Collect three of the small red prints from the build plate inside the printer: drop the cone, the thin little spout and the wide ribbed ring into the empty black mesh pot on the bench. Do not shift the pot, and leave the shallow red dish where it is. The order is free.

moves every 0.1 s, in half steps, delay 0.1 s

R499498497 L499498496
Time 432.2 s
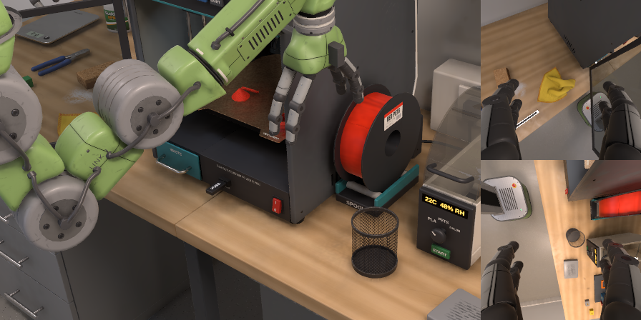C534 R516661520500600508575494566126t518426647i518574647m482574647r482426647e455630478 L380659660550586498523485404126t518574647i518426647m482426647r482574647e344631588

hold
hold
R499500496
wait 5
R499500497501498498500
R501506498500486494500t500506500i500494500m500494500r500506500
R503512499500470487500t500512500i500489500m500489500r500511500
R501520503500450481500t500511500i500489500m500489500r500511500
R496526505500434475500t500509499i500490499m500490499r500510499
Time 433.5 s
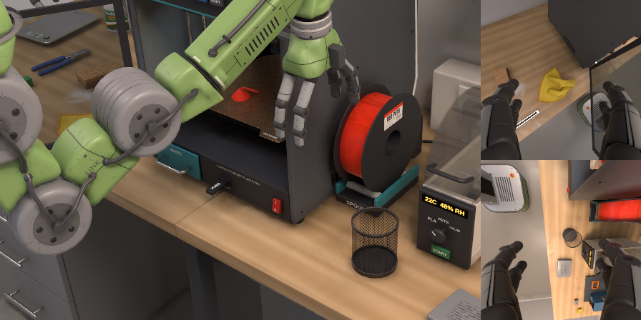C534 R517664521507599509558488581110t518437647i518563647m482563647r482437647e453635478 L380659660550586498523485404126t518574647i518426647m482426647r482574647e344631588

R487530508497422473500t500506500i500489500m500489500r500511500
R478532509493418472500t500505500i500489500m500489500r500511500
R471532511490416473500t500505500i500488500m500488500r500512500
R466530511488416473500t500507500i500489498m500489498r500511498
R464528513486416474500t500508500i500489493m500489493r500511493
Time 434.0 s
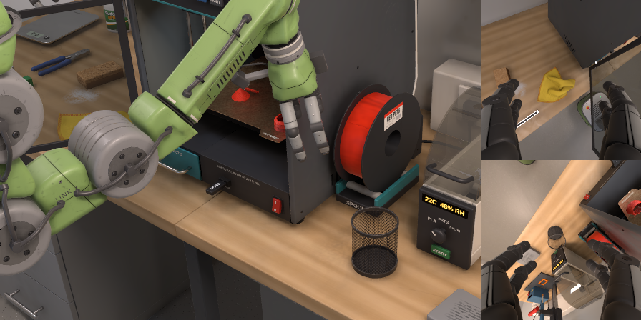C534 R510673525525596515475491596080t518448647i518544646m482544646r482456646e442649474 L380659660550586498523485404126t518574647i518426647m482426647r482574647e344631588

R460528511483418475500t500508500i500490490m500490490r500510490
R457526513481418474500t500509497i500495493m500495493r500505493
R457524515481418474500t500509493i500497495m500497495r500503495
R455522514481418474500t500509490i500499498m500499498r500501498
R455522514480420474500t500506499i500493498m500493498r500507498
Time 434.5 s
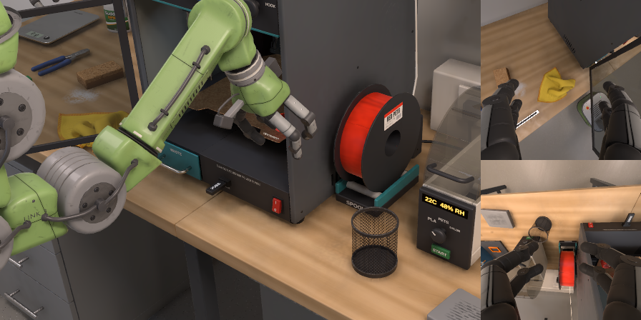C534 R499679529534591522416519551057t518463639i518535636m482536636r482465636e430658469 L380659660550586498523485404126t518574647i518426647m482426647r482574647e344631588

R454522518478420473500t500499501i500501500m500501500r500499500
R455520520476420471500t500501497i500501500m500501500r500499500
R459518522476420471500t500504497i500496499m500496499r500504499
R460516524475420470500t500501497i500501500m500501500r500499500
R462516531475422468500t500500498
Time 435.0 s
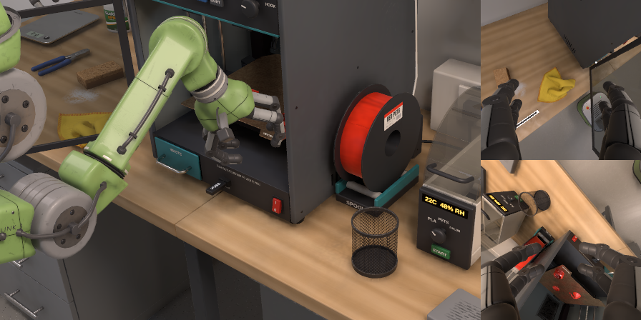C534 R488684535540587528412545483051t518465638i518532635m482532635r482468635e421662462 L380659660550586498523485404126t518574647i518426647m482426647r482574647e344631588

R464518536474422465500
R470518544472424465500
R476518555473426463500i500501500m500501500r500499500
R485518573472428460500
R495518587471430456500
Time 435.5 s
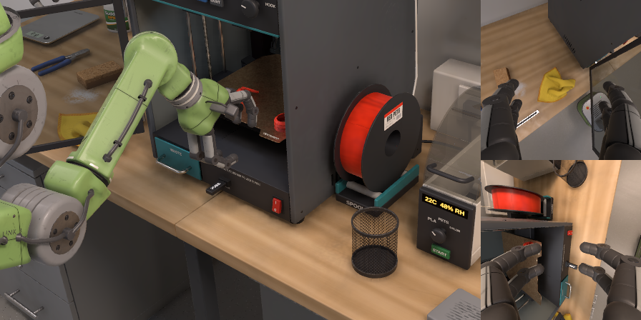C534 R481689550546581536465554423055t518465636i518536636m482536636r482464636e419664463 L380659660550586498523485404126t518574647i518426647m482426647r482574647e344631588

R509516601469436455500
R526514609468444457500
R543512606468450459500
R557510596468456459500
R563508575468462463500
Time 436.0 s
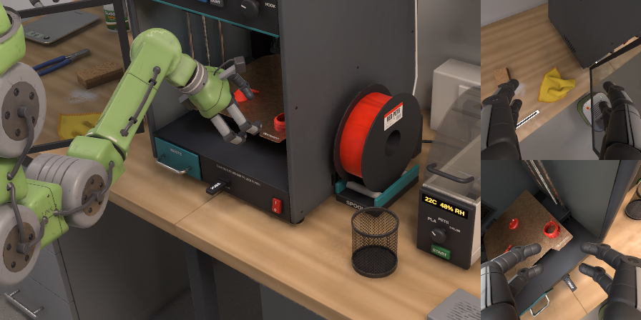C534 R490693579557573537527526407055t518465636i518536636m482536636r482464636e426662484 L380659660550586498523485404126t518574647i518426647m482426647r482574647e344631588

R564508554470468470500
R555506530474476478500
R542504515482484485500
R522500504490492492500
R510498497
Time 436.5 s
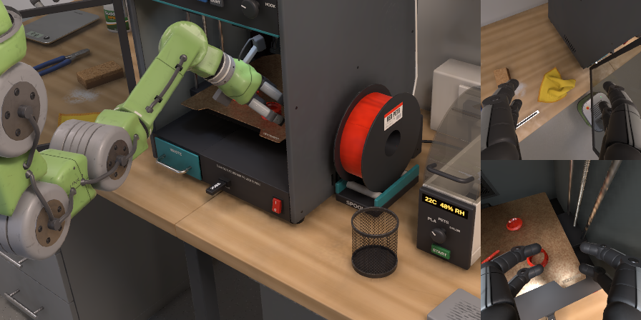C534 R502695588563570534548500412055t518465636i518536636m482536636r482464636e432659495 L380659660550586498523485404126t518574647i518426647m482426647r482574647e344631588

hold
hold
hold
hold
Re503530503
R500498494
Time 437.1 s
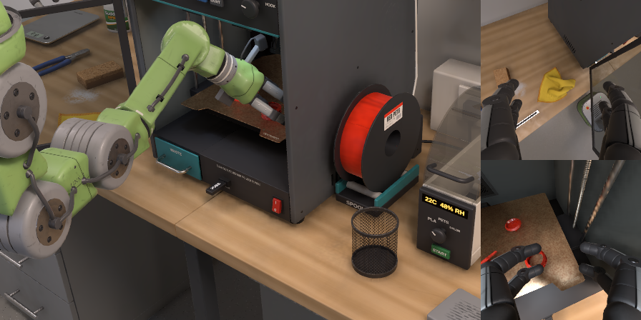C534 R502695588563570534548500412055t518465636i518536636m482536636r482464636e432660495 L380659660550586498523485404126t518574647i518426647m482426647r482574647e344631588

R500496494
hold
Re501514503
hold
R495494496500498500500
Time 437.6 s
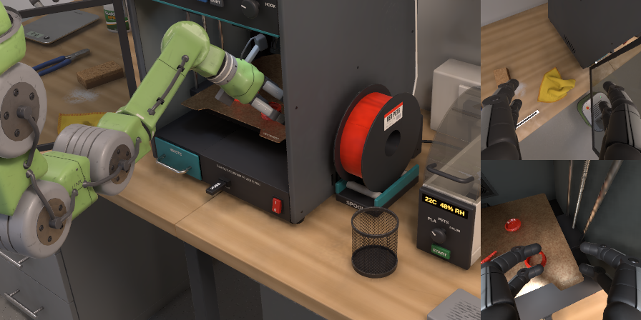C534 R502695587563570534548500412055t518465636i518536636m482536636r482464636e432662495 L380659660550586498523485404126t518574647i518426647m482426647r482574647e344631588

R482480496503492499500
R473472499503484499500e493506485
R469472504501476498500e493506483
R473478512501470498500e497506484
R481488517503466497500
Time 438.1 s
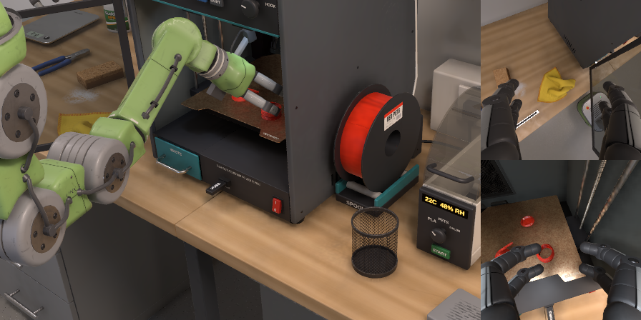C534 R495689589557568545562500422055t518465636i518536636m482536636r482464636e430663491 L380659660550586498523485404126t518574647i518426647m482426647r482574647e344631588

R491500520503466497500
R498508525503466499500
R503512527504466499500
R512520525504470499500
R517522523503476499500
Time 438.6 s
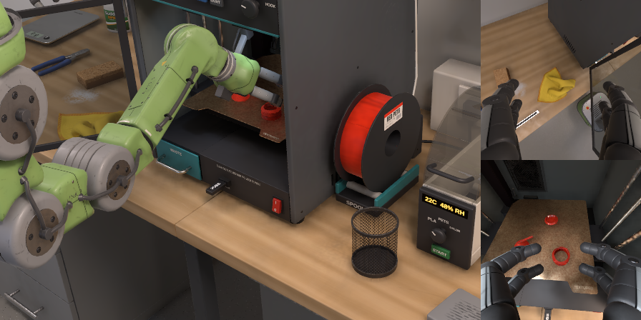C534 R495692597542566562583500444055t518465636i518536636m482536636r482464636e433664490 L380659660550586498523485404126t518574647i518426647m482426647r482574647e344631588

R519520517503482499500
R516514510
hold
hold
hold
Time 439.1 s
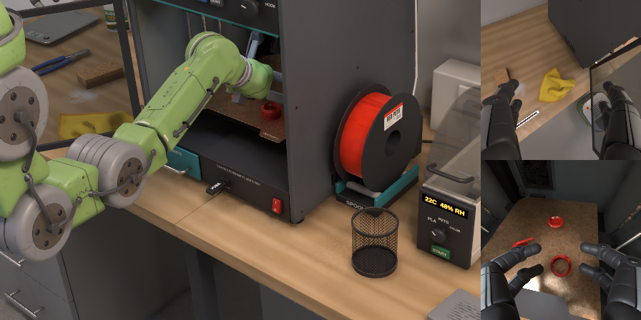C534 R498695600537565566587500451055t518465636i518536636m482536636r482464636e436664492 L380659660550586498523485404126t518574647i518426647m482426647r482574647e344631588

R499498497500498500500
R501500498
R505508504499502502500
R509514512497506501500
R508520513497506501500
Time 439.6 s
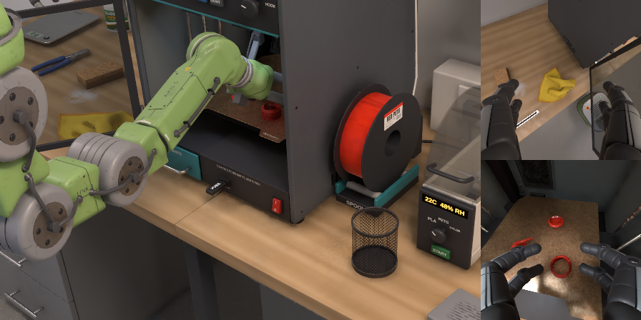C534 R499697602538566565586500450055t518465636i518536636m482536636r482464636e437664494 L380659660550586498523485404126t518574647i518426647m482426647r482574647e344631588

R505526510
R501526503500502500500
R499522496
R499512496500500500500
R499504496
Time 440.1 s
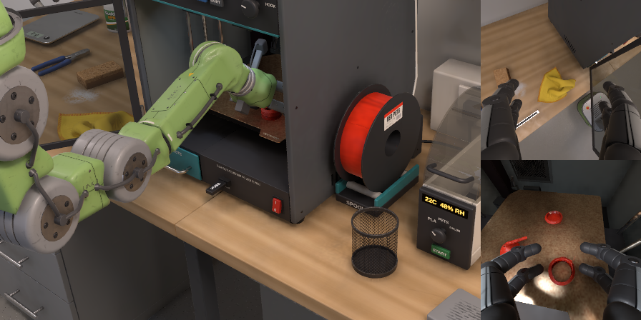C534 R499703603539567563585500448055t518465636i518536636m482536636r482464636e437665496 L380659660550586498523485404126t518574647i518426647m482426647r482574647e344631588

hold
Rt500502498i500497496m500497496r500503496
Rt500508495i500492495m500492495r500508495
Rt500511496i500488496m500488496r500512496
Rt500509497i500489498m500489498r500511498
Ri500494499m500494499r500506499
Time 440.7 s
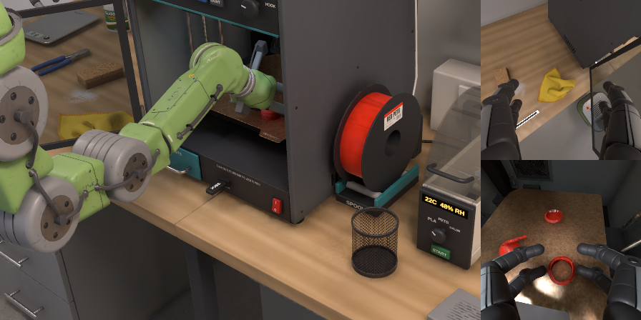C534 R499703603539567563585500448037t518474631i518527631m482527631r482473631e437665496 L380659660550586498523485404126t518574647i518426647m482426647r482574647e344631588

Ri500497499m500500499r500500499
Rt500502500m500496499r500504499
Rt500502500i500499500m500495499r500505499
Rm500494499r500506499
R501492498m500494499r500506499
R499484496m500493498r500507498
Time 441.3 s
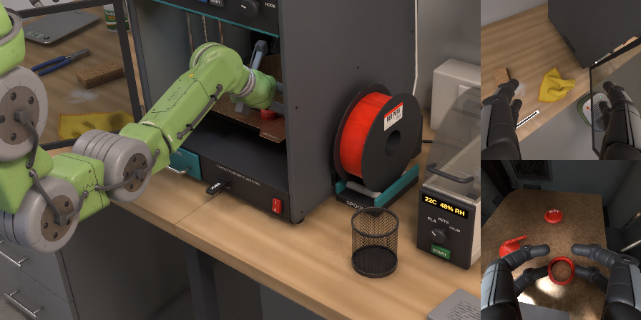C534 R499703603539567563585500448028t518478631i518522630m482525632r482475632e437665496 L380659660550586498523485404126t518574647i518426647m482426647r482574647e344631588

R498476493
R496470492m500492498r500508498
R495470490
R496474488m500491497r500509497
R497484490m500490497
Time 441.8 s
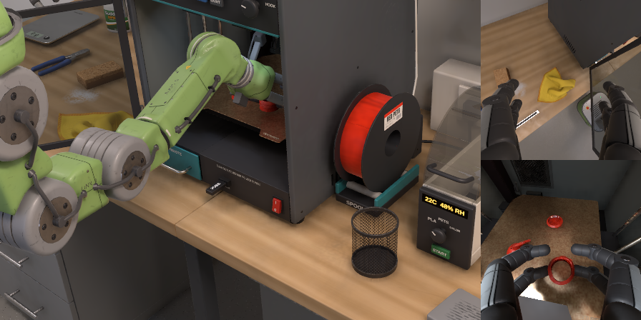C534 R498697602539567564585500448027t518478630i518522630m482525632r482475632e437663494 L380659660550586498523485404126t518574647i518426647m482426647r482574647e344631588

Rm500490496r500510496
Rm500490496
Rm500489496r500511496
R498498493m500489495r500511495
R491500478500502500500m500488495r500512495
R481504457503504499500
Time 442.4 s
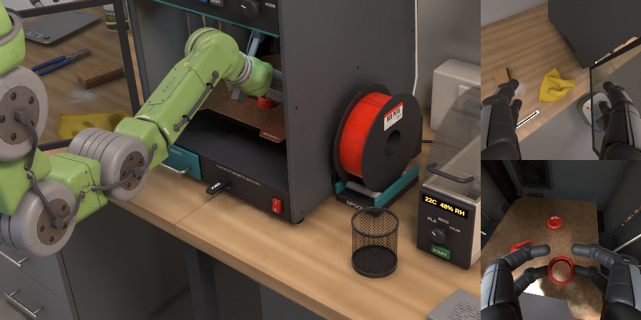C534 R497695600539567563585500448027t518478630i518522630m482524632r482476632e436664493 L380659660550586498523485404126t518574647i518426647m482426647r482574647e344631588

R469506432503508499500m500487494r500513494
R460508408503510499500
R462506396501512498500r500514494
R469504394500516500500m500486494
R481502392500520500500m500486493r500515493
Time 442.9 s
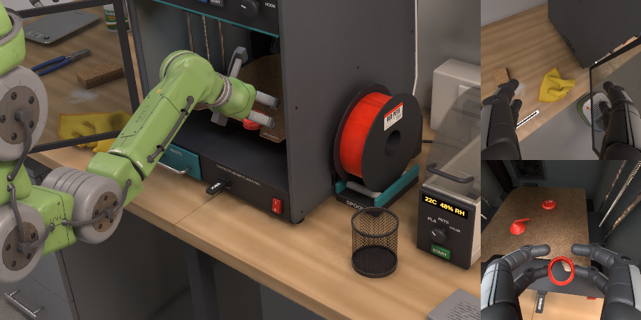C534 R489697580545565561581500441027t518478630i518522630m482524632r482476632e424671472 L380659660550586498523485404126t518574647i518426647m482426647r482574647e344631588

R492502391499522502500m500485493e461502423
R509500391497524501500e466496433
R526500395497526503500r500516492
R547504402497528503500m500484492
R565508412497528503500r500517492
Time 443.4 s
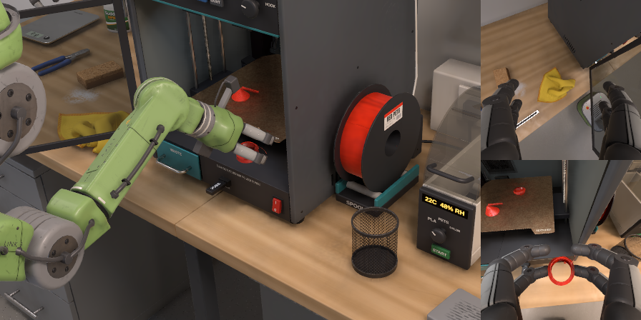C534 R493697549556567548565501424027t518478630i518522630m482524631r482476631e416672456 L380659660550586498523485404126t518574647i518426647m482426647r482574647e344630588

R580514424494526504500
R588520436494524504500m500483491r500518491 L501498498
R596524449496520505500
R599530459496516505500m500482491
R601534466496512505500r500519490
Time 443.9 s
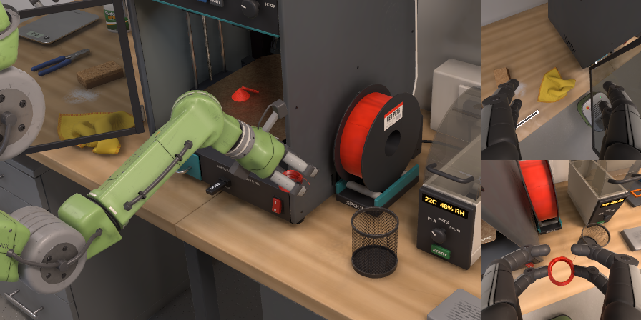C534 R514702535561571536550501413027t518478630i518522630m482524631r482476631e422672461 L380659660550586498523485404126t518574647i518426647m482426647r482574647e344630588

R597536471496508505500
R593538476497506503500m500481491r500520490
R585536481499504504500
R564528486499502502500m500481490
R543518492m500480490r500521489
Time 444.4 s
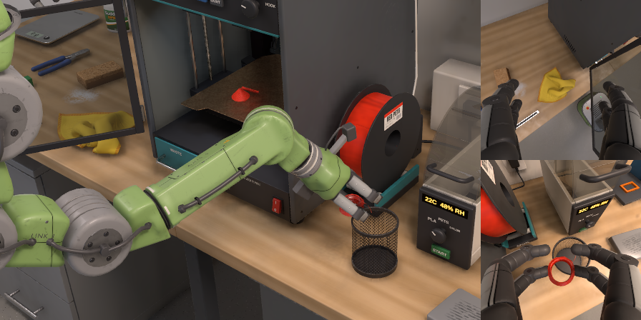C534 R538712528559575530545501410027t518478630i518522630m482524631r482476631e437672468 L380659660550586498523485404126t518574647i518426647m482426647r482574647e344630588

R521510495500502500500
hold
R499498497m500479489r500522488
hold
hold
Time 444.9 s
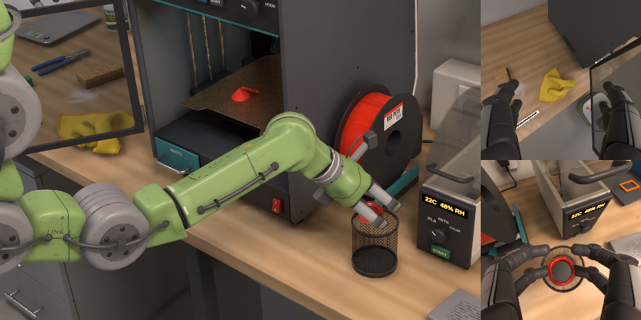C534 R542714528560575529544500410027t518478630i518522630m482524631r482476631e439672469 L380659660550586498523485404126t518574647i518426647m482426647r482574647e344630588

Rm500478488r500523487
hold
R498500499
R498500499m500477488r500524487
R499500497r500524486
hold
Rm500476487r500525486
Rr500525485
R505498498
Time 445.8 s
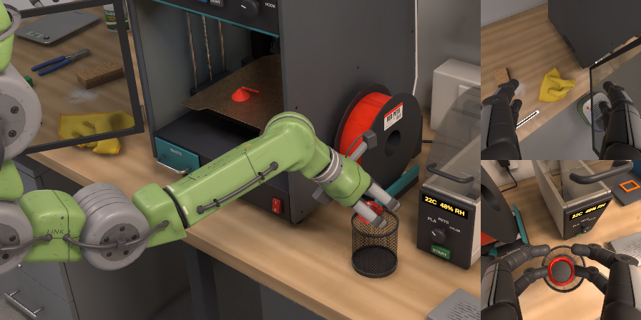C534 R542715528560575529544500410027t518478630i518522630m482524631r482476631e439672469 L380659660550586498523485404126t518574647i518426647m482426647r482574647e344630588

R511498500m500475486r500526485
R511498500t500493500i500506500m500481488r500520487
Rt500488502i500512503m500487493r500515492
Rt500486507i500515508m500490501r500511500
Rm500492503r500509502
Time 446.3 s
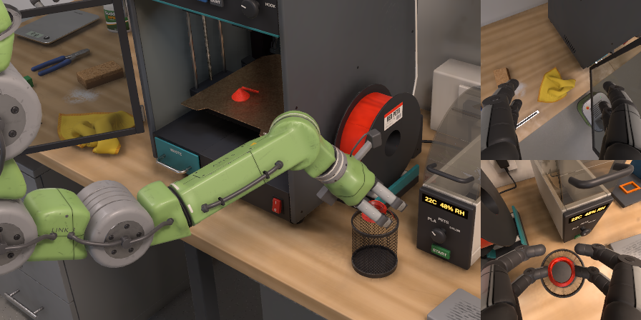C534 R544714528560575529544500410053t518465635i518535636m482525633r482476632e440672470 L380659660550586498523485404126t518574647i518426647m482426647r482574647e344630588

Rm500495505r500506504
Rm500497503r500503503
Rt500499501m500499503r500500503
Rt500499501m500501502r500498502
Rm500503501r500496501
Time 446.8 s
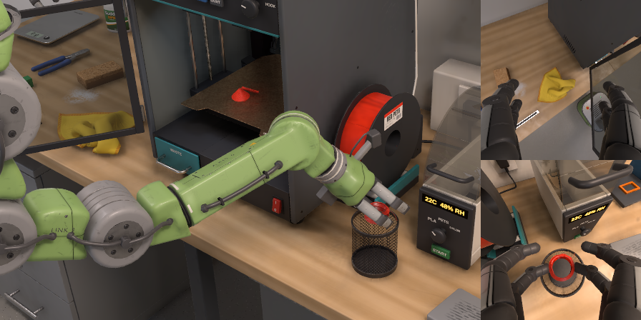C534 R543714528560575529544500410060t518462638i518538638m482527639r482474638e440672470 L380659660550586498523485404126t518574647i518426647m482426647r482574647e344630588

Rt500501500m500505500r500494501
Rm500508500r500492500
Rm500509499r500491500
R489496496r500493500
R468490495501500498500t500499500
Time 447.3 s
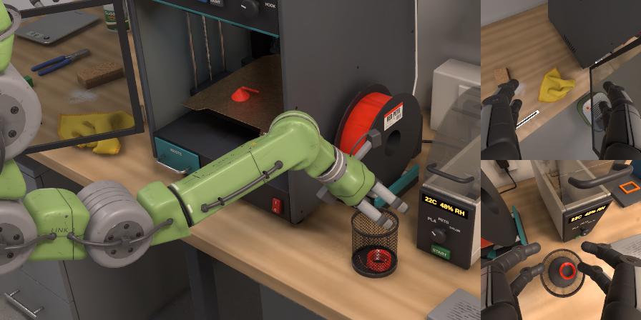C534 R542714528560575529544500410059t518463638i518538638m482537638r482464639e439672469 L380659660550586498523485404126t518574647i518426647m482426647r482574647e344630588

R442480497501500496500m500502500
R415470500502500494500
R399462503504502495500t500504496i500494493m500495493r500505493
R395460510505500493500t500512492i500489492m500489492r500510492
R398458519505498493500i500489493m500489493r500511493
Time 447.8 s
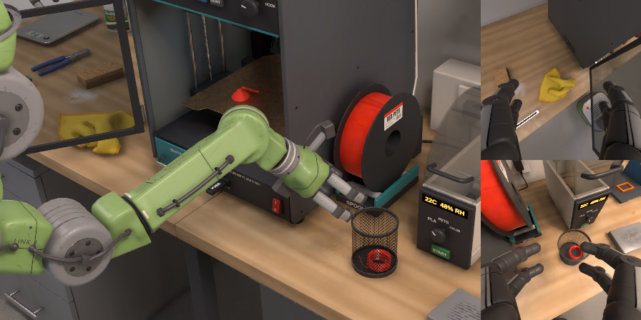C534 R518705530564570531544500410043t518471633i518530632m482530632r482470632e422673461 L380659660550586498523485404126t518574647i518426647m482426647r482574647e344630588

R402458531503498492500i500490497m500490497r500510497
R409456542503496492500i500494499m500494499r500506499
R415456555505494491500t500502500i500496500m500496500r500504500
R424456566507494492500t500503500
R434460579505494491500t500504500i500499500m500499500
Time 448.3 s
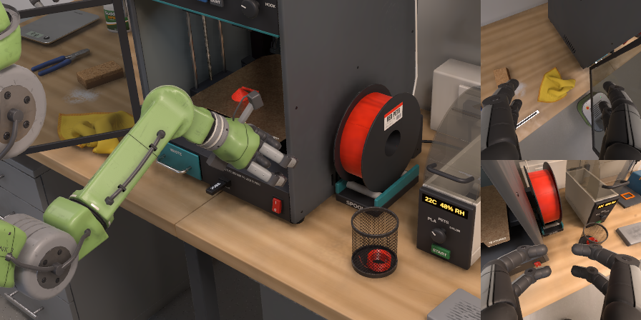C534 R497694542568564536547500412031t518476631i518522630m482522630r482478631e415672456 L380659660550586498523485404126t518574647i518426647m482426647r482574647e344630588

R446464589505496491500t500502500
R457470597505496493500t500501500
R471476602505496493500
R480480605505498493500
R488488606504498495500
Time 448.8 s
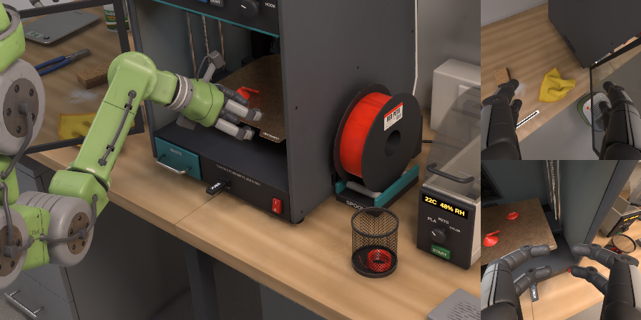C534 R486686573572557540549499413028t518478631i518522630m482522630r482478631e420671473 L380659660550586498523485404126t518574647i518426647m482426647r482574647e344630588

R496494609503498497500
R502502609503498497500
R507508608503498497500
R512516606e518462595 Le501502503
R514524605
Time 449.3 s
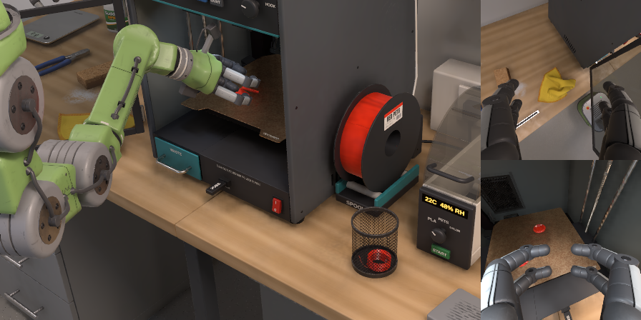C534 R487688600573555540549499413028t518478631i518522630m482522630r482478631e424663499 L380659660550586499523485404126t518574647i518426647m482426647r482574647e344631588

R514530600502496501500
R514534592501494503500
R513532572
R511524548501496503500
R506516525
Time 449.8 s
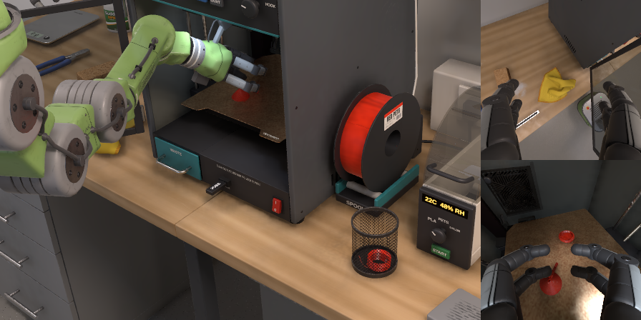C534 R490696623572555542551499414028t518478631i518522630m482522630r482478631e429652520 L380659661550586498523485404126t518574647i518426647m482426647r482574647e344631588

R506506506
hold
R502498494
hold
R503506497499500502500t500505500i500495500m500495500r500505500
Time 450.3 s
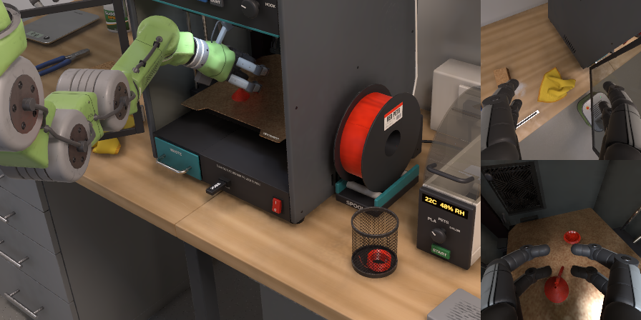C534 R490697624571556543551500414028t518478631i518522630m482522630r482478631e429651522 L380659660550586498523485404126t518574647i518426647m482426647r482574647e344631588

R507520498
R507528498t500499500i500499500m500499500r500501500
R505530498t500501499i500497499m500497499r500504498
R501522496t500501500i500499500m500499500r500501500
Rt500501500i500498500m500498500r500502500
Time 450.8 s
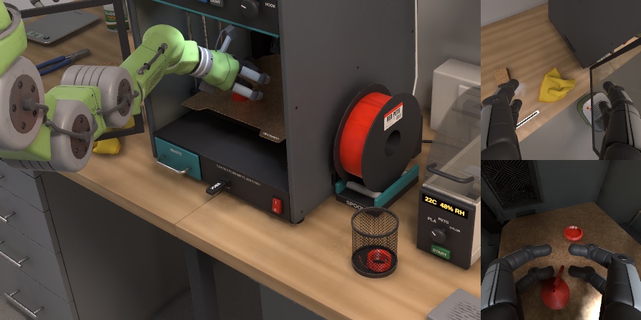C534 R492704625571556542551500414019t518482630i518517630m482517630r482484630e430651524 L380659660550586498523485404126t518574647i518426647m482426647r482574647e344631588

Rt500502499i500495498m500495498r500505498
R498500493t500504498i500492497m500492497r500508497
hold
Rt500504499i500494498m500494498r500506498
Rt500504499i500496499m500495499r500505499
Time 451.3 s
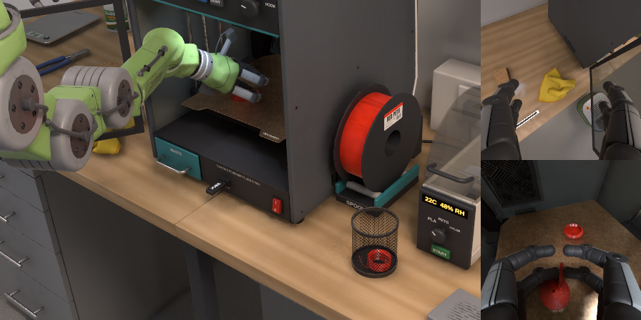C534 R492704625571556542551500414006t518487628i518509627m482510627r482491627e430651524 L380659660550586498523485404126t518574647i518426647m482426647r482574647e344631588

Ri500496499
Rt500503500i500497500m500495499r500505499
Rt500503500i500497500m500494499r500506499
Rm500494498r500506498
hold
hold
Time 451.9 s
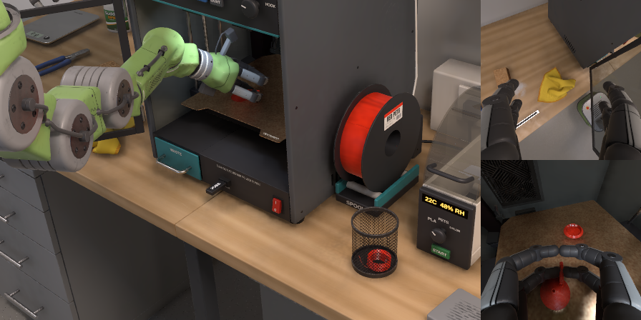C534 R492704625571556542551500414000t518491628i518505627m482509629r482492629e430651524 L380659660550586498523485404126t518574647i518426647m482426647r482574647e344631588

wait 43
R501496496
R501490496
R499480496
R498470495
R496466492
R494466492
R494478492
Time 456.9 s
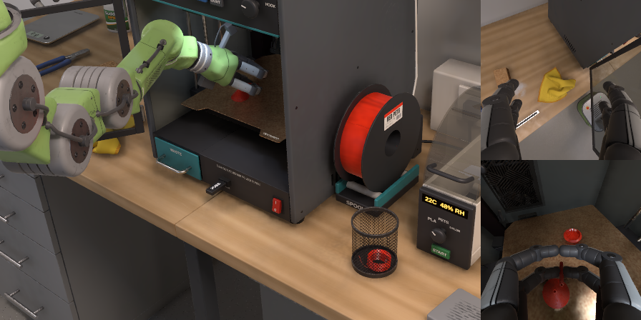C534 R491697624571556542551500414000t518491628i518505627m482509629r482492629e430650522 L380659660550586498523485404126t518574647i518426647m482426647r482574647e344631588

R498490495
R501496496
hold
hold
hold
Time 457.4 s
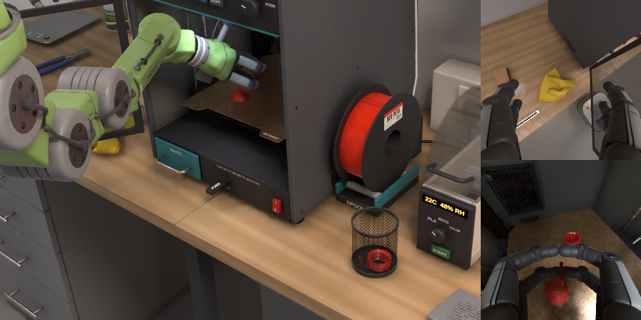C534 R491696624571556542551500414000t518491628i518505627m482509629r482492629e430650522 L380659660550586498523485404126t518574647i518426647m482426647r482574647e344631588

hold
R498496493
hold
R500496494
hold
hold
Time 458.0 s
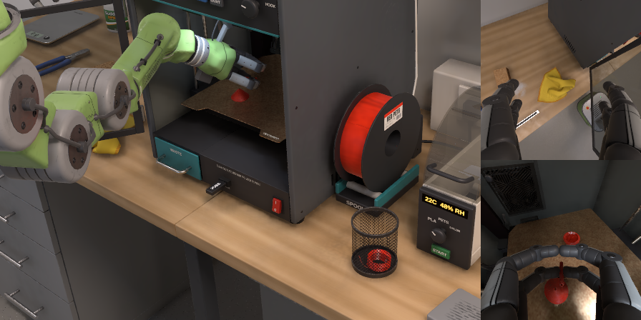C534 R491696624571556542551500414000t518491628i518505627m482509629r482492629e430651522 L380659660550586498523485404126t518574647i518426647m482426647r482574647e344631588

R500496475500502500500
R500494451
R499492423500504500500
R500490404499508502500
R499490394499508502500
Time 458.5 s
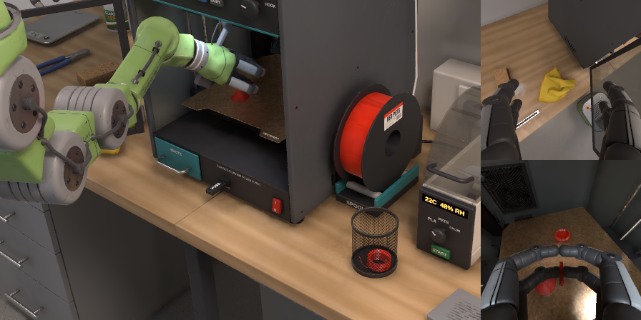C534 R491695613572557541549500413000t518491628i518505627m482509629r482492629e428659509 L380659660550586498523485404126t518574647i518426647m482426647r482574647e344631588

R498490391499506502500
R499492389497504501500
R498492391497504501500
R498494391497504503500
R500496390497502503500
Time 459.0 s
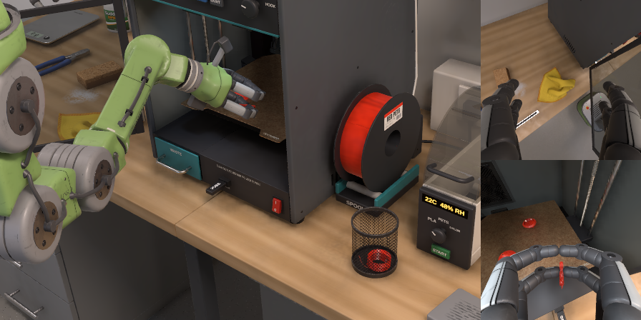C534 R490693584572559538547500411000t518491628i518505627m482509629r482492629e423668484 L380659660550586498523485404126t518574647i518426647m482426647r482574647e344631588

R505498389497500503500
R509502389496498505500
R521508393495498507500
R532514397495498507500
R548522405495498509500
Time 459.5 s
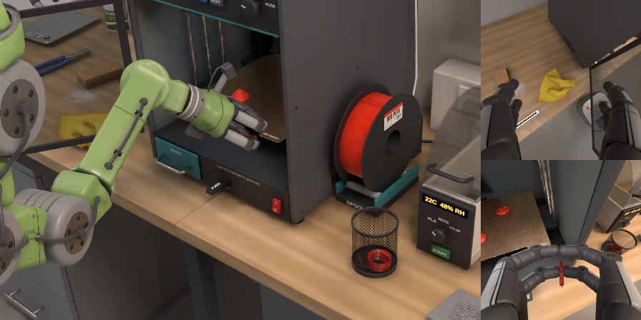C534 R494694553567564537549500413000t518491628i518505627m482509629r482492629e418670461 L380659660550586498523485404126t518574647i518426647m482426647r482574647e344631588

R563528418495500509500
R575534431495502507500
R584536442495502507500
R589536453495504507500
R592536460496504505500
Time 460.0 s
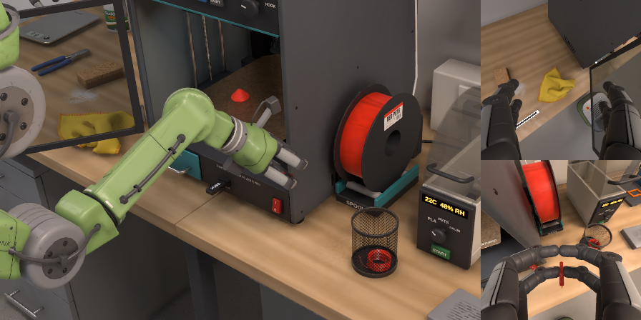C534 R511702537563570535548500413000t518491628i518505627m482509629r482492629e421671460 L380659660550586498523485404126t518574647i518426647m482426647r482574647e344631588

R595538465496504505500
R597538472496504505500
R590534479499506504500
R581530482499504504500
R560524487
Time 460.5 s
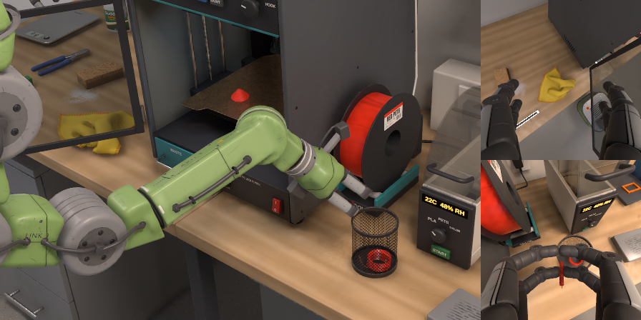C534 R538713529560574530545500411000t518491628i518505627m482509629r482492629e436671468 L380659660550586498523485404126t518574647i518426647m482426647r482574647e344631588

R539514490499502502500
R519506494
R505500498
hold
hold
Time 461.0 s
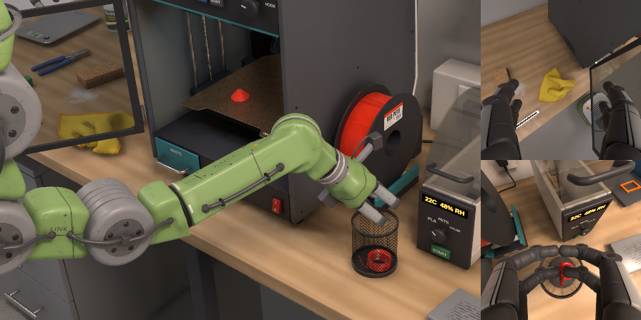C534 R544715528559575529544500410000t518491628i518505627m482509629r482492629e440671469 L380659660550586498523485404126t518574647i518426647m482426647r482574647e344631588

hold
hold
R500500500
R500502500
hold
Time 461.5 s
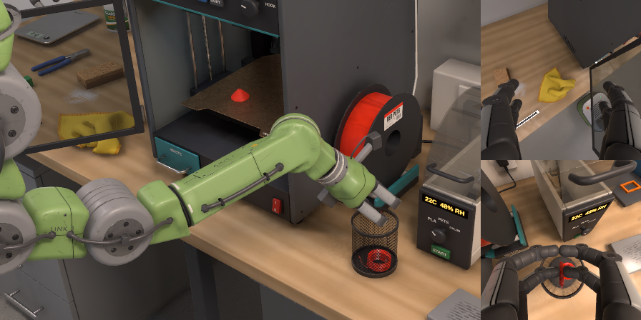C534 R544716528559575529544500410000t518491628i518505627m482509629r482492629e440671470 L380659660550586498523485404126t518574647i518426647m482426647r482574647e344631588

hold
R499498497
hold
Rt500499500i500501500m500496498r500504498
Rt500494502i500507502m500503500r500496500
Rt500489502i500515503m500511501r500488501
Rt500488503i500516503m500513501r500486501
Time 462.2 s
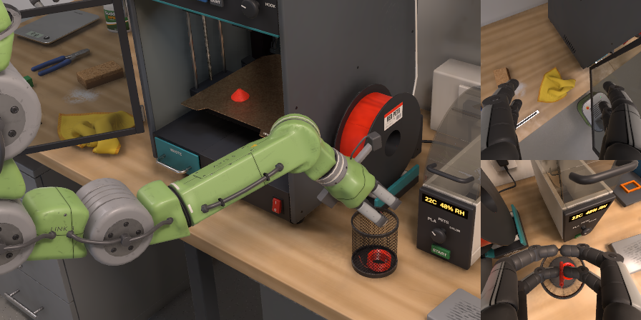C534 R544716529560575529544500410016t518483630i518514629m482515630r482485630e440671470 L380659660550586498523485404126t518574647i518426647m482426647r482574647e344631588

Rm500511501
Rt500496501r500494501
hold
Rt500500499
Rt500500499
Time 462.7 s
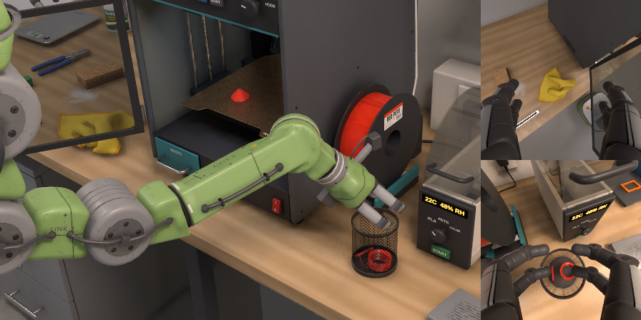C534 R544716529560575529544500410029t518477631i518523631m482523630r482477631e440671470 L380659660550586498523485404126t518574647i518426647m482426647r482574647e344631588

hold
hold
hold
R489494496
R470486496501502498500
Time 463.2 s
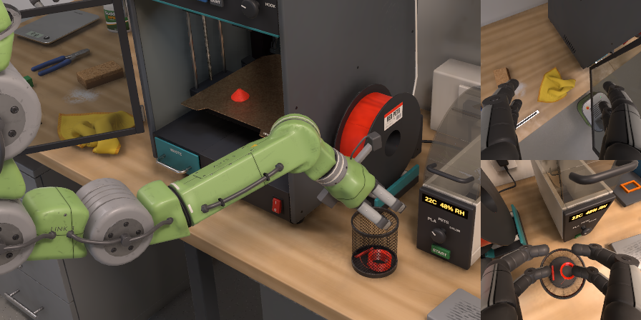C534 R543715528559575529544500410030t518477630i518523631m482523630r482477631e440671469 L380659660550586498523485404126t518574647i518426647m482426647r482574647e344631588

R446476498501502496500
R422466500501502496500
R409460506501498496500t500505500i500495500m500495500r500505500
R404458515502496494500
R404460526504492495500i500495500r500505500
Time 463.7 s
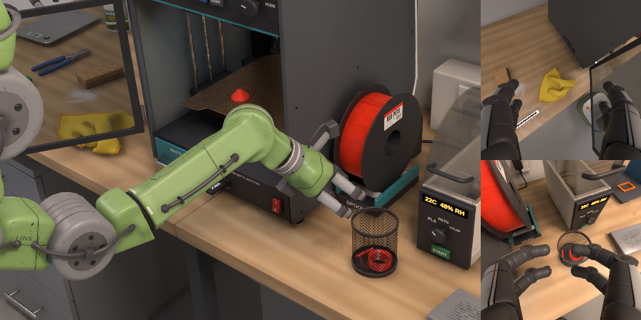C534 R523706530563572531544499410023t518481630i518519631m482520630r482480631e424672462 L380659660550586498523485404126t518574647i518426647m482426647r482574647e344631588

R407460535504488495500t500503500i500495500m500495500r500505500
R412462545505484493500i500496500m500495500r500505500
R418464554505480493500t500502500
R423466562505478493500t500499500i500499500m500499500r500501500
R429468570506476494500t500501499i500496498m500497498r500504498
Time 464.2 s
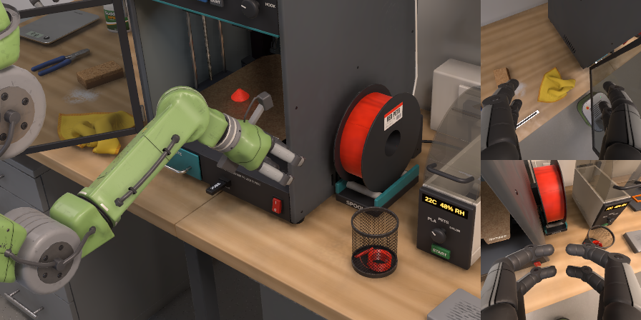C534 R497696546561566544559499419015t518483630i518514630m482515630r482486631e416671456 L380659660550586498523485404126t518574647i518426647m482426647r482574647e344631588

R435472577506476494500t500501500i500499500m500499500r500501500
R443476584506476496500t500501500i500498500m500498500r500502500
R450480588506474496500t500503499i500496499m500496499r500504499
R457484593506474496500t500502501i500501501m500501501r500499501
R464488596506476496500t500501501i500502501r500498501
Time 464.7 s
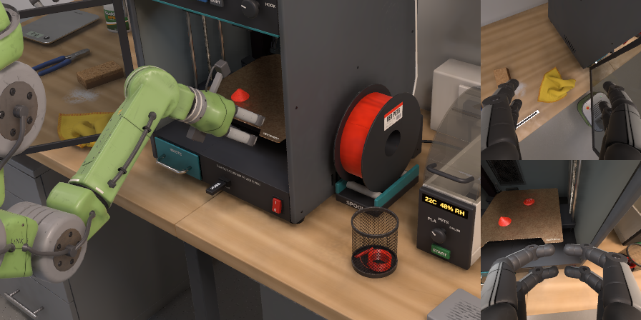C534 R484690568554561558574499432009t518486630i518511630m482512629r482489630e419671463 L380659660550586498523485404126t518574647i518426647m482426647r482574647e344631588

R471492600505478498500r500497501
R479496601505478498500
R487500604505480498500
R495504604505482498500
R502508604504482499500
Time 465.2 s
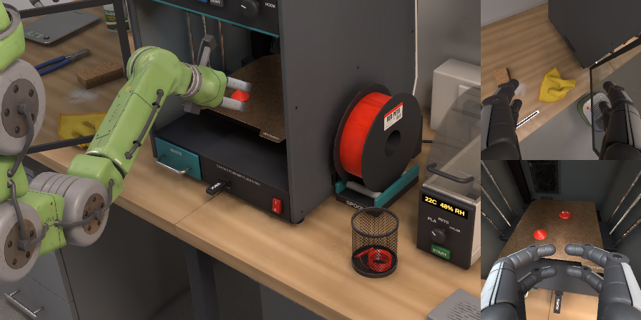C534 R479690599543557570586499448012t518486631i518513631m482514631r482486631e425669482 L380659660550586498523485404126t518574647i518426647m482426647r482574647e344631588

R509512603504484501500
R516516601502486501500
R522520595502488501500
R525522587500492500500
R524518570500494500500
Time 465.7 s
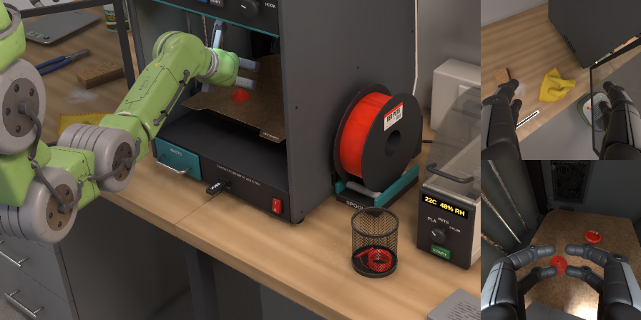C534 R483695624536557574590499457012t518486631i518514631m482514631r482486631e433662504 L380659660550586498523485404126t518574647i518426647m482426647r482574647e344631588

R519512549
R513508524500498500500
R507502505
hold
R502498494
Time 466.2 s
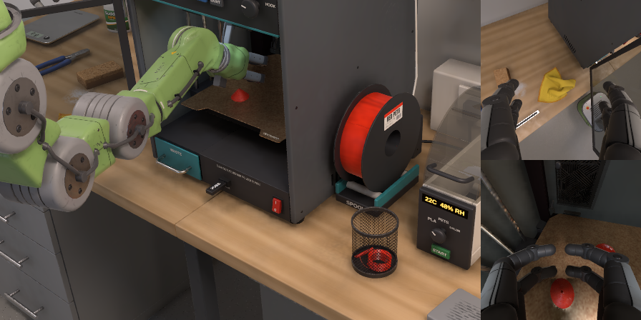C534 R485698631534558574591499459012t518486631i518514631m482514631r482486631e436657512 L380659660550586498523485404126t518574647i518426647m482426647r482574647e344631588

hold
R503506499
R504518501502498501500
R501524496
R498524487
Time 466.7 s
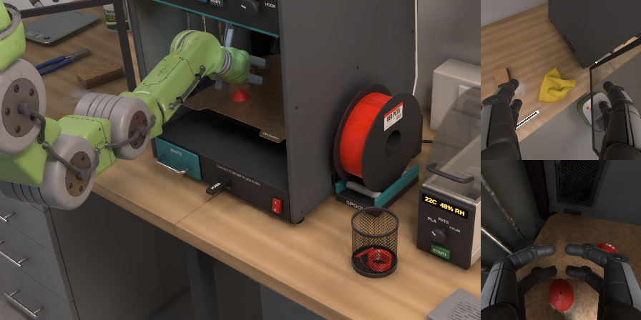C534 R486701632534557575591500459012t518486631i518514631m482514631r482486631e437659512 L380659660550586498523485404126t518574647i518426647m482426647r482574647e344631588

R495516471
R494504458
R493498447
R495498441
R497500442
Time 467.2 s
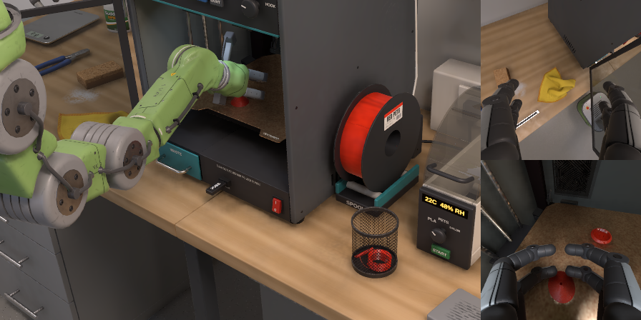C534 R484703619534557575591500459012t518486631i518514631m482514631r482486631e434668502 L380659660550586498523485404126t518574647i518426647m482426647r482574647e344631588

R497500442
R498500446
R499500453
R499496468498498499500t500495500i500505500m500505500r500495500
R499494485495494496500t500489501i500511500m500510500r500489500
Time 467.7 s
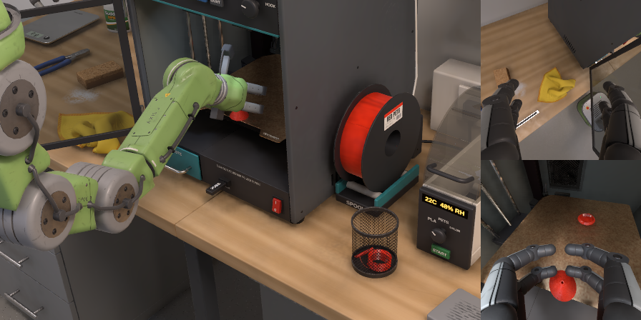C534 R483703608533558575592499460017t518483631i518516631m482516631r482484631e431677491 L380659660550586498523485404126t518574647i518426647m482426647r482574647e344631588

R498488499493488489500t500485500i500516500m500515500r500485500
R499486504489484483500i500512500
R496486501484480480500
R492488497482478479500
R487490493484478480500
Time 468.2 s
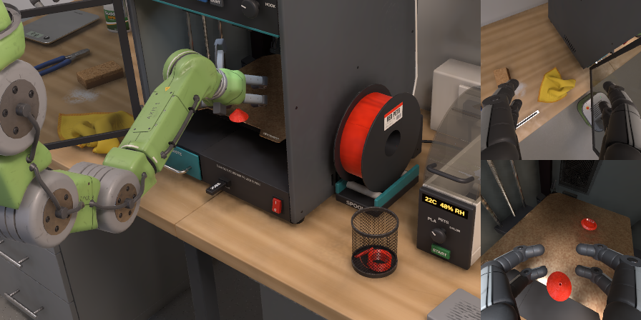C534 R483701609531561573595481475044t518470631i518530631m482530631r482471631e432676493 L380659660550586498523485404126t518574647i518426647m482426647r482574647e344631588

R486492491484478480500
R487494489484476480500
R487496489484476480500
R487500489484476480500
R489502490486476480500
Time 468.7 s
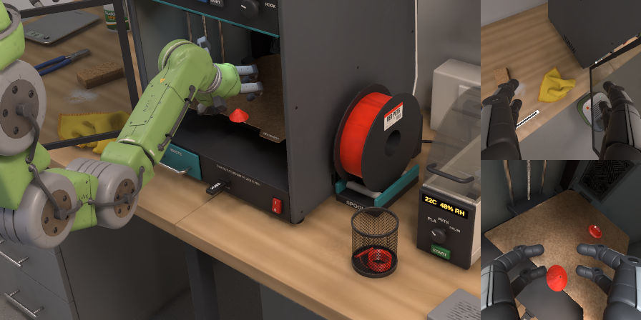C534 R479700607528566570592461501044t518470631i518530631m482530631r482470631e431675493 L380659660550586498523485404126t518574647i518426647m482426647r482574647e344631588

R491506490486476480500
R491510490486476480500
R493512491486476480500
R494514492487478483500
R496512492489482488500
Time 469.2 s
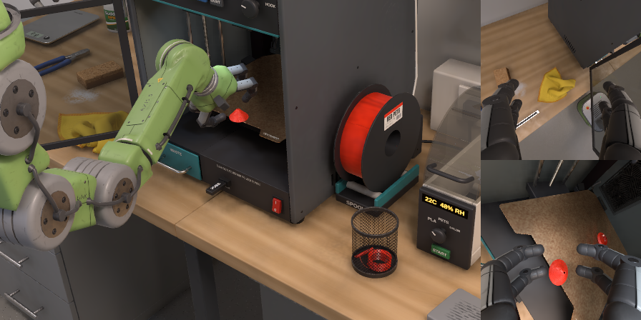C534 R476704605525571566579446528044t518470631i518530631m482530631r482470631e431674493 L380659660550586498523485404126t518574647i518426647m482426647r482574647e344631588

R498508495493488491500
R499504496496492494500
hold
hold
hold
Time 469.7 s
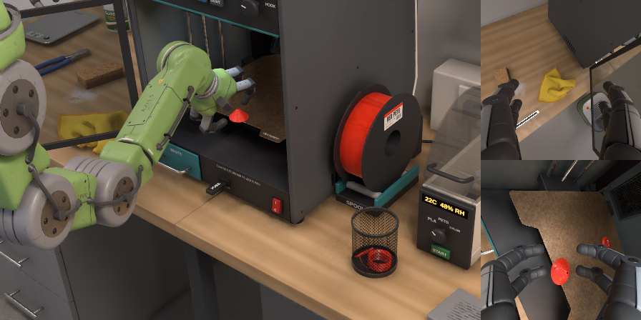C534 R476705604524572565576444534044t518470631i518530631m482530631r482470631e431674493 L380659660550586498523485404126t518574647i518426647m482426647r482574647e344631588

hold
hold
R499496496
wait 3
R502508494
R505518493500502500500
R508524494
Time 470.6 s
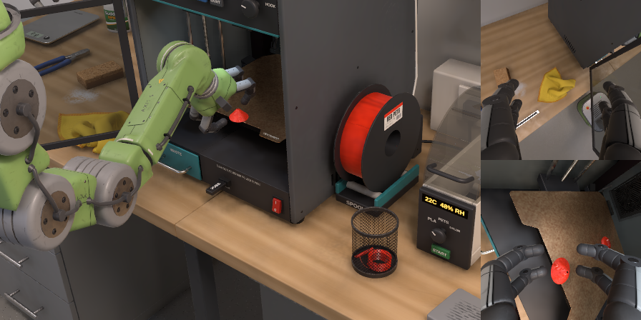C534 R476706604524572565576444533044t518470631i518530631m482530631r482470631e431675493 L380659660550586498523485404126t518574647i518426647m482426647r482574647e344631588

R511520500t500503500i500498500m500498500r500502500
hold
R503500499t500504500i500497500m500497500r500503500
R501494498t500501499i500498499m500498499r500502499
R499494497t500503498i500495498m500495498r500505498
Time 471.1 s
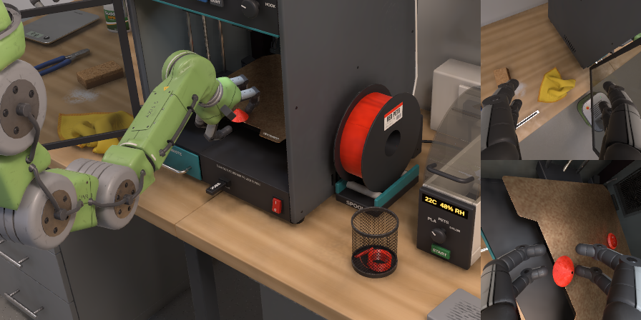C534 R478709604524572565576444533038t518473631i518527631m482527631r482473631e432675493 L380659660550586498523485404126t518574647i518426647m482426647r482574647e344631588

R499492497i500495498m500495498r500505498
Rt500503499i500495499r500505499
R501494496t500503500m500497499
R501494496t500503500i500497500m500497500r500503500
R499494496t500503500m500497500
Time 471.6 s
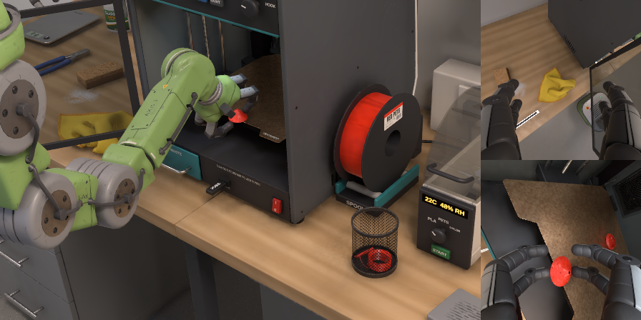C534 R478708604524572565576444533029t518476630i518522629m482522629r482479629e432675493 L380659660550586498523485404126t518574647i518426647m482426647r482574647e344631588

R497494497t500504500i500497500m500497500r500503500
R495494496t500504499i500496499m500496499r500504499
R496494494t500500501i500500502m500500502r500500502
R496494494t500503501i500497502m500497502r500503502
R496492494i500497502m500497502r500503502
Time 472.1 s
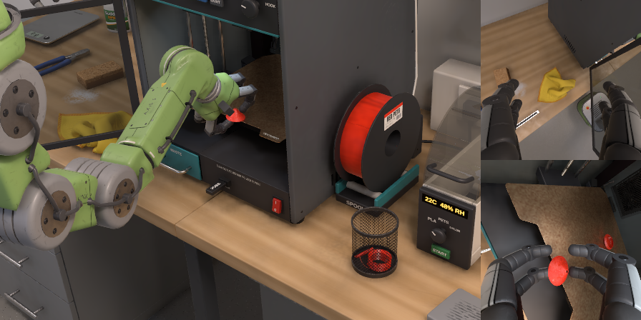C534 R477707604524572565576444533022t518481630i518519630m482519630r482482630e431675493 L380659660550586498523485404126t518574647i518426647m482426647r482574647e344631588

R497490497t500504500i500495500m500496500r500505500
R499490497t500504500i500495500m500495500r500505500
R501490498t500504500i500495500m500495500r500505500
R501490496i500495500m500495500r500505500
R499490496t500503500i500495500m500495500r500505500
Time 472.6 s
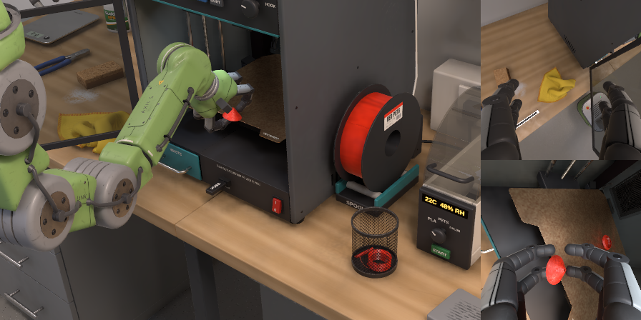C534 R476705604524572565576444533010t518486630i518512631m482512631r482488631e431674493 L380659660550586498523485404126t518574647i518426647m482426647r482574647e344631588

R499488496t500503500i500495500m500495500r500505500
R499488497t500504500i500495500m500495500r500505500
R501486496t500504500i500496500m500495500r500504500
R501480496t500504500m500500499r500500499
R501476496t500504500m500500499
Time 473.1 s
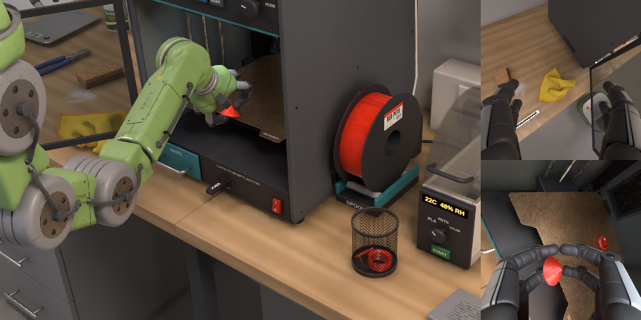C534 R476701604524572565576444533000t518492631i518506631m482508632r482493632e431674493 L380659660550586498523485404126t518574647i518426647m482426647r482574647e344631588

R499484497t500500499i500498499m500497499r500503498
R499494497t500501499i500496498m500495498r500506498
Ri500496497m500495498
Rt500501499
hold
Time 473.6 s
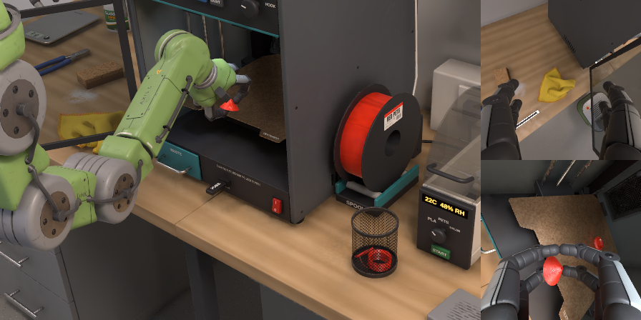C534 R476699604524572565576444533000t518492630i518505630m482508631r482493631e431673494 L380659660550586498523485404126t518574647i518426647m482426647r482574647e344631588

R500498494
R502494475502504501500
R504492453503510503500
R507488426503520510500
R509486408505528515500
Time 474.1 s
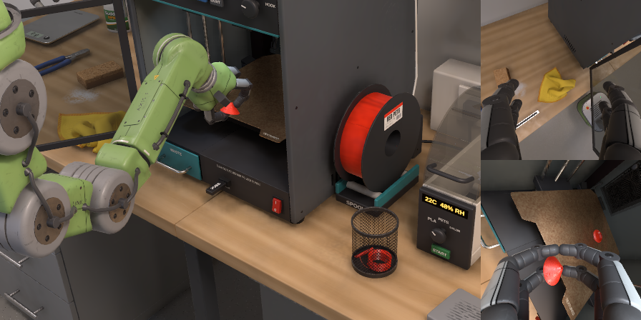C534 R477698595527572564580446526000t518492630i518505630m482508631r482493631e429676487 L380659660550586498523485404126t518574647i518426647m482426647r482574647e344631588

R513488407507532517500
R515494416507532517500
R515496427509534518500
R516498436509534518500
R518500443509532518500
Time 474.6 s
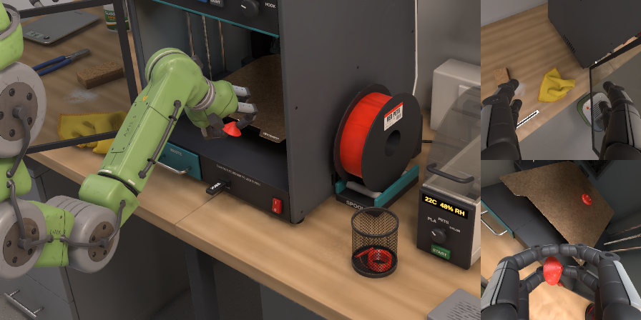C534 R482696572535572560592461493000t518492630i518505630m482508631r482493631e425680473 L380659660550586498523485404126t518574647i518426647m482426647r482574647e344631588

R519502445509532518500
R520502448510534519500
R521502452511534517500
R520504454509532516500
R522506457509532516500
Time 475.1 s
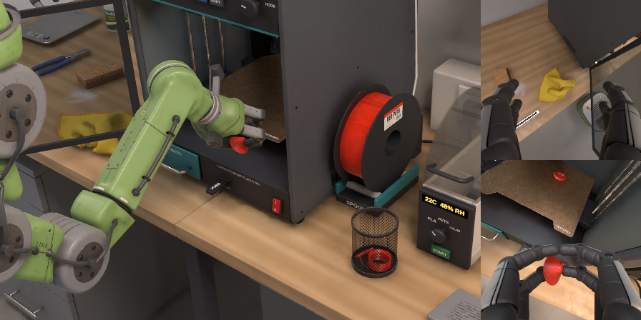C534 R487697561540573556591476465000t518492630i518505630m482508631r482493631e422682466 L380659660550586498523485404126t518574647i518426647m482426647r482574647e344631588

R523506459511532517500
R525508460513532517500
R527506461514532515500
R528506463512532515500
R530508464512534515500
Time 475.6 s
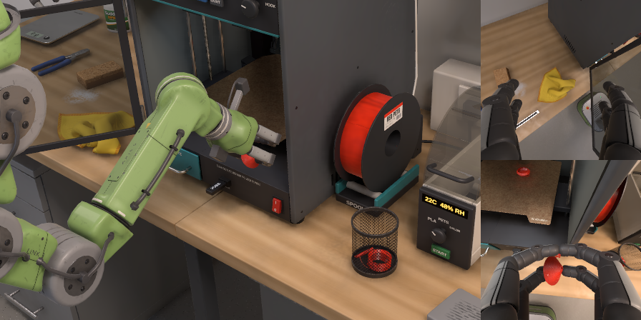C534 R494699550545573552578495438000t518492630i518505630m482508631r482493631e421683462 L380659660550586498523485404126t518574647i518426647m482426647r482574647e344631588

R529510466512532515500
R531510466514532515500
R533510467514532514500t500501499
R535510468512532513500
R537510466512534513500
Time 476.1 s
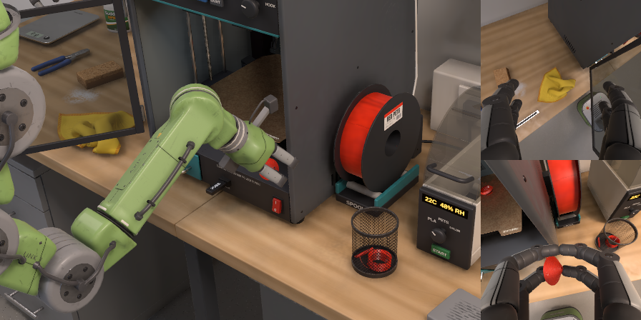C534 R502702542550573546556514418000t518492630i518504630m482508631r482493631e421684461 L380659660550586498523485404126t518574647i518426647m482426647r482574647e344631588

R539510467514534514500
R543510468515534512500i500498499
R547512470515532512500
R549512468515532512500
R554512468515534512500
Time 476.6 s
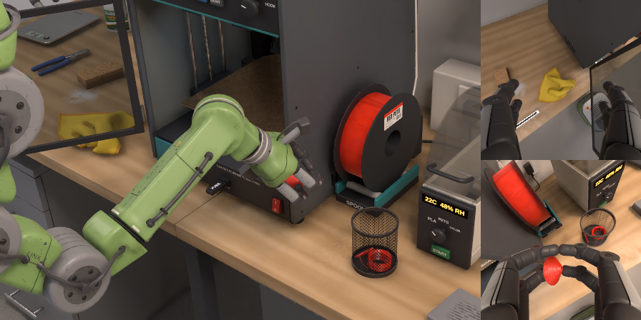C534 R514705534554574540526531409000t518491630i518504630m482508631r482493631e424685462 L380659660550586498523485404126t518574647i518426647m482426647r482574647e344631588

R558512467515534512500
R567512466514534509500
R576512465514534509500
R579512468512530508500
R578510470511528506500
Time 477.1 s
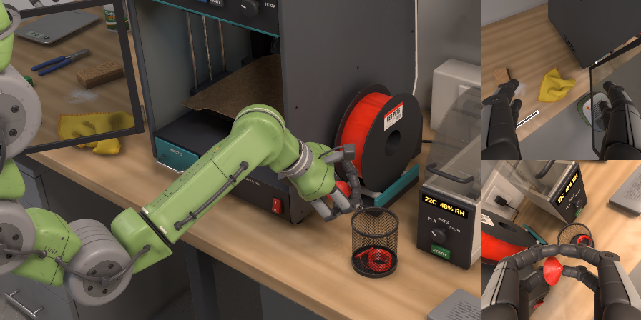C534 R533709526558575533494544410000t518491630i518504630m482508631r482493631e434684466 L380659660550586498523485404126t518574647i518426647m482426647r482574647e344631588

R564506476508520503500
R545504482506512502500
R522500491502506501500
hold
hold
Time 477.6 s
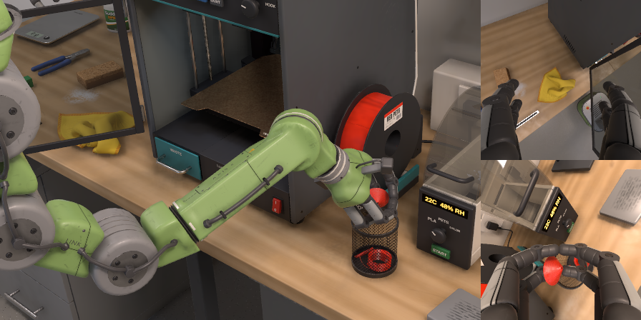C534 R544710522560575529484547413000t518491630i518504630m482508631r482493631e440683468 L380659660550586498523485404126t518574647i518426647m482426647r482574647e344631588

R497500497
R499500497
hold
hold
Rt500495501i500505500m500502499r500498499
Rt500486501i500517501m500514500r500486500
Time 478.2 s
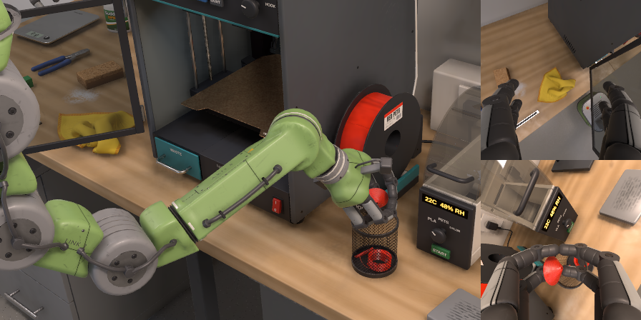C534 R544710522560574529484547413000t518491630i518505630m482508631r482493631e440683468 L380659660550586498523485404126t518574647i518426647m482426647r482574647e344631588

Rt500481501i500524501m500521500r500479500
Rt500484501i500520500m500519500r500480500
hold
hold
hold
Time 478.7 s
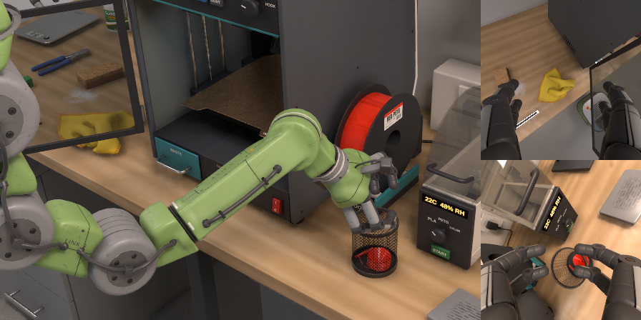C534 R544710522560574529484547413043t518470632i518529631m482529631r482471631e440683468 L380659660550586498523485404126t518574647i518426647m482426647r482574647e344631588

R501496498t500499499i500502500m500502500r500498500
R499482497
R499464497m500501500
R498438495
R496418494
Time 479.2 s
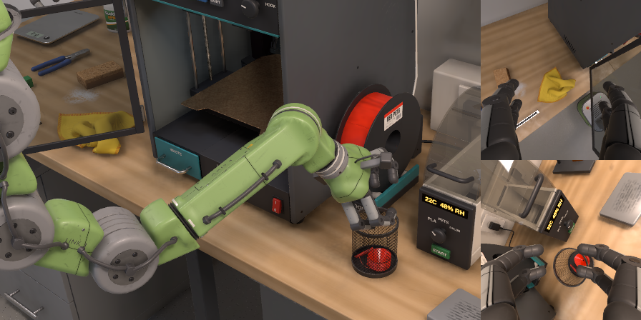C534 R543703522560574529484547413046t518469631i518531631m482531631r482469631e442681469 L380659660550586498523485404126t518574647i518426647m482426647r482574647e344631588

R492418493
R487428493
R490444492
R492462493
R495480496
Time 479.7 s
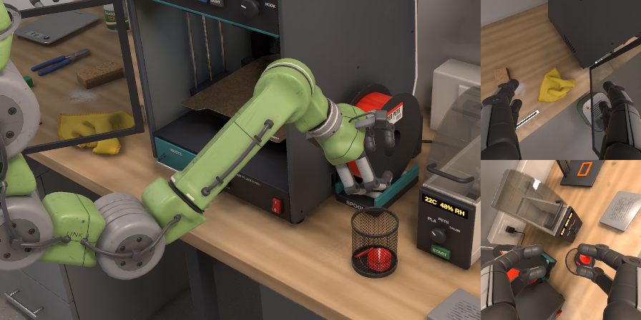C534 R541686521560574529484547413046t518469631i518531631m482531631r482469631e444676470 L380659660550586498523485404126t518574647i518426647m482426647r482574647e344631588

R499494497
hold
hold
hold
hold
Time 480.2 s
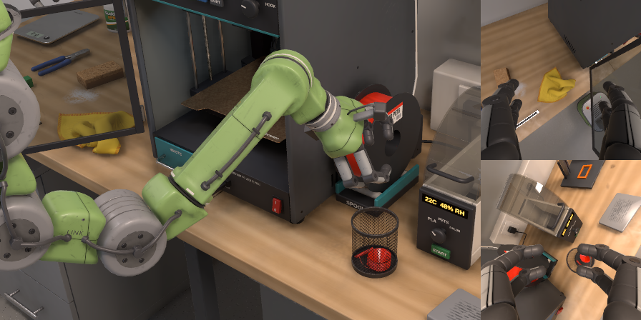C534 R541685521560574529484547413046t518469631i518531631m482531631r482469631e444676470 L380659660550586498523485404126t518574647i518426647m482426647r482574647e344631588

hold
hold
hold
hold
hold
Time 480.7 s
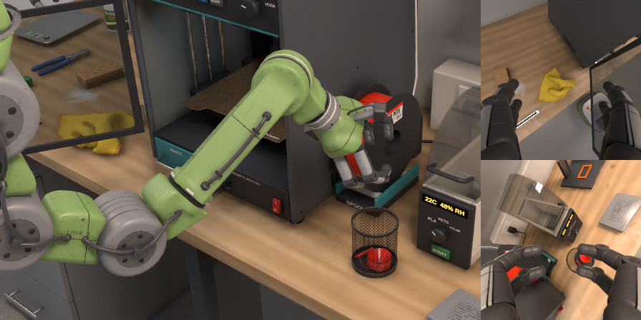C534 R541685521560574529484547413046t518469631i518531631m482531631r482469631e444676470 L380659660550586498523485404126t518574647i518426647m482426647r482574647e344631588

done
